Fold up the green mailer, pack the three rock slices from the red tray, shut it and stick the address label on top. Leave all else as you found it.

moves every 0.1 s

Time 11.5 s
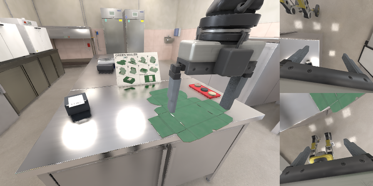C529 R528531297500600500600500509110e596489276 L378534285500600500400500492110e379492214 E495529

hold
R500497500 L500497500
R500491500e500491500 L500491500e500491500
R500485500e500484500 L500485500e500484500
R500486500e500484500 L500485500e499484500
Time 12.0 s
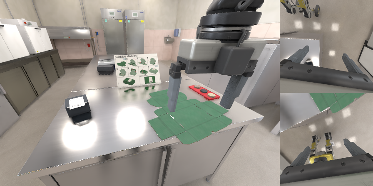C529 R528531297500600500600500509110e596489275 L378534285500600500400500492110e379492214 E495529

R500492500e500491500 L500492500e499491500
L500498500
hold
hold
hold
B500500499
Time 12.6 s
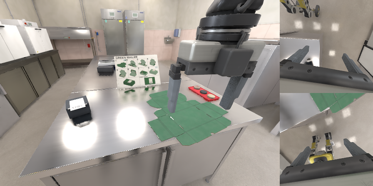C529 R528531297500600500600500509110e596489276 L378534285500600500400500492110e379492214 E495529

B500500495
B500500488
B500500480
L501500501 B500500472
B500500465
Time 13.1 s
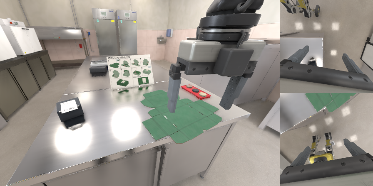C529 R528531297500600500600500509110e595489277 L378534286500600500400500492110e379492213 E495529

B500500458
R501500500 B500500452
B500500446
B500500440
B500500434
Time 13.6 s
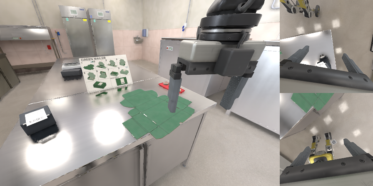C529 R528531297500600500600500509110e594489278 L378534286500600500400500492110e379492212 E495529

L501500501 B500500430
B500500426
B500500423
R500500499 B500500420
B500500418
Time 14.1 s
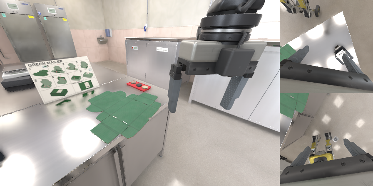C529 R528531297500600500600500509110e596489275 L378534286500600500400500492110e379492215 E495529

B500500417
B500500417
B500500417
B500500418
B500500419
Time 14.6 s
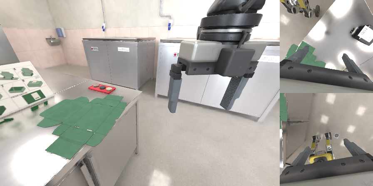C529 R528531297500600500600500509110e594489278 L378534286500600500400500492110e379492211 E495529

B500500422
B500500425
B500500429
B500500433
B500500438
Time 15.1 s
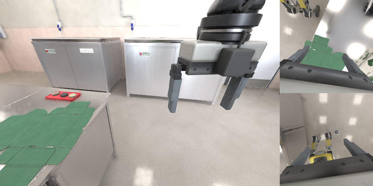C529 R528531297500600500600500509110e595489278 L378534286500600500400500492110e379492212 E495529

B500500443
L499500499 B500500449
B500500455
B500500462
B500500470
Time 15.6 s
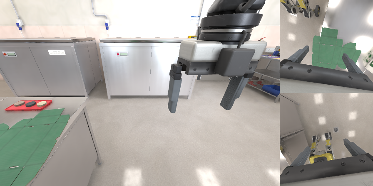C529 R528531297500600500600500509110e595489276 L378534286500600500400500492110e379492213 E495529

B500500477
R499500500 B500500485
R499500501 L499500499 B500500492
B503500498
B509500501
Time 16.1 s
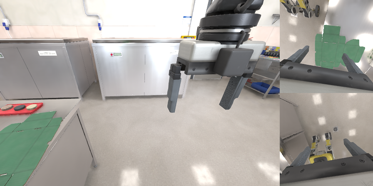C529 R528531297500600500600500509110e596489275 L378534285500600500400500492110e379492214 E495529

B519500501
B529500501
B538500501
B546500501
B552500501
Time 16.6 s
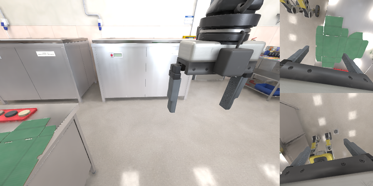C529 R528531297500600500600500509110e596489273 L378534285500600500400500492110e379492212 E495529

B558500502
B563500502
B566500502
B568500502
B569500502
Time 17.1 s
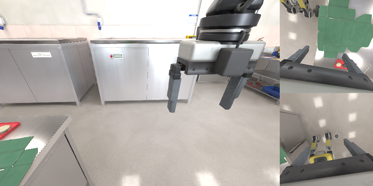C529 R528531297500600500600500509110e596489272 L378534285500600500400500492110e379492211 E495529

B568500502
B566500502
R500500499 B563500501
B558500501
B552500502
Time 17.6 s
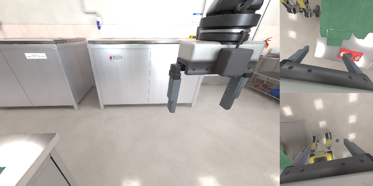C529 R528531297500600500600500509110e596489272 L378535285500600500400500492110e379492211 E495529

B546500502
B538500501
B529500500
B520500500
B510500501
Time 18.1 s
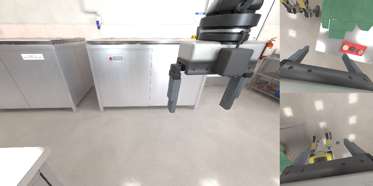C529 R528531297500600500600500509110e596489275 L378534285500600500400500492110e379492214 E495529

B503500502
B500500506
B500500513
B500500520
B500500527
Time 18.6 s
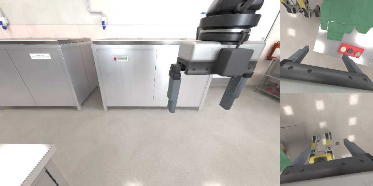C529 R528531297500600500600500509110e596489274 L378534285500600500400500492110e379492215 E495529

L500500499 B500500534
R499500500 B501500540
B501500546
B500500551
L499500499 B500500557
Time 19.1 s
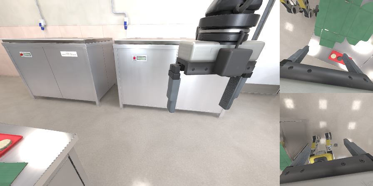C529 R528531297500600500600500509110e595489275 L378534285500600500400500492110e379492214 E495529

B500500562
B500500566
B500500570
B500500574
L500500499 B500500577
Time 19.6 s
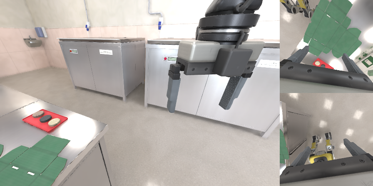C529 R528531297500600500600500509110e595489276 L377534285500600500400500492110e379493214 E495529

B501500580
B501500582
B500500583
B500500584
B500500584
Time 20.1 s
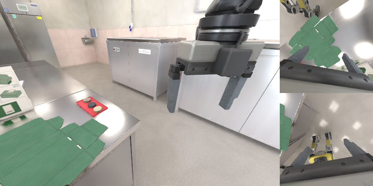C529 R528531297500600500600500509110e597489273 L377534285500600500400500492110e379493218 E495529

B500500584
B500500583
B501500581
B501500579
B500500577
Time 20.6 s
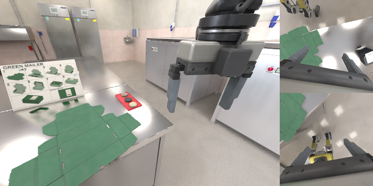C529 R528531297500600500600500509110e597489273 L377534285500600500400500492110e379493217 E495529

B500500574
B500500570
B500500566
B500500561
B500500556
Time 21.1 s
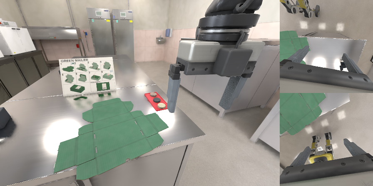C529 R528531297500600500600500509110e597489274 L377534285500600500400500492110e379493216 E495529

B500500551
L501500501 B500500545
B501500539
B501500533
B500500526
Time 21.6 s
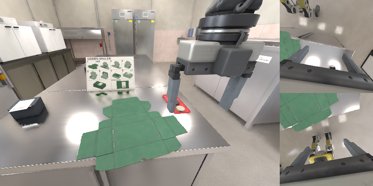C529 R528531297500600500600500509110e596489275 L378534285500600500400500492110e379493215 E495529

B500500519
L500500500 B500500512
R501500500 L501500501 B500500506
hold
hold
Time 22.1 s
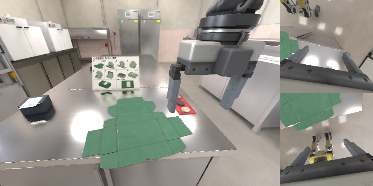C529 R528531297500600500600500509110e596489276 L378534285500600500400500492110e379492214 E495529

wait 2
E503505
E515525
E531550
E541567
E538561
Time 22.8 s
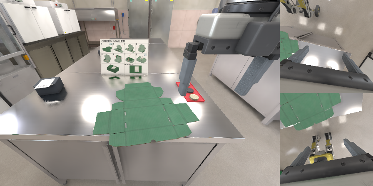C538 R535527295500600500600500499110e600485267 L384531299500600500400500502110e378489228 E501538

hold
hold
hold
hold
hold
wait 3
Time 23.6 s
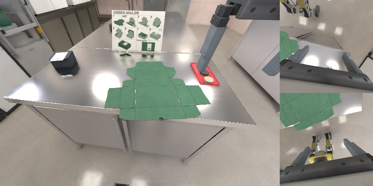C546 R540525294500600500600500490110e603483260 L390528310500600500400500510110e378486240 E506546

L499501501501501500500
L498502502502502500500
L497504504503503499500
L495506506504505499500
L494507509506507499500
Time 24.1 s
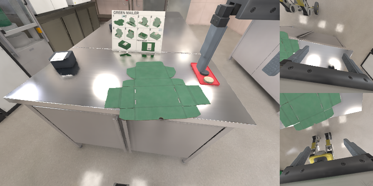C546 R540525294500600500600500490110e603483260 L389530312501600506401501516110e377489239 E506546

L494509511507508499500
L493511514509510499500
L494512517510512500500
L496513520512514501500
L498513523513516501500e489529504
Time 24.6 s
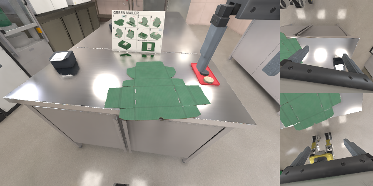C546 R540525294500600500600500490110e603483260 L386537321505597524407496538110e372499239 E506546

L501513527514518502500e489534507
L505512532516520504500e491534509
L511509536518522505500e494532514
L518505540520524507500e496533519
L524501543522525509500e497534522
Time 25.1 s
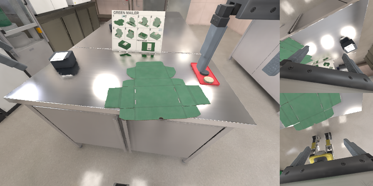C546 R540525294500600500600500490110e603483260 L392541340512585551431470566110e367518246 E506546

L532495546524526510500e502533527
L541488548526527513500e505531533
L550481549528526515500e509524537
L557474547530523516500e512518537
L560471541529519515500e515511538
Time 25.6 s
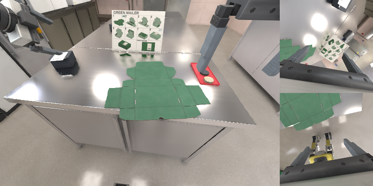C546 R540525294500600500600500490110e603483260 L417532365524556579478424561110e371533264 E506546

L558473532526514512500e514503532
L553478524522510508500e511497524
L548484518519507505500e510493520
L545487514518507504500e509491517
L546488512518509504500e509490516
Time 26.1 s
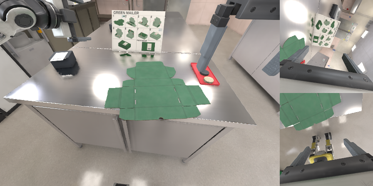C546 R540525294500600500600500490110e603483260 L445521377533526590498404529110e378532278 E506546

L549488509519511505500e510488517
L554488505520515507500e512487518
Re500499500 L560490499521519510500e514486519
L565495492522523513500e516484519
L566504484522526517500e517483518
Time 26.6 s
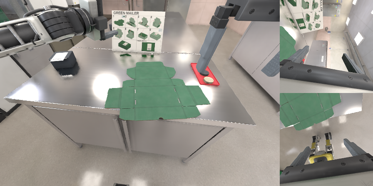C546 R540525294500600500600500490110e603483260 L478518376562501579519403487110e386525289 E506546

L564515477520528522500e517480516
L558528471518529526500e519477515
L549539468516530528500e520477514
L535550468514530532500e520478512
L520557472513529535500e522476511
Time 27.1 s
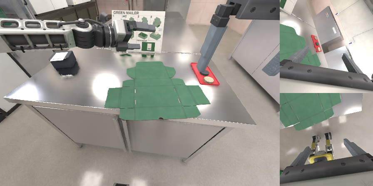C546 R540525294500600500600500490110e603483260 L504537361589524538544432441110e396513297 E506546

L506559478513527536500e523477510
L494556485512525536500e523482510
L484552492511523536500e523485509
L476546499510522535500e524487509
L471538504509520533500e523489508
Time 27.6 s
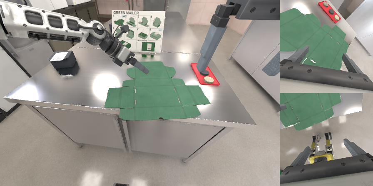C546 R540525294500600500600500490110e603483260 L497565356567573512540478411110e408504302 E506546

L468530507508518531500e521491507
L466524509507516529500e520493506
L467517511506513527500e519493505
L469510512505511525500e518494504
L471505512504510523500e518495504
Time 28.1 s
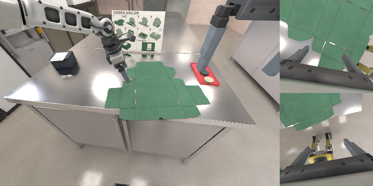C546 R540525294500600500600500490110e603483260 L479575361525596509518505402110e419500305 E506546

L473502511503508520500e514497503
L477500509502506517500e512497502
L481499508502505514500e510498502
L485497507502504511500
L489497504501503508500
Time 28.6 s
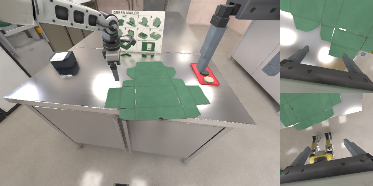C546 R540525294500600500600500490110e603483260 L468574366499599512505512401110e425498306 E506546

L493498503500501505500
hold
hold
hold
R503505508500504500494 L500500500500501500492
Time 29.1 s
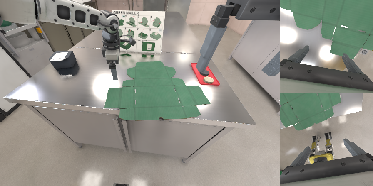C546 R540525294500600500600500490110e603483260 L467574366496599512505512401110e426498306 E506546

R506511518501509500483 L500500500500501500479e496505501
R510517527501514501500 Le495506501
R512520532502517501489 L500501500500500500486
R513522535502519501500 Le497504501
R513523535502519501489 L500500500500500500486
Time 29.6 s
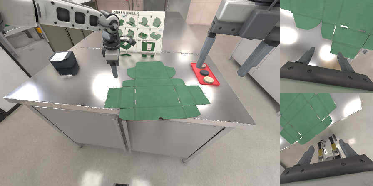C546 R545534308499600502593502465082e604487264 L467574366496599512504512401075e424500307 E506546

R512523535502518501500 L500500500
R512522535502518500489e496506511 L501500500500500500486
R512522535502519500500e494505512
R512522536502519501489e494507513 L500500500501500500486
R513522536502518501500e494509514
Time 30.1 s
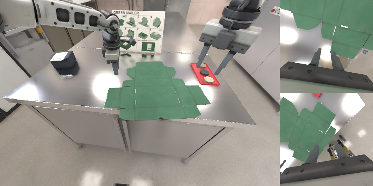C546 R553547329499600505573505432049e601491271 L467574366496599513504513401033e424500307 E506546

R513522535502518501489e492508515 L500501500500500500486
R512522535502518501500 L500502500
R512522535502518501490 L500504500500500500489
R513522535502519500500 L500506500
R513522535502519500489 L500507499500500500494
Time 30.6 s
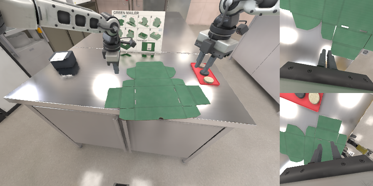C546 R560560348500600508545507411017e596497280 L467576366496599513504513401000e424501307 E506546

R512522535503518501500 L500509499
R512522535503518501491 L500511500
R512523533502517500500 L500512501e498511503
R510525530502516500494 L500513501e498513504
R508529525502513501500 L499516500
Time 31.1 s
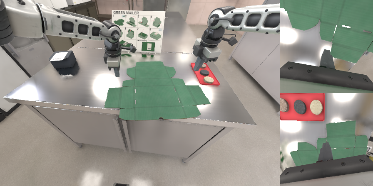C546 R566573366502599511514511402000e587506291 L467582366496599513504513401000e424505308 E506546

R507532520501510501500 L500518499
R505536513501507500500 L500519500
R502537508501504500500 L500520500
R501532503 L500516500
R500524501 L500512500
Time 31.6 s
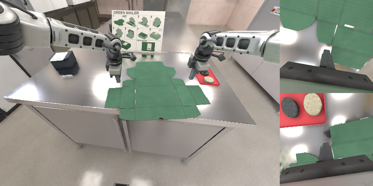C546 R568591371503599512505512401000e582518296 L467592366496599513504513401000e424510310 E506546

R500513500 L500506500
hold
hold
hold
R500503500 L500503500
R499507500 L500507500
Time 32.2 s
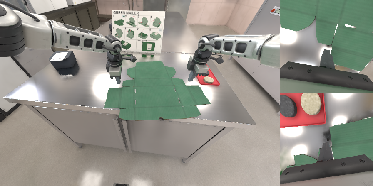C546 R568593371503599512505512401000e582520296 L467593366496599513504513401000e424511310 E506546

R499511500 L499511500
R499512500 L499512500
R499511499 L499511499
R499509498 L500508499
R496504494500501500500e501494500 L501504498500501500500
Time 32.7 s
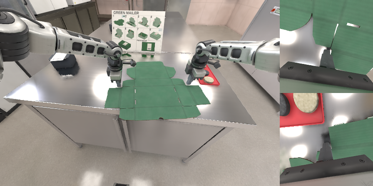C546 R567599371503599512505512401000e581523297 L467599366496599513504513401000e425514311 E506546

R494502488500503500500e507488496 L503503496500502500500
R492502480500504500500e515489493 L502503492499504500500
R492502473499504500500e521492489 L501503487499505500500e491500497
R492502469499505500500e521492488 L498503485499505500500e488502497
R493502469499505500500 L496503484499505500500e487502497
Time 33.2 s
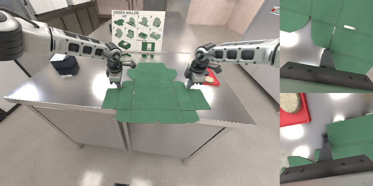C546 R564599362504599513499513401000e589517292 L467599363497599514499514401000e421514310 E506546

R494502469499505500500 L496503485499505500500e486502496
R494502469499505500500e518498488 L495503485498505501500e487503496
R494502470499505500500 L495503486498505501500
R495502473499504501500 L495503487499505500500
R496502480498503500500 L495503489499504500500
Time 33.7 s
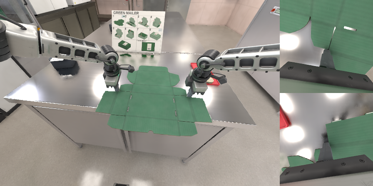C546 R561599347505599513490514401000e597514286 L465599357498599514490514401000e415514308 E506546

R497502487498502500500 L496503492
R499502493 L498503495
L498503496499501501500
R500502498
hold
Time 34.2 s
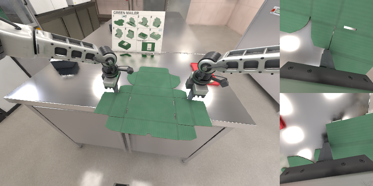C546 R560599342505599512487513402000e598514285 L464599355499599514487514402000e414513307 E506546

L498502497498500500500
R503500500 L496500499496498498500
R506496502 L494497503494497495500
R506489503 L493490506492495490500
R501483502501500500500 L493485506490493487500
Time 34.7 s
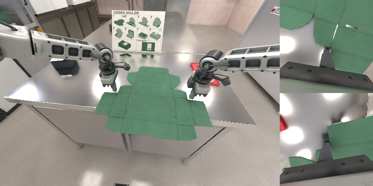C546 R561598342505599511488512401000e599513284 L463598356504600508490508401000e410515306 E506546

R487481496504499503500 L494487505490492486500
R474481491508498506540 L497492504490493486510
R464487487509498506540 L498495503490493487508
R458493485508498506540 L500495503490492487507
R455496484508498506540 L501495503490492486500
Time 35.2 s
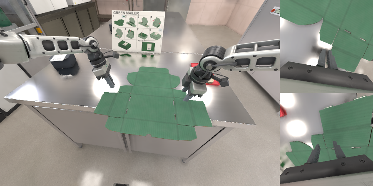C546 R547589337496597523489523403042e601509282 L461592358532594490506488401016e406522305 E506546

R455496483508498506540e489493507 L502496502490493486511
R455496483508498506538 L502496501490493487500
R455496483508499506500 L503496501490493487510
R455497483507499506500 L503496502490492487500
R456497483507498505500 L503496502490492487511
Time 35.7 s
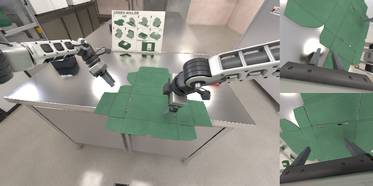C546 R525587329486592537489535407110e593507287 L462590359554582480513469406037e406529305 E506546

R458498485507498505500 L503496502490493486500
R461501486506499505500e474506516 L503496502490493486510
R466506490504499503500e472507516 L503496501490493487500
R473511493e475509514 L503495501490493487511
R484512497 L503496502490492487500
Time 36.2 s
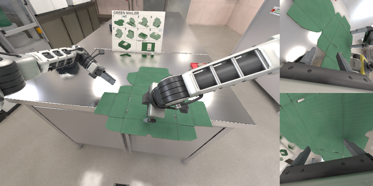C546 R503589321479587545488544411110e580511295 L463587360577558475514446417069e408537305 E506546

R495512499 L503496502490492487511
R501511500 L503495501490493486500
R501511500 L503496502490493486510
R501510501 L503496502490492487500
R501508502 L506496501490494487500
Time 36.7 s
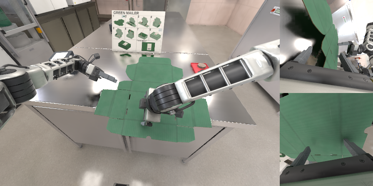C546 R501595321478587545488544411110e578515297 L465585361592532479509428431090e410545304 E506546

R501505501 L523497497493499490500
L543499493496505494500
L552499491497508496500
R500500501499500500500 L549500491498508497500
R500502502493500501500 L530500495499505498500
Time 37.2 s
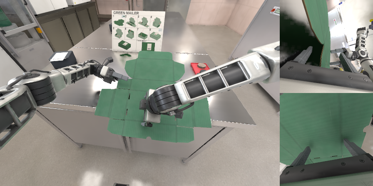C546 R502596321478587544488543410110e578516297 L485584358594518470495422438090e422550307 E506546

R501503502486500502500
R501503503483500502500
R500503503482500502500e499500500
R500504503482501503500
R499504501482500503500
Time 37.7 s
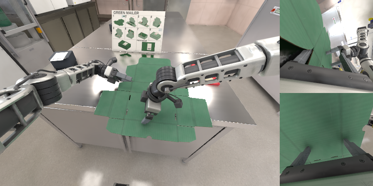C546 R502597323475595516486513402110e580516296 L488584357593518468494422438090e425550307 E506546

R500509499482500503500
R499514497483500502500
R499514496488499501500 L501498501
R499514495493499500500
hold
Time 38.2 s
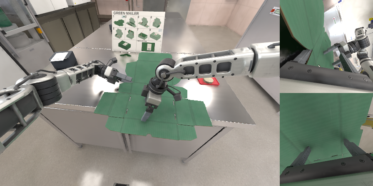C546 R502597324472596498486494401109e580520297 L488584357593518468494421439090e424550308 E506546

hold
L500499499505500500496e488494499
L500499495510500501500e475491497
L500500490514501502500e468489493
L500501487517501503500
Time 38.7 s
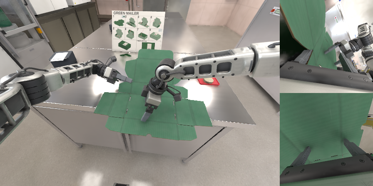C546 R502597324472596499486495401109e579520297 L488583355593524472496430429087e416547306 E506546

L500503485519501503500
L500504485519502504494
L500506485518502505500
L500508485517502505500
L500509485517502504500
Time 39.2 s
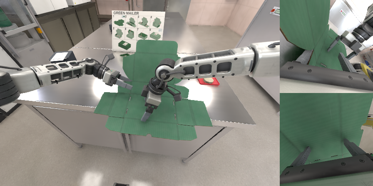C546 R502597324472596499486495401109e579520297 L487583350591538484500460408082e401542300 E506546

L500510486517502504495
L500511486517502505500
L500512486517502505493
L500514488516502507500
L501516492514501509491
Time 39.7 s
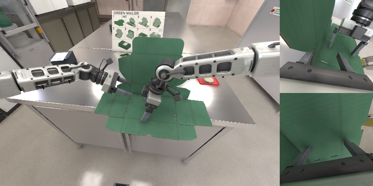C546 R502597324472596499485495401109e579520298 L487586344587549499502495400072e392540294 E506546

L502520497512499512500
L502523501509497514495
L501524502506498513500e508482510
L501523501503498511500e509485510
Re497510502 L500520500501499508500
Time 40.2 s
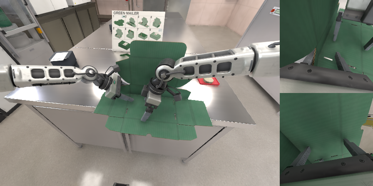C546 R502597324472596499485495401109e579520298 L488595345575565513506513401059e394532297 E506546

R500512495 L500517499
R499502495498498501500 L500516497499501503500
R499491493502497501500
R494484482508499500500
R491483472513503499460
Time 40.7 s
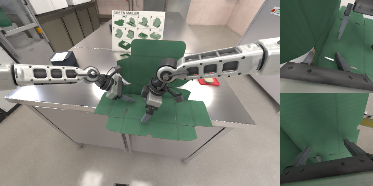C546 R501594320472596505487502401110e581516296 L488596345574566513506512401059e395532297 E506546

R487492462514505499460
R485501457515505499460
R484506455515505499460
R484509458514505500460e458507512
R487515467511504500463
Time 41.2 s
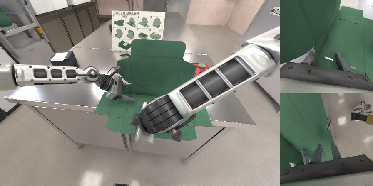C546 R493594298475591534479530407028e567510300 L488596345574566513506512401059e395532297 E506546

R490520477507503500500
R495520489
R499517498
R501510506
R501503510
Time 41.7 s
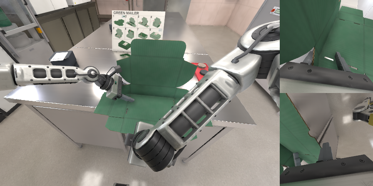C546 R490602292476588541477536410000e558519302 L488596345574566513506512401059e395532297 E506546

R501495508
R501488505
R501483505e504483497
R501481508
R501480512
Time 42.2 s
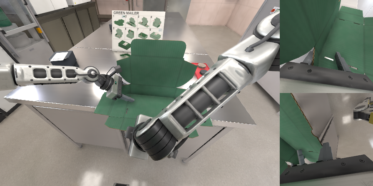C546 R491596294477589540477535409000e561513301 L488596345574566513506512401059e395532297 E506546

R502480516
R502482520
R503485524
R503490527
R503494528e509492496
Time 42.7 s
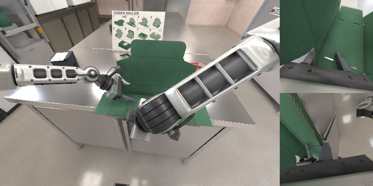C546 R492588303476589540477535409000e567506299 L488596345574566513506512401059e395532297 E506546

R503497528
R504500528
R504506527
R504510525
R503515522499500500500
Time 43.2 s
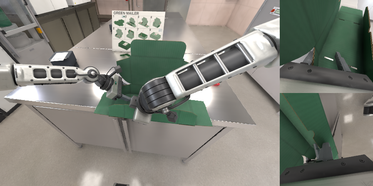C546 R493587315476588541477535409000e571507298 L488596345574566513506512401059e395532297 E506546

R503518519496499500500
R502518514493498501500e503507501
R502518511492498501500
R502520510493498500500
R502521510494498500500
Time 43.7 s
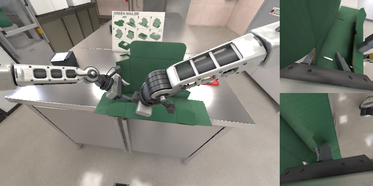C546 R494592321473591531479526406000e572509299 L488596345574566513506512401059e394532298 E506546

hold
R502520508
hold
hold
hold
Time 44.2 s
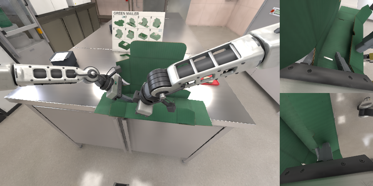C546 R494593322472592529480524405000e573509299 L488595345574566513506512401059e395532298 E506546

hold
hold
R501515505
hold
hold
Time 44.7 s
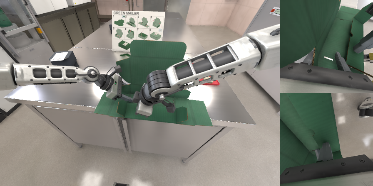C546 R494594322473592529480524405000e573510299 L488595345574566513506512401059e395532298 E506546

hold
hold
hold
hold
hold
R501511503
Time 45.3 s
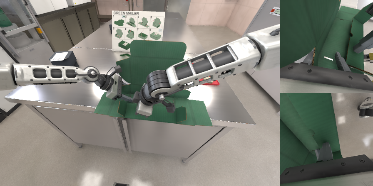C546 R494594322473592529480524405000e573510299 L488595345574566513506512401059e395532298 E506546

R501512503
hold
hold
hold
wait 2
R501513504
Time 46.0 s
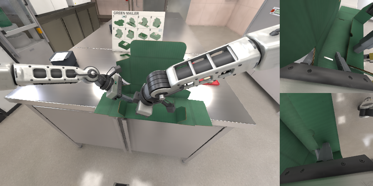C546 R494594322473592529480524405000e573510299 L488595345574566513506512401059e395532298 E506546

hold
R501510503500501499500
R501506502501501499500
R500499499504502499500
R500491494506503499500
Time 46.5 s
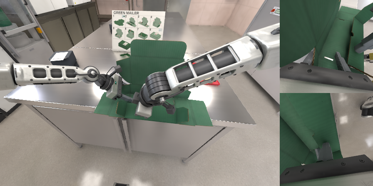C546 R494593321475591534479529407000e572509298 L488595345574566513506512401059e395532297 E506546

R499485486507503499500
R497483478506502499500
R495484468e492487499
R496484462e492486498
R502478470500500502500e505485494
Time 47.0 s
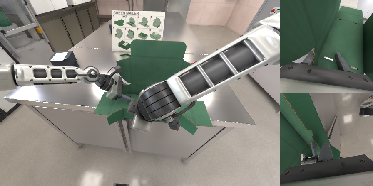C546 R493584305476588541477535409000e569503297 L488596345574566513506512401059e395532297 E506546

R510472484499500504500e521482487
R520479497498499505500
R524490505498499505500
R516497506
hold
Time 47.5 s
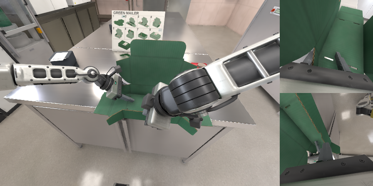C546 R501575304469587539475532409000e584499290 L488596345574566513506512401059e394532297 E506546

R500501501
hold
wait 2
R500501502
hold
R501501502
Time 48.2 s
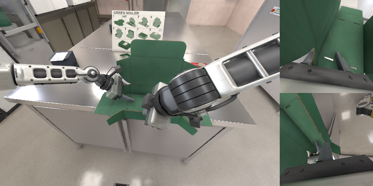C546 R501576305470587539475532409000e584499290 L488596345574566513506512401059e395532297 E506546

hold
R500501501
hold
R506501503499500501500
R517502508499499502500
R530504514500499504500e537508479
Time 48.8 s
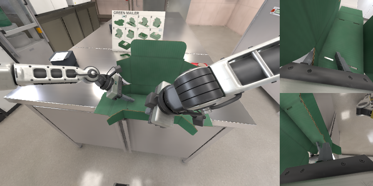C546 R505576306468587538475531408000e589500288 L488596345574566512506512401059e395532297 E506546

R540506520500500505500e546511470
R546508523499500505500e547514464
R547511525499499505500e539516464
R545513525500499504500e533520467
R545515526500499503500e528524470
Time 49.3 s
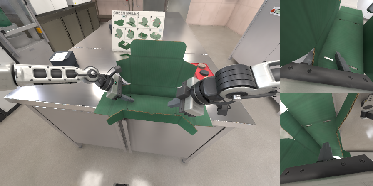C546 R528581318460584537473528408000e611509270 L488596345574566513506512401059e395532297 E506546

R546515526500500503500e522525473
R546513527500500502500e517522477
R546511527500500501500
R546510528501500500500
R542508531502500500500
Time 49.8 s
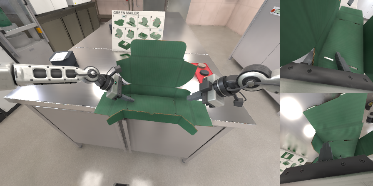C546 R553587332457582537472527408000e620519259 L488596345574566513506512401059e395532297 E506546

R534506535503501499500
R516508533505503499500
R494513526508505499500
R479515510508505500500
R472513489507503500500e498504504
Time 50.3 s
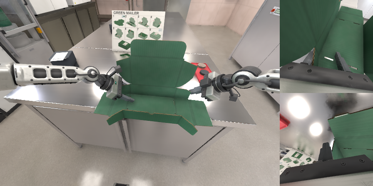C546 R558593346460578548467536413000e617522264 L488596345574566513506512401059e395532297 E506546

R469509474505502498500e503509496
R460507466503502496500
R457504478504502494500
R458501492504502492500
R462501504502502492500
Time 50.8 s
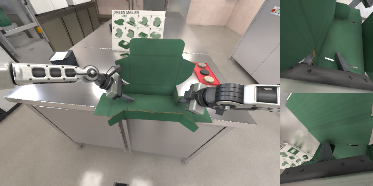C546 R539594334469577556467547418000e614527269 L488595345574566513506512401059e394531297 E506546

R468501515502502493500
R478501519501501495500
R487501516e484498517
R498500506499499501500e497497503
R508500491498499502500e510496490
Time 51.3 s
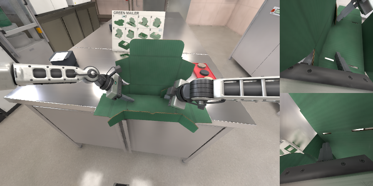C546 R529595340475578557469550419000e605528281 L488596345574566513506512401059e395532297 E506546

R521500479495498503500e522494477
R533500472491496504500e529489464 Le503504502
R539500468488494504500e530487456
R540500465486494504500e527488454 Le503504502
R537500462485493504500
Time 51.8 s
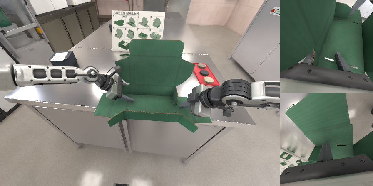C546 R546595325467585541473533410000e618523262 L488596345574566513506512401059e394532297 E506546

R531502458484492504500
R523503454484492503500
R515503451485493502500
R505503450487494501500
R493503450489495500500
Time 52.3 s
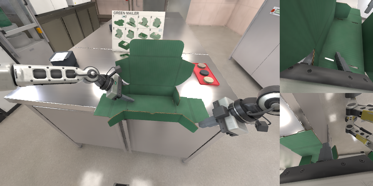C546 R556595300458590514484507402000e625525241 L488596345574566513506512401059e394532297 E506546

R480503458492496499500
R470502473496498498500e497497515
R470502495500500498500e494491531
R480501520503502499500
R494501537505503500500
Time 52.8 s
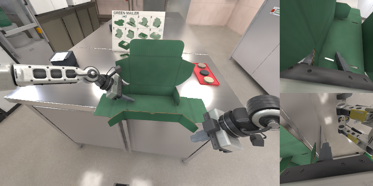C546 R545596289460591508487503401000e623523250 L488596345574566513506512401059e395532297 E506546

R507500544505502501500
R507499546503501500500
R496498546499499498500
R480498538495498497500e475490548
R467498525492498496500e467489551
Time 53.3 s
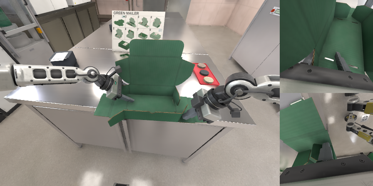C546 R542596314462592509486504401000e616520267 L488596345574566513506512401059e394532297 E506546

R462499510492497495500
R464501497493497495500 L500515497
R473502489494498497500
R483502488496499499500
R496501495
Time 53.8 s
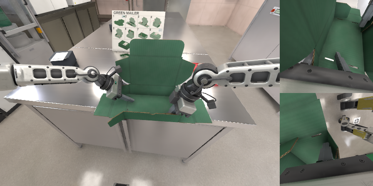C546 R526595313469595497490493401000e602517283 L488596345574566512506512401059e395532297 E506546

R509500506501501501500
R523500513504501502500
R536499513505502504500
R544498508505502506500
R547498501505501508500e532507455
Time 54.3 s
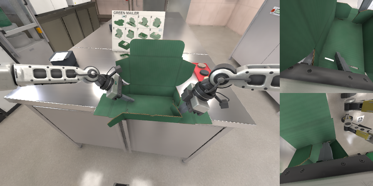C546 R539594317463593503487499401000e612520272 L488596345574566512506512401059e394532297 E506546

R547499493502500508500
R547499487499499507500
R547500483497498505500
R547501482496498504500
R543504483495497504500
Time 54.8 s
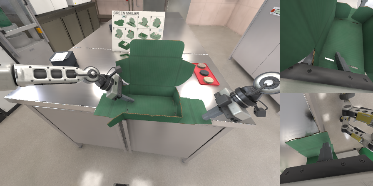C546 R565594309452588502489496401000e624525248 L488596345574566512506512401059e395532297 E506546

R536509486496497503500
R524517492497498502500
R510525497
R501523501
R499512501499500499500
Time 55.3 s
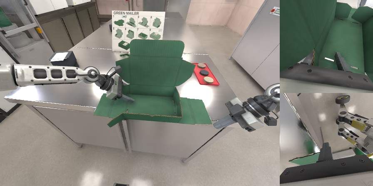C546 R576603305449586497492492401000e625528244 L488596345574566512506512401059e395532297 E506546

hold
hold
hold
R493501503500498500500
R486500504500496500500
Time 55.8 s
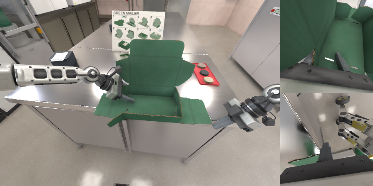C546 R575604305450586496493491401000e624528246 L488596345574566512506512401059e395532297 E506546

R488492503501498500500
R494482502503501500500
R492475503506503500500
R488472503508504500500
R483471503509505500500
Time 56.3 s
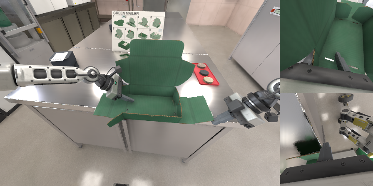C546 R570594306451587503492499400000e625526241 L488596345574566512506512401059e394532297 E506546

R479472503510506500500
R475474503511506499500
R472478503511506497500
R469483504511507494500e498493506
R468488505511508492540e496490519
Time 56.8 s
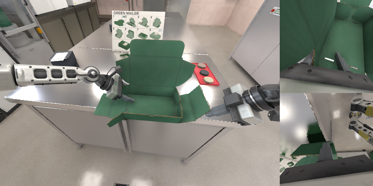C546 R559582307456587523482517403000e626524238 L488596345574566512506512401059e395532297 E506546

R471494509509508489540e494487532
R476499513508508487540
R483499515508507487540
R487497514507506489540
R493498509504504494538
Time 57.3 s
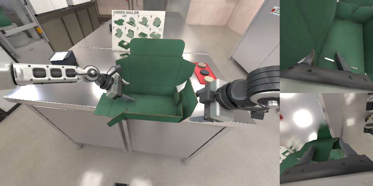C546 R546578313482588544476539411082e619516258 L488595345574566512506512401059e394532297 E506546

R498500504502501498500
hold
R498500501
R484498502501501498500
R472497504503502495500
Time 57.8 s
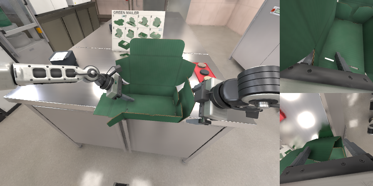C546 R542577314485587547475542413110e616515264 L488595345574566512506512401059e394532297 E506546

R476499505505500494500
R486502507505498494491
R490503507504494492500
R489505507502489490480
R489508505498486490500
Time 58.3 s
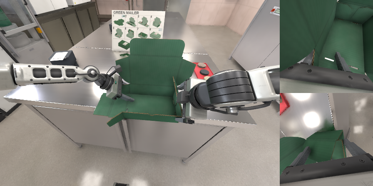C546 R533578317494585553489552415110e606512278 L488595345574566512506512401059e395532297 E506546

R490510503494486492500e487493512
R492513501492486493500
R494514500492486493500
R497515501495485494500
R500514502498484494500
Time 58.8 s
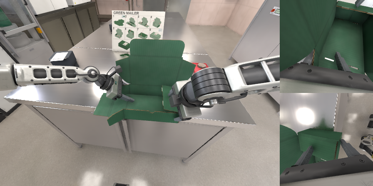C546 R530584317495591542515542411090e600511283 L488596345574566512506512401059e395532297 E506546

R503515504500483494500
R506517506501482493500
R508517506501483492500
R509516504500483490506e498498502
R510510504500483489500
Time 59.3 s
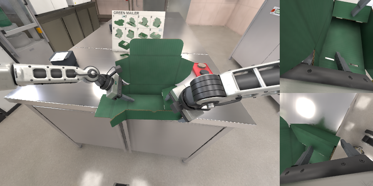C546 R532590318495592540549537421090e600511283 L488596345574567512506512401059e395532297 E506546

R509507506500484489503
R507505509501485490500
R505503511502485490491
R505503512503485490500
R504502513503485490494
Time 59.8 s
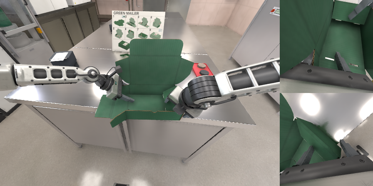C546 R535592322500591542574528439086e598509285 L488596345574566513506512401059e395532297 E506546

R504503513504486490500
R504503513504486490495
R504504513504486490500e497501503
R504504513505486490497e498507503
R504504512505486490500e500506502
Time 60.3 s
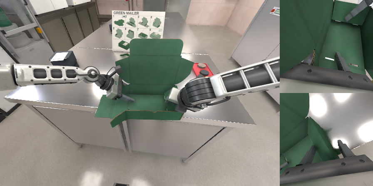C546 R537593329504586550593515467072e596509286 L488596345574566512506512401059e395532297 E506546

R504503512505486490500e499507502
R503503511505487489500e499508503
R502502507504488489470e498505503
R501500498503492492500
R501499490501496496463
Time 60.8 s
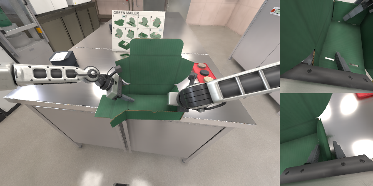C546 R538594332506581558600499490043e595511287 L488595344574566512506512401058e395532297 E506546

R500499491500499499500
R502501496
hold
R500502499
hold
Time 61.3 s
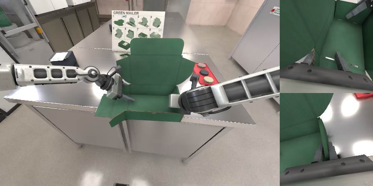C546 R538593330505580560600501491016e596512286 L488596344574566512506512401059e395532297 E506546

R499503499
R499506499
R499510499
R499509500
hold
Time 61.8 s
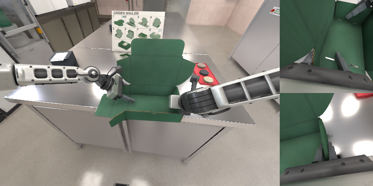C546 R538594330504580560600501491014e596512287 L488596345574567512505512401059e395532298 E506546

hold
R501504501498499497500
R503501502498499497532e502501499
R503501502
R502502502498500497532
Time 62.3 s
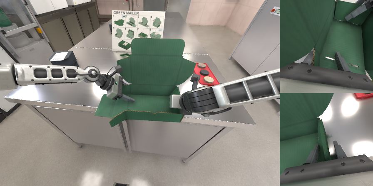C546 R539594330505580559600499492050e598513286 L488595344574567512505512401059e395532297 E506546

hold
R500501501499500499492
hold
R501499501500500500465
hold
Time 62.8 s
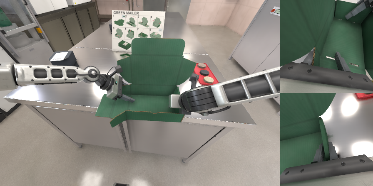C546 R539593330505581559600499493013e597513286 L488596344574566512505512401058e395532297 E506546

R502499501
hold
hold
R500500501499500499497
R500501501
R499505501
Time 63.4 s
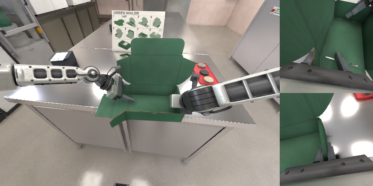C546 R540593330505581559600498493009e598512286 L488596344574566512506512401059e394532297 E506546

R499508501
R499507501
hold
hold
L496508497501499505500
L492502496501498507510
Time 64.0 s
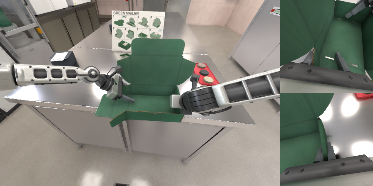C546 R539594330505581559600499494009e598513286 L488596344573568512506512401059e395531297 E506546

L483496497501499509500
L474493498502499511507
R501507500 L471495493502500512500
L476500484501501513500
L494502475500501514500e501480499
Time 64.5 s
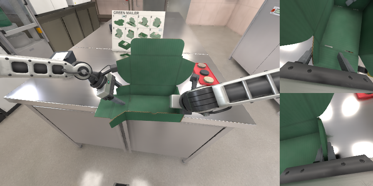C546 R539594330504581559600499494009e598513285 L477593339558580514504515401076e391520293 E506546

L513500471501500514500e515480510
L529501478501500512500e531479521
L536501490500500510500
L535501505500501508500
L530502513500501505500
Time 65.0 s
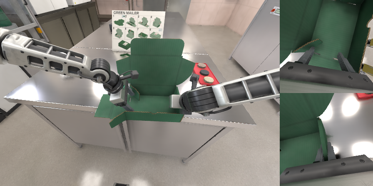C546 R539594330504581559600499494009e598513285 L490593331540590516500517401076e406511303 E506546

L520502513500500502500
L509502509500500501500
L497500499
L485499489499500499488
L470499485498501497500
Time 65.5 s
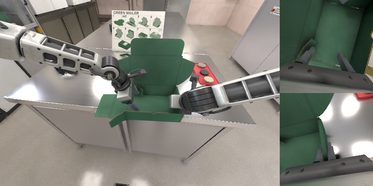C546 R539594330505581559600499494009e597513286 L492593332538591515500516401076e409511305 E506546

L461500485497501496460e458502476
L459501488497501497470e458507473
L460502491497501498475e460515471
L460504484497501499500e461516467
L462505474497501499489e462515462
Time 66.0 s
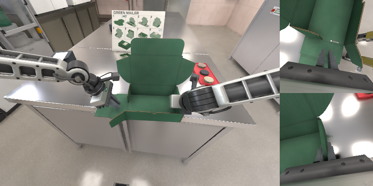C546 R539594330504581559600499494009e598513286 L472593326543590511499512401011e387516289 E506546

L468505463496502500500e467515461
L477504456495503501500e473516463
L490503452494503502500
L504503453493503502500
L519502462495502502500
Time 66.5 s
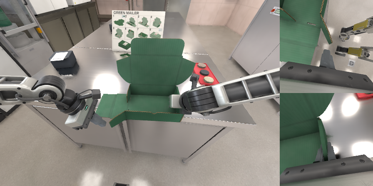C546 R539594330505581559600499494009e598513286 L461595304543590502495504400000e375523274 E506546

L528502476498501502500
L527501502502499501500
L520501525505498500500
L508500540505497499500
L500500547504498499500e507495509
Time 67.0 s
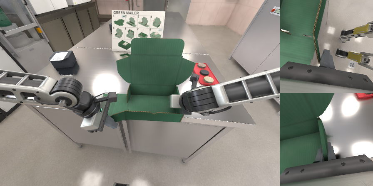C546 R539594330505581559600499494009e598513286 L472596302541591504495506400000e383522286 E506546

L507499546501500500500e518493519
L520497540497501503500
L533497526494502505500
L539499511494503506500
L537501495494503506500
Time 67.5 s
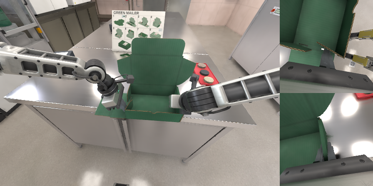C546 R539594330506581559600499493009e597513286 L484595321535594498493500400000e400519301 E506546

L530501485494502505500
L519501484495502503500
L509502489497501501500
L497501502500500500500
L487500512502499499500e488497494
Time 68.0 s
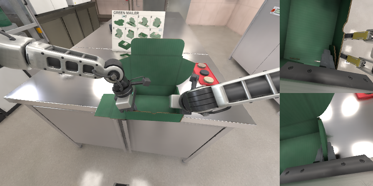C546 R539594330505581559600499494009e597513286 L493595316530595491491493401000e410519306 E506546

L473499519504498496500
L463498518505498494500
L456498512504499492500
L453498505502499491500
L451499499499500493500
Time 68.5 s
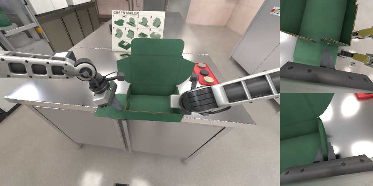C546 R539594330505581559600499494009e598513286 L472594323542591498493501400000e389522292 E506546

L451500494497502495500
L451500491495502496500
L452502490495502497500
L459507492495503497500
L468513495496503498500e492503486
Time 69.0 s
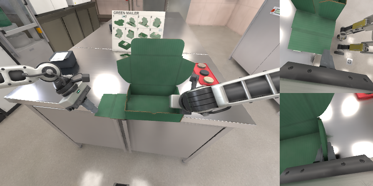C546 R539594330505581559600499494009e598513286 L447595319549587490490494401000e375526273 E506546

L482521498497502500500e498502499
L495525500
L501517501
L501506501
L500501500500500500500
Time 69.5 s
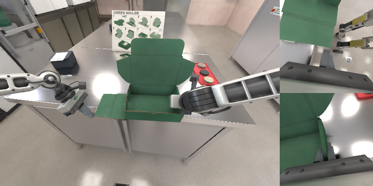C546 R539594330505581559600499494009e598513286 L442603318549586487488492401000e375527273 E506546

hold
hold
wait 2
L501500502
hold
hold
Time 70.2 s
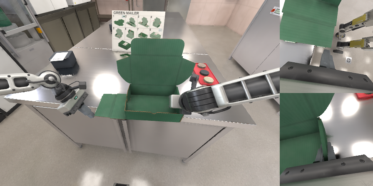C546 R539594330505581559600499494009e598513286 L443603318549586487488492401000e375527273 E506546

hold
L508500500
L515497500
L513488501502499500500
L510478500504498499500
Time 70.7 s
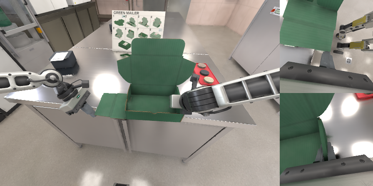C546 R540594330505581559600499493009e598513285 L446601318548587488489493401000e376527274 E506546

L513471500506499499500
L518469499507501499500
L521470499510505499500
L523471499513508500500
L525473499514511503500e504489508
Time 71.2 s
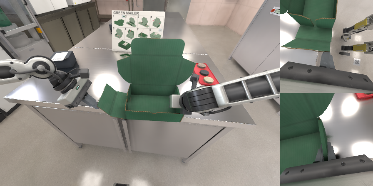C546 R539594330505581559600499494009e598513286 L454585318549587501484509402000e374524271 E506546

L527476499514513505500e508485515
L529479502513514505500
L530482506512514506500
L529486510512514507500
L528489513511514508500
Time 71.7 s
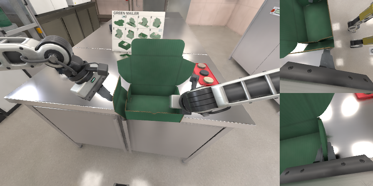C546 R539594330505581559600499493009e598513286 L470574320539591512456530416000e382516283 E506546

L526493514511514509500
L523496515511514509510
L520499513510514508508e526487520
L517502511510514508507
L514505508510515509500
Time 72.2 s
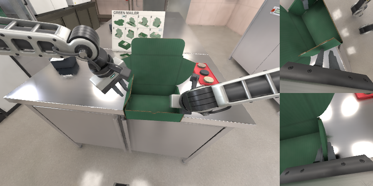C546 R539594330505581559600499493009e598513286 L482572326528594521430535438017e396509296 E506546

L512507506509515509514
L510511505510514509500
L509514505510514509515
L506517504510514509500
L504518504510514509515
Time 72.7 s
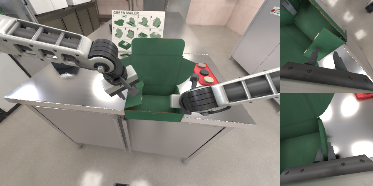C546 R539594330505581559600499493009e597513286 L486579329519593532411530466059e406508302 E506546

L501519503509514510500
L500518505509513511512
L498518506509513512500
L499516507509513512504e518497507
L498516507510511512500e519498507
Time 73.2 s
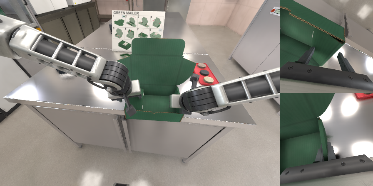C546 R540594330505581559600499493009e598513286 L486587331510589545401514494076e414508306 E506546

L497517508511510511500e517503507
L494518507511509511500e515507507
L492515505510507510466
L494509503506504506500
L497503502502501502460
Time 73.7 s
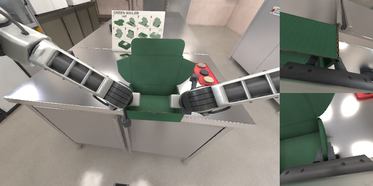C546 R539594330505581559600499493009e597513286 L484594334504581559400499508033e421511309 E506546

L498499502501499501464
L498498501
R503504499
R502502499
hold
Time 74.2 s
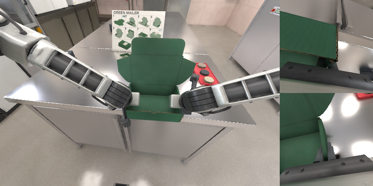C546 R539594330505581559600499493009e598513285 L483593333504581559400500508010e420510309 E506546

hold
L500500501500500501497
hold
hold
hold
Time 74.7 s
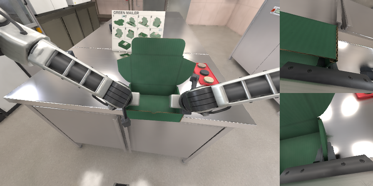C546 R539594330505581559600499493009e597513285 L483593334504581559400499508009e421510309 E506546

hold
R501502499 B504500503
B517500511
R501502501499500499500 B532501522
L499501503 B543501529
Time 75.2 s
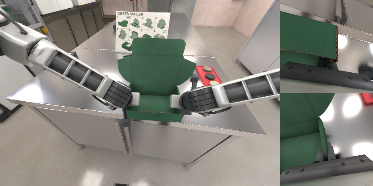C546 R539594330505581559600499493009e598513282 L483593334504581559400499508009e421510307 E506546

R500502501 L498500501 B543501530
L499500499500499501500 B534501523
B518500512
L500499499
hold
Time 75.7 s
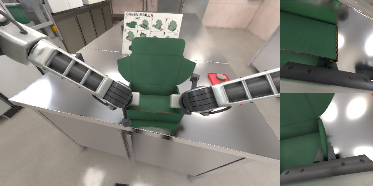C546 R539594330505581559600499493009e597513286 L483593334503581559400499508009e421510309 E506546

hold
hold
hold
R503499506500501499500 L502500506500501501500
R506498512499502498500 L505500514
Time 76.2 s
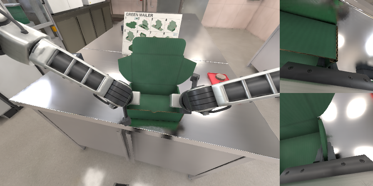C546 R540594331505581559600499492009e598513285 L484593336504581559400498508009e421510309 E506546

R511498522499502497500 L508500523500501502500
R514499528499502496500 L510500528500501503500
R517499531 L510500531501500504500
R517500531500501495504e500508502 L509500530501500505500
R515500525 L506501525
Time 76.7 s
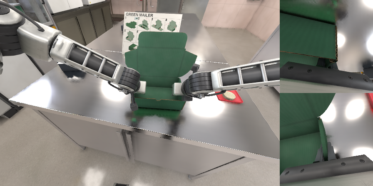C546 R546593346507581558600497492009e598514285 L490593351503581559401496510009e426511310 E506546

R513501518499502495500 L503502518
R509504509 L499505509
R506509503500502496510 L497509503501500504503
R505511500500502496503 L496512501
R501512499 L496515499
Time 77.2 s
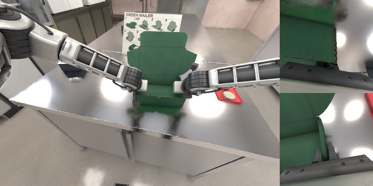C546 R548595350509580559600495492014e598516286 L491595355503580559401496511013e429513312 E506546

R503515499 L497515500
R504518499 L497518499
R504519499 L497519500
R504520499 L497519500
L497520500500499502500
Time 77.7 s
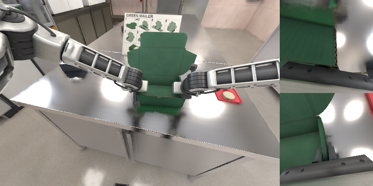C546 R548596351509581559600495492013e598517288 L492596355502581559401495511013e430514313 E506546

R503520500499502499509 L498520500500499501509
R502520500 L499520500
R501518500500501499500 L500518501502499501500
R500511501501501500500 L501511501502499499500
R500504501502501502508 L501504501503499498508
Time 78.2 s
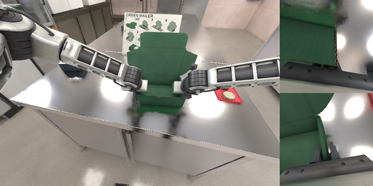C546 R548596350508583556600497491030e597516287 L492596354504583556401498511030e429514312 E506546

R500495502504501502500 L501495501504499498500
R500488502504501502500 L501488501503499498500
R499488501 L501489501
L500495500502500499500
hold
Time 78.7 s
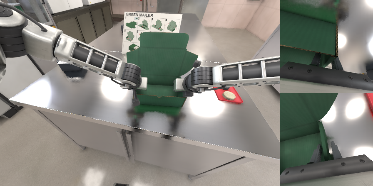C546 R548592350506581558600500490030e599515284 L492592354506581558401500510030e427512311 E506546

hold
hold
hold
R499501499 L500501499
hold
R499500499
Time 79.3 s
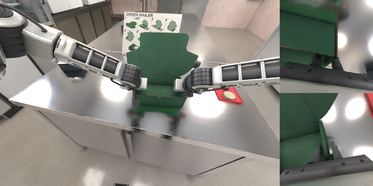C546 R548592350506581559600500490030e599515284 L492593354506581559401500510030e427512311 E506546

hold
hold
hold
R501489500500500500507 L500488500500500500507
R503476499500500501520 L499475500500500500517
R509467498499501501500 L496465500499498499500e492477492
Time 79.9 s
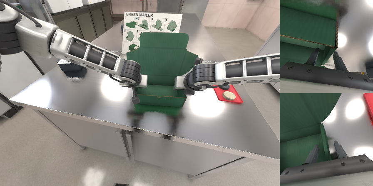C546 R548589349506581559600500490049e601512282 L492589354506581559401500510047e426509310 E506546

R518466497498502500508 L493463501498496498500e490475490
R529472495496504501500 L492468502496492497500e491482492
R538481494494506502507 L493475501494489496500
R545491493493507502500 L495481502494487495500
R549496492492508502503e518500475 L495484503494485495497
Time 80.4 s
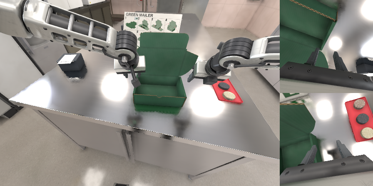C546 R565575346508586551598502482065e610507270 L488571354503585553400507494047e422500306 E506546

R550501492492508502500 L495486503493484494500
R549505493492508502500 L496486502492484494500
R549510495492508502500 L496486502492485494500
R549513496492509502500e509514489 L496486503493485494500
R549514496492509502500e507514492 L495486503493484495500
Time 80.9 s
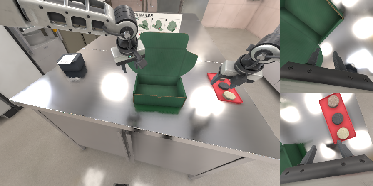C546 R592578343511593536594502467068e617511260 L486564356499591540408515464044e421499305 E506546

R547514496492508501500 L496485502493484495496
R538512497493506501500 L496485502493485494500
R527508498495504501500 L495486503493485494500
R514504500498503500500 L495486503493484494500
L496486502493484494500
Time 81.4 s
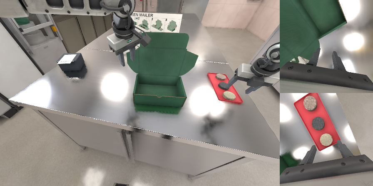C546 R609583342512596525590500457068e619515259 L483555357499596527425517436040e422498305 E506546

L496486502493485494500
L496487504493485495500
L497489506493485495500
R500500500 L499492509493485494500
L500494512493484494500
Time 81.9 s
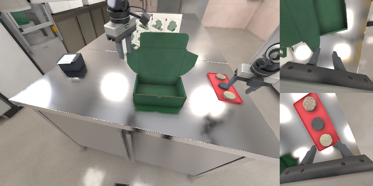C546 R609583342512596525590500457068e618515259 L482549360504599514448514416040e424498306 E506546

L501496514493484494500
L501497515493485494500
L501497515493485494500
L501496515493484494500
L502497515494485495500
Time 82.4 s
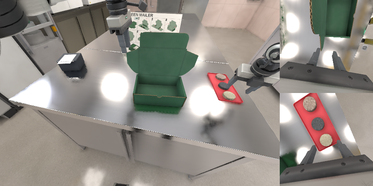C546 R609583342512596525590500457068e619515259 L482547368513599502477505403040e433502309 E506546

L501498513495488496500
L501499509496492497500
L500499504498496498500
hold
hold
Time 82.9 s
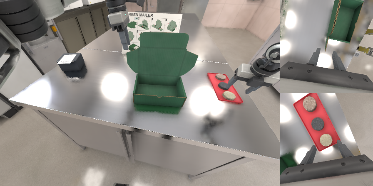C546 R609583342512596525590500457068e618515259 L482546372517598498490500401040e439504310 E506546

L500500501
hold
hold
R501512503
R501524506
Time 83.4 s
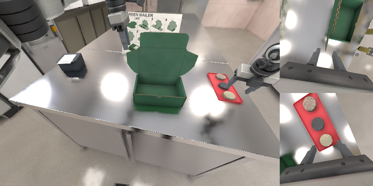C546 R609585342512596525590500457068e618515260 L483546372517598498490500401040e440504310 E506546

R503530507
R503528507 L500500500
R502519504
R501509502
hold
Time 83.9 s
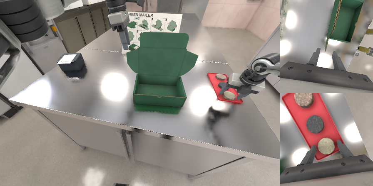C546 R610597345512596525590500457068e617520264 L483546372517598498490500401040e439504310 E506546

hold
R500500500500500500460
R500500500500500500460
R500500500500500500460
R500500500500500500490
R500500500500500500490
R500500500500500500490
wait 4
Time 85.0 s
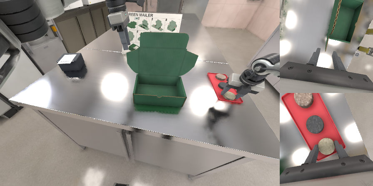C546 R611597345512596525590500457052e616520264 L482546372517598498490500401040e439504310 E506546

R499490500500499500500
R497480500
R489470500500497500500
R480465500500495500500e499485498
R470468501500495500500e496484502
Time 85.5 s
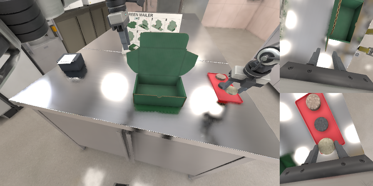C546 R606585345511596525592500461052e617515263 L482546372517598498490500401040e439504310 E506546

R460475501500495500500e493486508
R454482501500495500500
R451485501500495500500
R449488502500495501500
R449490502500495501500
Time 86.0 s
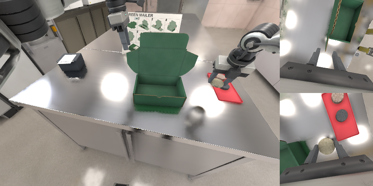C546 R581575346509596527595500469052e612509269 L482546372517598498490500401040e439504310 E506546

R448495502500495500500e480490522
R448499503500495500500e476490524
R448501503500495500500
R448502503500495500500
R448503502500495500500
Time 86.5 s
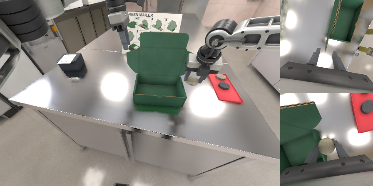C546 R553574347507596527598499478052e599505282 L482546372517598498490500401040e439504310 E506546

R448504502500495501500
R448506501500496501500
R448507501500496500500e464500521
R449508501500495500500e463500519
R452510501500495500500
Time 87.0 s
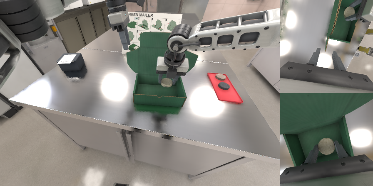C546 R525578348504596527599500487052e580506294 L483546372517598498490500401040e439504310 E506546

R457518501500496500500
R464526502
R473532503
R481534503
R490528502
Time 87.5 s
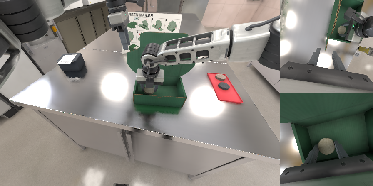C546 R508590349503596527600499490052e564515301 L482546372517598498490500401040e439504310 E506546

R496518500
R499508500
R500504500500499501511
R501501500
R501500499500500500500
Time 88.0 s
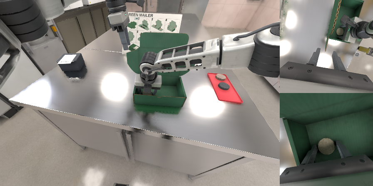C546 R506597349502596527600500491063e563518301 L483546372517598498490500401040e439504310 E506546

R500500500
hold
hold
hold
R501492500500500500503
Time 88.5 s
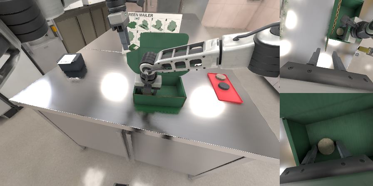C546 R506597349502596527600500491063e563518301 L482546372517598498490500401040e439504310 E506546

R503482500
R510471499
R519465498
R529466498500501500500
R536472497500503500500e530481486
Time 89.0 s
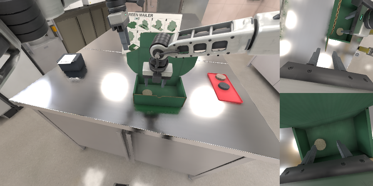C546 R516581348503596528599500490066e572509298 L482546372517598498490500401040e439504310 E506546

R543481497500504500500e533485484
R548488497499504500503
R551492497499505500500
R552493498500505499500
R552494498500505499500
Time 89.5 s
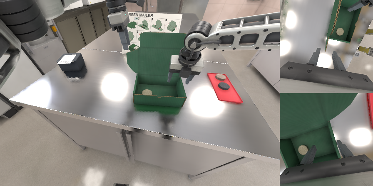C546 R542575347505596527598500481069e591505288 L482546372517598498490500401040e439504310 E506546

R552495498500505500500
R553496499500506500500
R553498501500506500500e523501478
R552500503500505500500
R551502504500505500500
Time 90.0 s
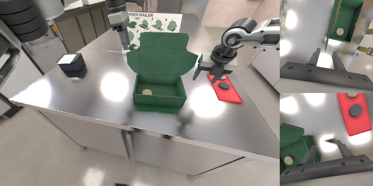C546 R571573347507596527596501471069e606506275 L483546372517598498490500401040e439504310 E506546

R550506507500505499500
R549508512500505499500
R548510516500505500500
R548513517500506500500
R548513517500506500500
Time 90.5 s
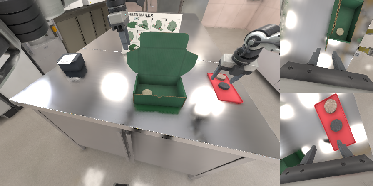C546 R598579354510596525592500462069e611512271 L483546372517598498490500401040e439504310 E506546

R546512517500505499500
R537510514500504499500
R526508510
R513504506501501500500
R504501502
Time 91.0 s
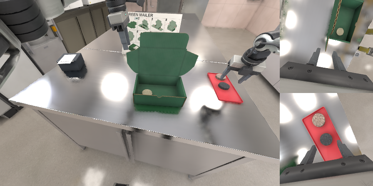C546 R612583360511596525590500457069e609517275 L482546372517598498490500401040e439504310 E506546

hold
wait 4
R500499501
hold
hold
hold
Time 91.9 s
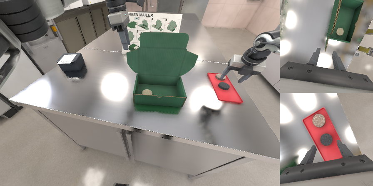C546 R613583360512596525590500457069e609517275 L483546372517598498490500401040e439504310 E506546

R501512503
R503524506e493508510
R504530508
R503528508
R502519504
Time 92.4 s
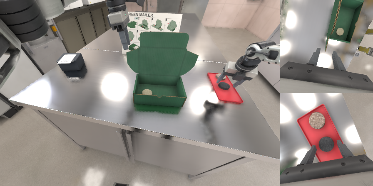C546 R614594363512596525590500457069e605522280 L482546372517598498490500401040e440504310 E506546

R501508502
R500502501
hold
R500500500
R500500500500501500460
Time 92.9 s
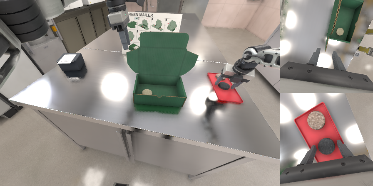C546 R614596364512596525590500457069e605524280 L483546372517598498490500401040e439504310 E506546

R500500500500501500460
R500500500500500500460
R500500500500499500490
R500500500500500500490
R500500500500500500490
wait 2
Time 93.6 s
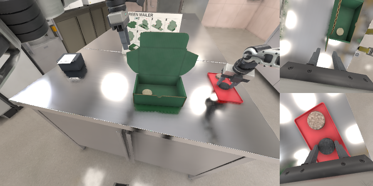C546 R614596364512596525590500457052e605524280 L483546372517598498490500401040e440504310 E506546

hold
hold
R499490499
R497480498500499500500
R490470495500497500500
R482466492500495500500
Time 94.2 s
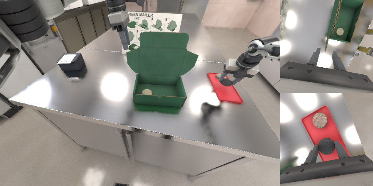C546 R611587362511596526592500460052e607520278 L482546372517598498490500401040e439504310 E506546

R471470487500494500500
R463477483499494500500
R457483481499495500500
R454486480500495500500
R454489480500494500500e501488495
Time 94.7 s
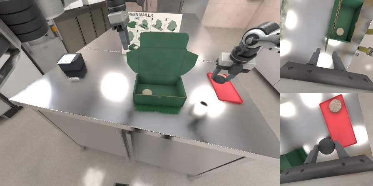C546 R589576352509596527595500470052e610511272 L482546372517598498490500401040e440504310 E506546

R453490482500494501500e497486499
R451492486499495501500e492489506
R450495491499495500500e488492512
R449498496500494500500e483495518
R448501500500494500500e479496521
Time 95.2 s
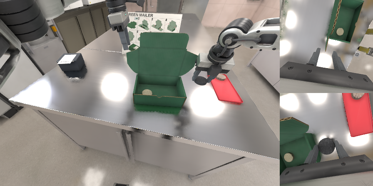C546 R563573347506596527598500480052e605506276 L482546372517598498490500401040e439504310 E506546

R448502501500495500500e475496523
R448503501500495501500e473495522
R450506498500495501500
R455510497500495500500
R466520498500496500500
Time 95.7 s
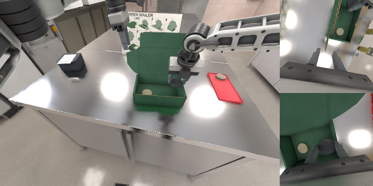C546 R536577347503596527599500489052e591505288 L482546372517598498490500401040e439504310 E506546

R478529499500497500500
R491537499
R499539500
R501530501
R501519501
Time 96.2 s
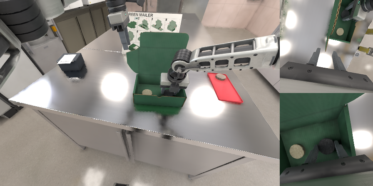C546 R533595347503596527600500491052e586514293 L482546372517598498490500401040e439504310 E506546

R500509500
R500503500500500500511
hold
R500500499
hold
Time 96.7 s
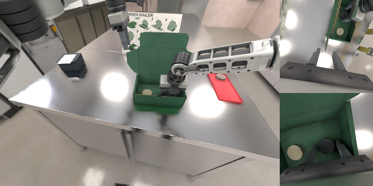C546 R533597346503596527600500491063e586515294 L482546372517598498490500401040e439504310 E506546

hold
hold
R500491501
R500481501
R500467500e503480494
R501459500501501500504
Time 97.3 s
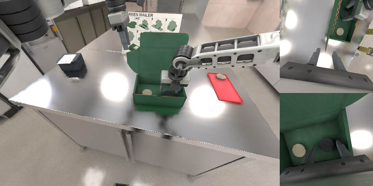C546 R533589347503596527600500491063e586511292 L482546372517598498490500401040e439504310 E506546

R510460500502502500500
R523469499502502500500
R538480500503504499500
R548489500505505498500
R553495500505505498500
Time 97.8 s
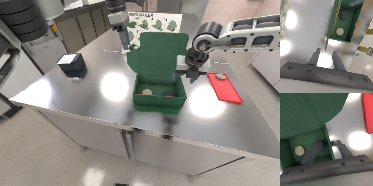C546 R548574347506594533599499485067e598504283 L483546372517598498490500401040e439504310 E506546

R555498500505506498500e530502472
R555499502506506498500e526503473
R553501505506506498500e523506475
R551504512505506499500e517509482
R549507519505506498500e510510490
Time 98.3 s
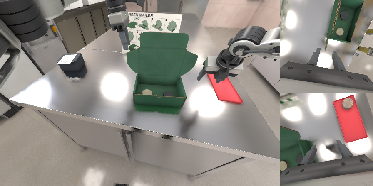C546 R577574349512590541597499474067e611508269 L483546372517598498490500401040e439504310 E506546

R546510526506506498500e504510498
R544511531506506498500
R543512532505506498500
R543512533506506498500
R543512533506505498500
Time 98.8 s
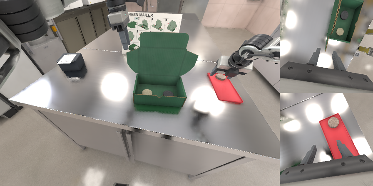C546 R601580365520585548593499463067e611513272 L483546372517598498490500401040e439504310 E506546

R540512532506505499500
R533509526505505499500
R523506519504503499500
R511503511
R503501504501501500500
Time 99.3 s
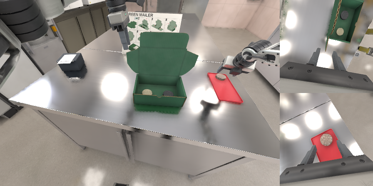C546 R617584377525581553590500457067e606520278 L482546372517598498490500401040e439504310 E506546

hold
hold
R503510508
R507520515
R508525518
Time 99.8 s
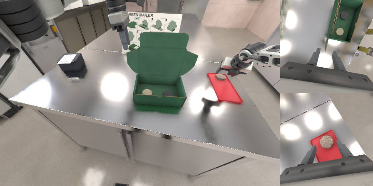C546 R618588380525581553590500457067e603524282 L483546372517598498490500401040e439504310 E506546

R508523516
R505515510
R502507504
hold
hold
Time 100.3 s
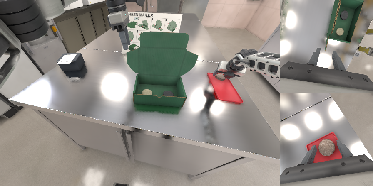C546 R621595385525581553590500457067e597531287 L483546372517598498490500401040e440504310 E506546

R500501500500500500460
R500501500500500500460
R500501500500500500460
R500501501500500500490
R500501501500500500490
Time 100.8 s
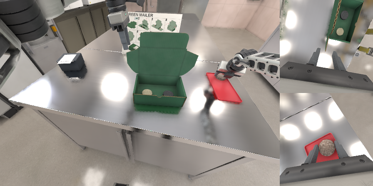C546 R621595385526581553590500457052e597531287 L483546372517598498490500401040e440504310 E506546

R500501500500500500490
hold
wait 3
R499492499
R497482498500499500500
R492470493500497500500
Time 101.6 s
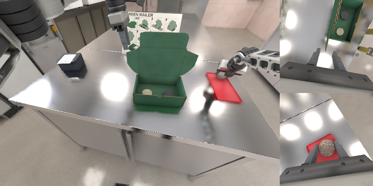C546 R620592385525581553590500457052e599528286 L482546372517598498490500401040e439504310 E506546

R484467486500496500500
R475472478500495501500e521469478
R468481472500495500500e520474475
R464488468500496500500
R461491466499496501500
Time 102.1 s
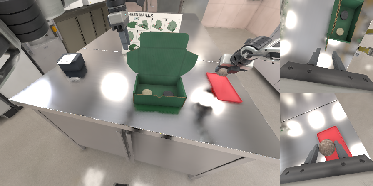C546 R606579372521580555594500465052e609515274 L482546372517598498490500401040e439504310 E506546

R461492466499496501500
R461492466500496500500
R461492466500495500500
R460492467499495500500
R458493473499496500500
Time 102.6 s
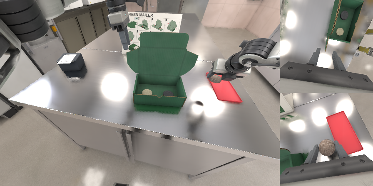C546 R585574354516581557596500473052e615511265 L483546372517598498490500401040e439504310 E506546

R456495482500496500500e494492507
R454498493500496500500e485490519
R452500503500496500500
R449501509500495500500
R448502511500495500500
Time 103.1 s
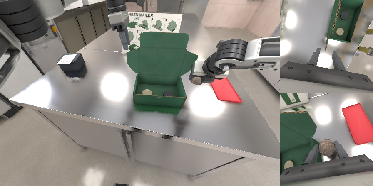C546 R559573351512581558598500480052e606507275 L482546372517598498490500401040e439504310 E506546

R449504511500495501500
R449505511500495501500
R450507512500496500500e464500527
R452510511500496500500e462502525
R459517510500497500500
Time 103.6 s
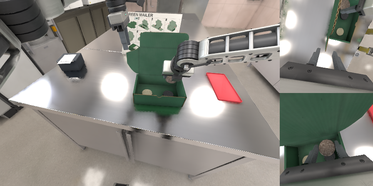C546 R532577357507581558599500488052e587507291 L483546372517598498490500401040e440504310 E506546

R467525509500497500500
R477532507
R485535504
R493529502
R498519501
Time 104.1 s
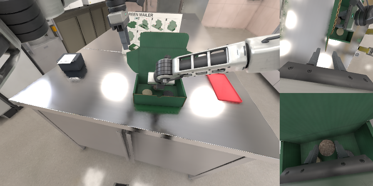C546 R521593360506581558600500491052e575517298 L483546372517598498490500401040e440504310 E506546

R500509500
R500503500500500500511
hold
hold
hold
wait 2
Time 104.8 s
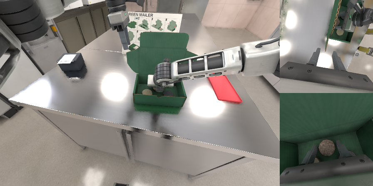C546 R520595360506581558600500491063e575519298 L483546372517598498490500401040e440504310 E506546

R501492500
R502482500
R505469499500501501500
R509462498499502501496
R513463498498505502500
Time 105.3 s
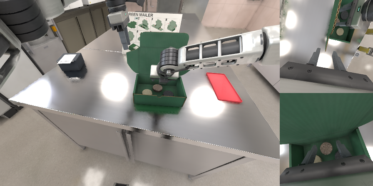C546 R523581360506582558599501489059e579512296 L482546372517598498490500401040e439504310 E506546

R515469497497509504500
R516477496495512506500
R517482496494514507495
R518485496494516507500
R517486496494516507500
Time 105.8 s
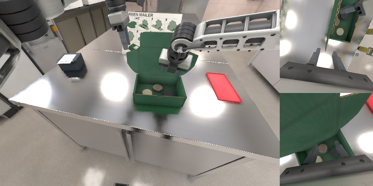C546 R532570357509588548593510464054e585506292 L482546372517598498490500401040e439504310 E506546

R517486496494516507500
R517486496494516507495
R517486495494516507500e507493494
R517486495494516507500
R517487495494516507500
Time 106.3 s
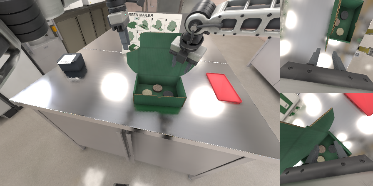C546 R542563355509593534576516436049e590504288 L483546372517598498490500401040e439504310 E506546

R517487496494516507495
R517486496494516508500
R517485496494516508500
R518486495493516507500
R517486495493516507496
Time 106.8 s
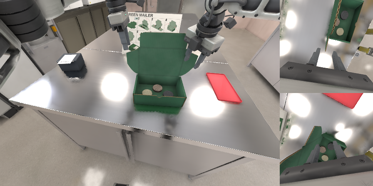C546 R550556353505597522553516417044e594503285 L482546372517598498490500401040e439504310 E506546

R516487496494516507500
R516487497494516507500
R514488501494516507500
R512489506494515507500
R508492512494515507500
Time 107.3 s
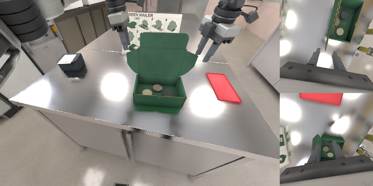C546 R559548353495599509521510403040e595503284 L482546372517598498490500401040e439504310 E506546

R504494517494516507500
R502495520494516508500
R502496521494515507500
R502497518496513505500
R501498512497509504500
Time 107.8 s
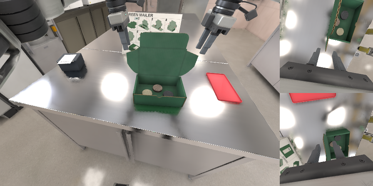C546 R560546362485599502495502400040e584505292 L483546372517598498490500401040e439504310 E506546

R501498506498505502500
hold
hold
hold
hold
R499507501 L501508500500499500500
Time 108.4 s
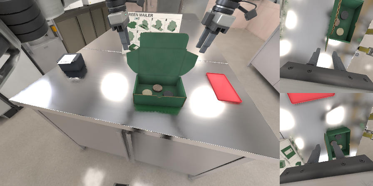C546 R560546364483599501491500400040e581505293 L482546372517598498490500401040e439504310 E506546

R498516501 L503516499
R497522501 L504521499
R496522501500500500490 L504522500500500500490
R497517501 L502517500
R498510500 L501510500
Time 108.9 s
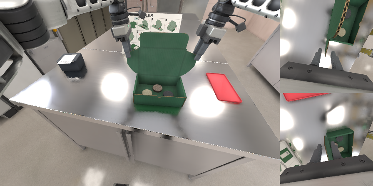C546 R558555364483599501491499400030e583509294 L484556371517599498490500400030e437508311 E506546

hold
R500501500
L500500500
R500500500500500500470 L500500500500500500470
hold
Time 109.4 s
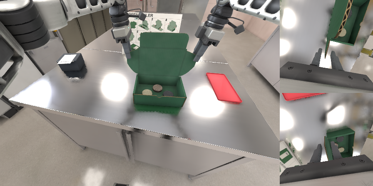C546 R558557364483599501491500400025e583510294 L484557371517598498491500400016e437508311 E506546

hold
hold
R500500499501502500500 L500500499500498500500
R500500497501505500500 L500500497501494500500
R499500495501510500500 L500500494502489500500e486491497
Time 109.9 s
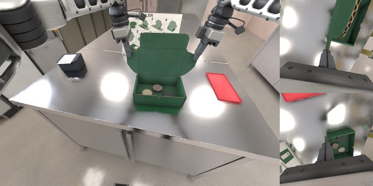C546 R558557364483599503487501401002e585510293 L484557371517598500495501400002e435508311 E506546

R498500493502516501500e516492489 L500500492502485499500
R498500491502519501500 L501501491502482499500
R497500491502519501500 L501501491502481499500
R497500491502519501500 L502501491502481499500
R496500492502519501500 L502501491502480499500
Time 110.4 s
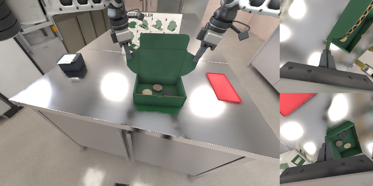C546 R557556359485598512456505410002e594506286 L485557366517598509527505404002e426503308 E506546

R496501492502519501500 L503501491502480499500
R495501492502520501500 L503501492502481498500
R495501492502520502500 L504501492502481498500
R494501493502519502500 L504501492502481498500
R494501493502519502500 L504501492502481498500e500488495
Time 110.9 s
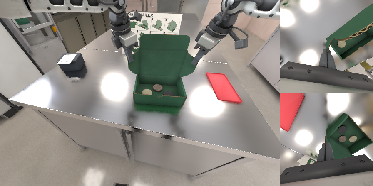C546 R555557355489597522427507432002e598503282 L486557362515597519559507420002e422498305 E506546

R494501493503519502500 L505501492502481498500
R493501493503519502500 L506502492503481498500
R493502493504519502500 L506503492504481497500
R493502493505519503500 L506503492504481497500
R493502493505519503500 L506503492504481497500
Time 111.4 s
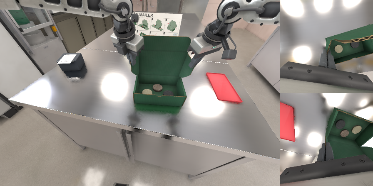C546 R551558351495595532408508463002e600501279 L489558357511595530584507446002e423492303 E506546

R492502494504519503500 L506503492504481496500
R492503495504519504500e497492499 L506503493504481496500
R492503495505519504500 L507503494504481496500
R492503495505518504500 L507503494504481495500
R492503496505518504500 L507503495504482495500
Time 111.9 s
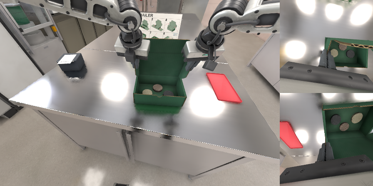C546 R547560348502591541400503497002e599497278 L493560354506591541598503479002e428488301 E506546

R492503497505518505500 L507503496504482495500
R494505495508515504500 L505505494507485495500
R496509491514508501500 L502510490513491496500
R498513488518503499500 L499513487518496497500e504496498
R499514488519501499500 L498514487519499498500e505504503
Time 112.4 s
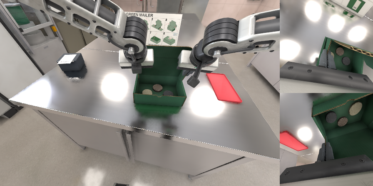C546 R544564345507581559402496518002e599497278 L494564349504581559600496500002e432484300 E506546

R500516489518501499500 L499516489519499499500e511507506
R500516491519501498500 L499517491519499498500e515512509
R500516492519501498500 L499517492519499498500e513523515
R500516494518501498500 L499517494518499498500e514529517
R500513496515501499500e493518513 L499514496515500498500e514527514
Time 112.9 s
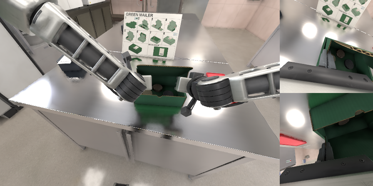C546 R544572339510555583402493516002e600507281 L494572344506555583600493498002e439493305 E506546

R498510497510500500500e485502513 L500510497510500499500e508523511
R495508497507500500500e458468519 L500507498507499499500e503521509
R498504499505500499516e448455517 L500505499505500499500e501516506
R501501500e468472507 L500502500502500500500
Re491490500
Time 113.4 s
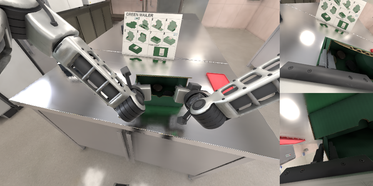C546 R544576338510543590402492515018e585497288 L494576343506543590600492497002e442502309 E506546

hold
R499497496
R499492488499500500500e511502494
R505488482498500500500e526503486
R517486479496500501500e541503473
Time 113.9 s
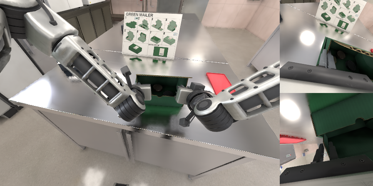C546 R544573334510545589402492515018e589497285 L494576343506544590600492497002e441502309 E506546

R528486485493500500500e550503459
R535488494490499500500e554505446
R534492505487498500500e545506447
R528494515484497500500e527505461
R517493526482497500500e509500484
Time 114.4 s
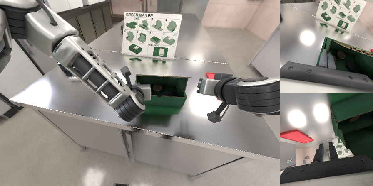C546 R560567333508562578401495514018e613499261 L494576343506544590600492497002e441502310 E506546

R506492536482497500500e494498508
R495495541482498499504e484500527
R485499541483498500500e475500537
R476503539484498500509e466499542
R470506539485498500500e458501544
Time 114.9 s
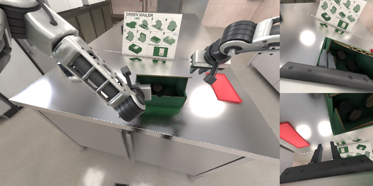C546 R558565352505582557401498512027e602498275 L494576343506544590600492497002e441502309 E506546

R466509537487498500516
R465510532490499501500
R464512525492499500529
R463514520494500500500
R462515516496500500530
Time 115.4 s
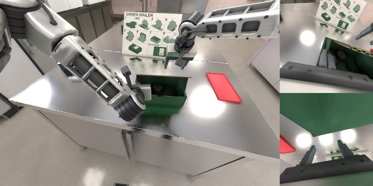C546 R537571370504593537400500509072e579504294 L494576343506544590600492497002e441502309 E506546

R462515514497500501500
R467517512497500500509
R474520508498500500500
R481523504
R487525501
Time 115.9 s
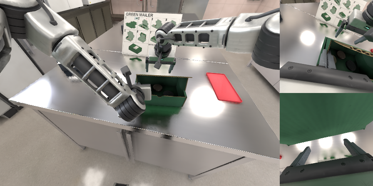C546 R520582375503595532400500509110e562514301 L494576343506544590600492497002e441502309 E506546

R491523499500500500500
R494519499
R496512500 L500500501501500500516
hold
hold
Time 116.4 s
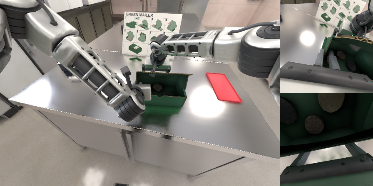C546 R517590375503595532400500509110e559518302 L494576343506543590600492497018e441502309 E506546

hold
hold
hold
L499495491499500500500
L497490483497500500500
L488487482495501500500
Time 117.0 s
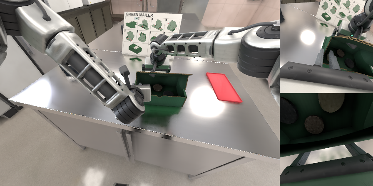C546 R517590374503595532400500509110e558519302 L493573338506546589600492497018e440500309 E506546

L477488485492502500495
L474492491489504500500
L477496497486506498495
L484498500485507497500e442501482
L491498501484508495495e445513483
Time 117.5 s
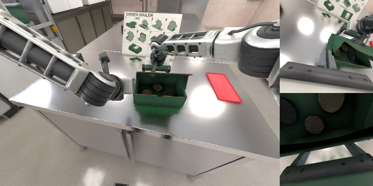C546 R517590374503595532400500509110e559518302 L482570335516564575599487489000e415494301 E506546

L495498501485509494500e452515482
L497496499487510494500e461515482
L499495497490512492500
L501494495493513490500
L502493493495514490500e472514480
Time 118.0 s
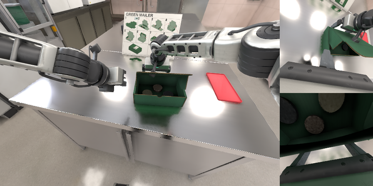C546 R517590374503595532400500509110e559519302 L481568334538573556593471475000e394502291 E506546

L503492493495515489500e476516481
L503493493495515489500e478513482
L503492493496514489500e481514484
L504491491496515489500e486512487
L506490491496515489500e491510491
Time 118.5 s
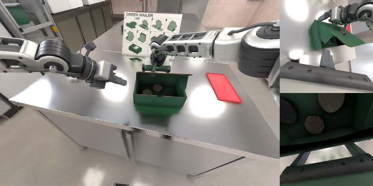C546 R517590374503595532400500509110e559519302 L483563330568566534572449454000e383509282 E506546

L508489491496515489500e493514495
L509488490495515489500
L510487490495515489500
L511487489496515489500
L512487490496515489500
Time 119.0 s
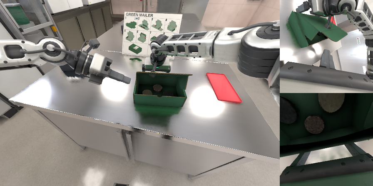C546 R517590374503595532400500509110e559519302 L487557325584553510549434443000e380518281 E506546

L513486492495515489500
L517486495495515488500
L521487497496515488500
L523487498496514489500
L524487499495514489500
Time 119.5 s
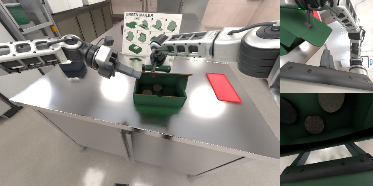C546 R517590374503595532400500509110e559519302 L498548322592532479514421441000e387527291 E506546

L528489502495515489500
L529493504496514490500
L519505503499508494500
L506518501502502497500
L500523497509500499500
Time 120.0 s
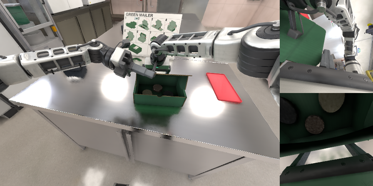C546 R517590375503595532400500509110e559519302 L508550323591520463494419441000e400535301 E506546

L499524495515499499500
L499525498518499499500e494505495
L499525502519499499500e495503496
R499502498500500500500 L499522507519499499500e497505497
R498502497501499500500 L500521512519498499500
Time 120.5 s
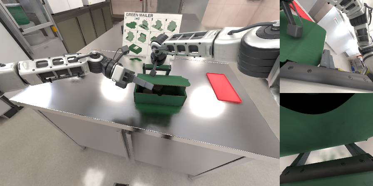C546 R518589376504594534401500511110e558519302 L508560321591528470491443418000e397538298 E506546

R497503497501498500500 L500519517518498499500
R496503497501498500500 L500516520517498499500
R497503497502498500500 L500513520517499499500
R497504497503498500500 L500509523517498498500
R497505496503499500500 L501504524516498498500
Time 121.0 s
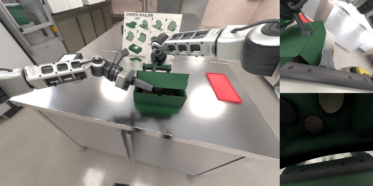C546 R518588376503593536400500510110e560517302 L508568328593532481490470405000e398542298 E506546

R498505498504499499500 L501501522515499499500
R498504499505499499500 L500501518514499499500
R498504500506499499500 L500501514513499499500
R499503501510499498500e502489498 L500506508513499499500
R499502502513499498500 L499512502512499499500
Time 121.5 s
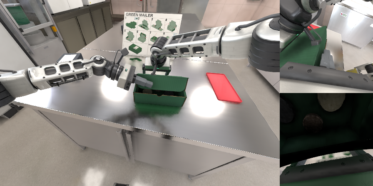C546 R518588376504590544400500510110e561514301 L509569334593534488490492401000e399544298 E506546

R499502502515499498500 L498516499512499499500
R499502502515499498500e505495498 L498516499512499499500
R499501502515499498500e508502499 L498516499510499499500
R499501502514499498500e508506500 L499515498507499500500
R499502501510500499500 L499509500
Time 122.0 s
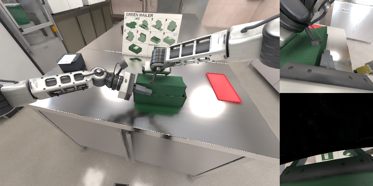C546 R518586378506575566400500509110e564513300 L509578332594534495491510401000e398549295 E506546

L499503501
hold
hold
R499503500505499499500 L496498497500499499500
R499502501509499499500 L491496494498498498510
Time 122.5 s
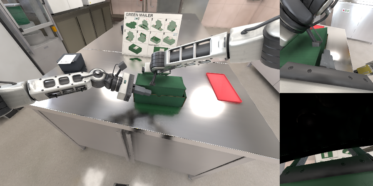C546 R518586378506571570400500509109e565513300 L507578331594533496492510401000e397549294 E506546

R500501502513500498500 L485494492495496496500
R500500502515500498500 L481492495492493494518
R500499502516500498500 L478492497490490493500
R500498502516500498500 L477491498489489491512
R500498502514500498500 L476491500489489491500
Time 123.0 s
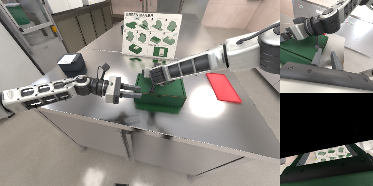C546 R518584379508551586400500509110e565515301 L496574329597521507509493401030e386550284 E506546

R500498501510500498500 L475492502489489491500
R500496500502500499500e497496500 L473493506488489491500
R500494500494500500490e500488498 L471495509488489491500
R502487498488500501500e503480496 L469495512489489490500
R504483495484500502477 L468495514489489490500
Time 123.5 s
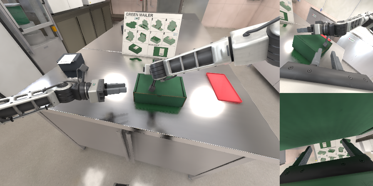C546 R518580378508555583400501509100e566512300 L482570332597509523524472407030e378551270 E506546

R506481493482500502500 L467496516489489491500
R507481492481500502480 L466497517489489491500e491493485
R511481490481500502500 L466497517489489491500
R515483487481500502491 L467496517489489491500
R522486484480500502500 L467496517488489491500
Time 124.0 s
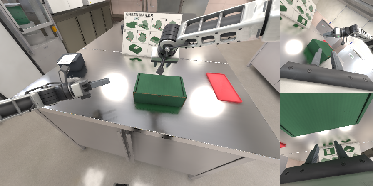C546 R525569372505582557400500509049e572502296 L462568342590499543536446424030e374548262 E506546

R527488482480500502491 L467497517488489491500
R530489481481500502500 L467497517489489491500
R531490481481500502496 L467497516489489491500
R526492483484499501500 L466497516489488491500
R518494488489499501500 L466497517488488491500
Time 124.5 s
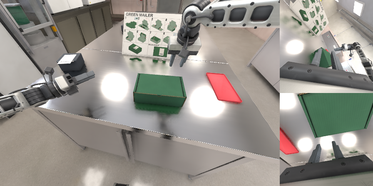C546 R539564363502596527400500509036e582501291 L443566351578496562539425446030e371544256 E506546

R509497494494500500500 L466498517488489491500
L466499517489489491500
L465501518489488491500
L465503518489488491500
L465503517489489491500
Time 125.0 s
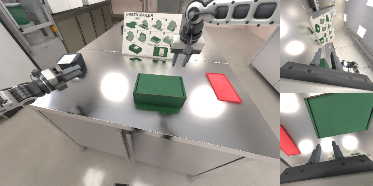C546 R541563362502597524400500509036e582501291 L424566360563499578533410472030e369540254 E506546

L464503518488489492500
L464503518488489492500
L465504517489488491500
L465503517489488491500
L465503518489489491500
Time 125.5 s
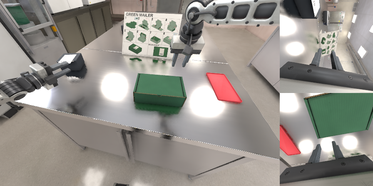C546 R541563362502597524400500509036e582501291 L405568370546508588521402498030e369538254 E506546

L464503518489489491500
L464504518488488491500
L465503517488488491500
L466503517489489492500
L472503514491491493500
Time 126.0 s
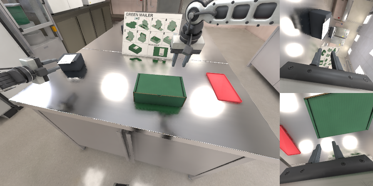C546 R541563362502597524400500509036e582501291 L386570379530521593503402521030e370537258 E506546

L480502510493493494500
L489501505
hold
hold
hold
hold
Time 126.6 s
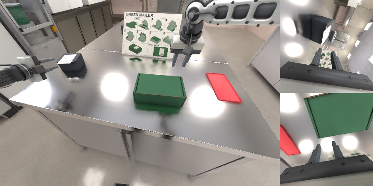C546 R541563362502597524400500509036e582501291 L382570381526524593498403526030e371536261 E506546

L501511508502500500500
L501522516505500500500
L500525524508500501500
L497518528510500501500
L497511528507500500500
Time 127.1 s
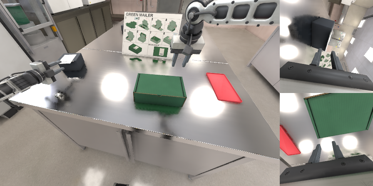C546 R541563362502597524400500509036e582501291 L382579390527514595499401515030e377549270 E506546

L498505527503500500500
L499501519
L499500510
R500500499 L499499504
hold
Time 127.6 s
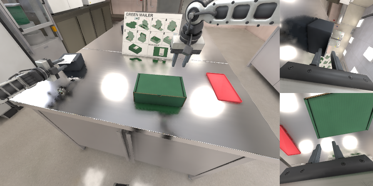C546 R541563362502597524400500509036e583501291 L381580399527512596499401513030e384552280 E506546

hold
L500500500500499500470
hold
hold
hold
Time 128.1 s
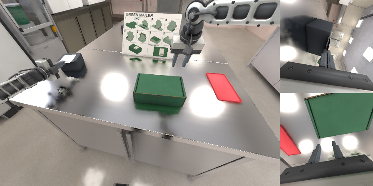C546 R541563362502597524400500509036e582501291 L381579399526511596499401512000e384552280 E506546

L500503499
hold
hold
L500500499497501500500
L500497498495501500500
L500492495494500499500
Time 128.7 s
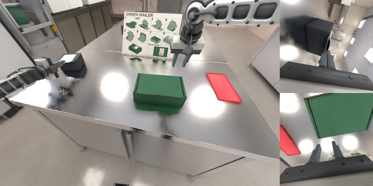C546 R541563362502597524400500509036e583501291 L382579399526515595499401516000e383550279 E506546

L500489491493500499500
L500486486493500500500
L501486482494501500500
L502480477496501499500
L506474473
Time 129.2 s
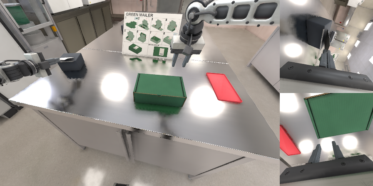C546 R541563362502597524400500509036e583501291 L382569389527524593498403526000e375538270 E506546

L523479476500501500500
L541489483500502500500
L550495487500503500500
L551495486
L551495485500502500500
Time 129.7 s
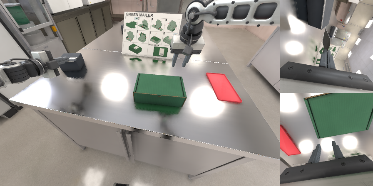C546 R541563362502597524400500509036e583501291 L405564380529524592499403526000e371533262 E506546

L550494486500503500500
L550495486500503500500
L551497486500503500500
L551498486500503500500
L551499486500503500500
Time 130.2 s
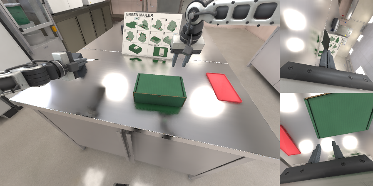C546 R541563362502597524400500509036e583501291 L432562372534525591500403526000e372533265 E506546

L550500486
L550500486500502500500
L551500486500503500500
L551500485500503500500
L550500485500503500500
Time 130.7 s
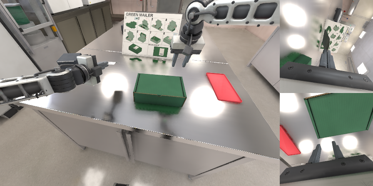C546 R541563362502597524400500509036e583501291 L460562364538525589501403526000e377538276 E506546

L550500486
L550500486500502500500
L551500486500503500500
L551500485
L550501485500502500500
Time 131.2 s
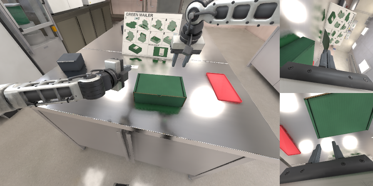C546 R541563362502597524400500509036e583501291 L487562356541525588502403526000e392547291 E506546

L550501486500503500500
L550501486e541509525
L550502485500502500500
R499501500 L550503486500502500500
R491504499500501500500 L549506486500502500500
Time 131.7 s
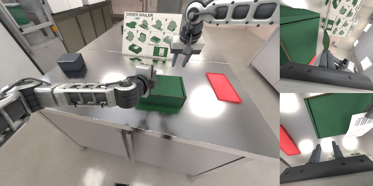C546 R540563362502597524400500509036e582501291 L515563348545525586503403526000e416553303 E506546

R481510498500503500500 L545510485500502500500
R474518496500503500500 L527516485
R471525494500502500500 L508520485
R475529494 L499521487e498511494
R483529495 L498520491e497508495
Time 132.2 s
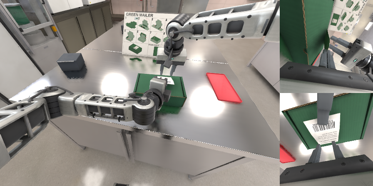C546 R528574359503597524401500513036e575505295 L524572341546525585504404526000e428561304 E506546

R493523498 L499517495
R498515499 L499513497
R500507500 L499510497
L499506499500500500513
L500503500
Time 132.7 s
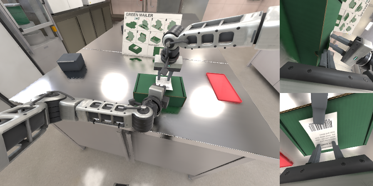C546 R526581359503597524401500513036e574508297 L524578340546525585504403526012e427564302 E506546

L500501500
hold
hold
R500500500500501500500
hold
hold
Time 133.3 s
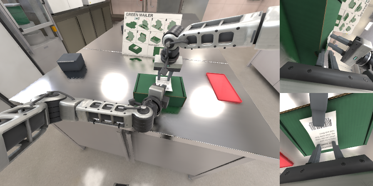C546 R526581359503597524401500514036e574508297 L524578340546524586504403526013e427564302 E506546

R500501500 L497500495
R500502500 L494498489
R500503500 L491496482
L487493480500501500510
L476489487500506500500
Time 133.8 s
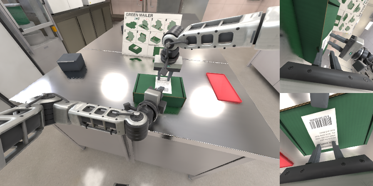C546 R526581359503597524401500514036e574508297 L520576333546525585504403526023e423565300 E506546

R500502500 L464485496500511500512e444474493
R500497496e501494498 L459483502500513500500e434465486
R499492490 L459484504500513500514e435465476
R496491474 L459485507500513499500e440464468
R494496460 L458487509500512500514e447464463
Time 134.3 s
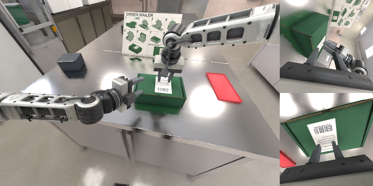C546 R525579351503597524401500514036e576504295 L496567334566524571510403524062e392548290 E506546

R495503464 L458488511500512500500e456467460
R498508477 L460489511500511500507e465469462
R499509489 L467491510500509500500e477477470
R499507497 L477493507500507500500
L488496503
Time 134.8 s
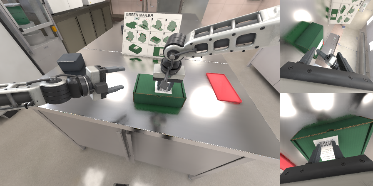C546 R524582342503597524401500514036e579501293 L479563339576525560514403522070e375534273 E506546

R500501500
R500496500
R501488499500500500506
R505478496
R510472493500500500520
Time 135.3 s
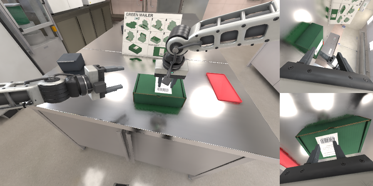C546 R525575341503597524401500514057e580499291 L479563338577525559514403522070e375534272 E506546

R516470490
R522469488500500500507
R528473487
R533478487
R538483487e530496472
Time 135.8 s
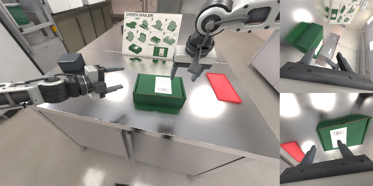C546 R540561334503597525401500514070e593493280 L479563338577525559514403522070e375534272 E506546

R539487488e529499472
R533491491e524502477
R524494494
R513497497
hold
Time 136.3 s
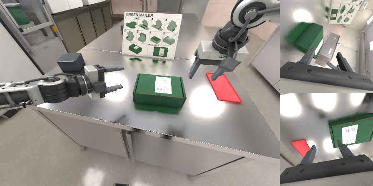C546 R553557330503597524401500514070e604494269 L479562338577525559514403522070e375534272 E506546

hold
hold
hold
hold
hold
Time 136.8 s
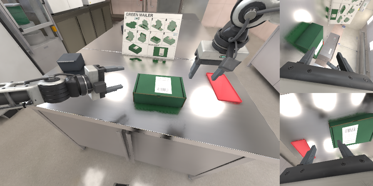C546 R553557330504597524401500514070e604494269 L479562338577525559514403522070e375534272 E506546

hold
hold
hold
hold
hold
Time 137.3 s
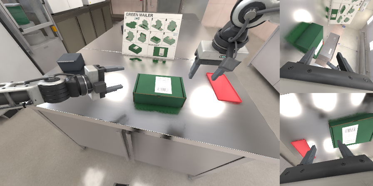C546 R553557330504597524401500514070e604494270 L479562338577525559514403522070e375534272 E506546

done
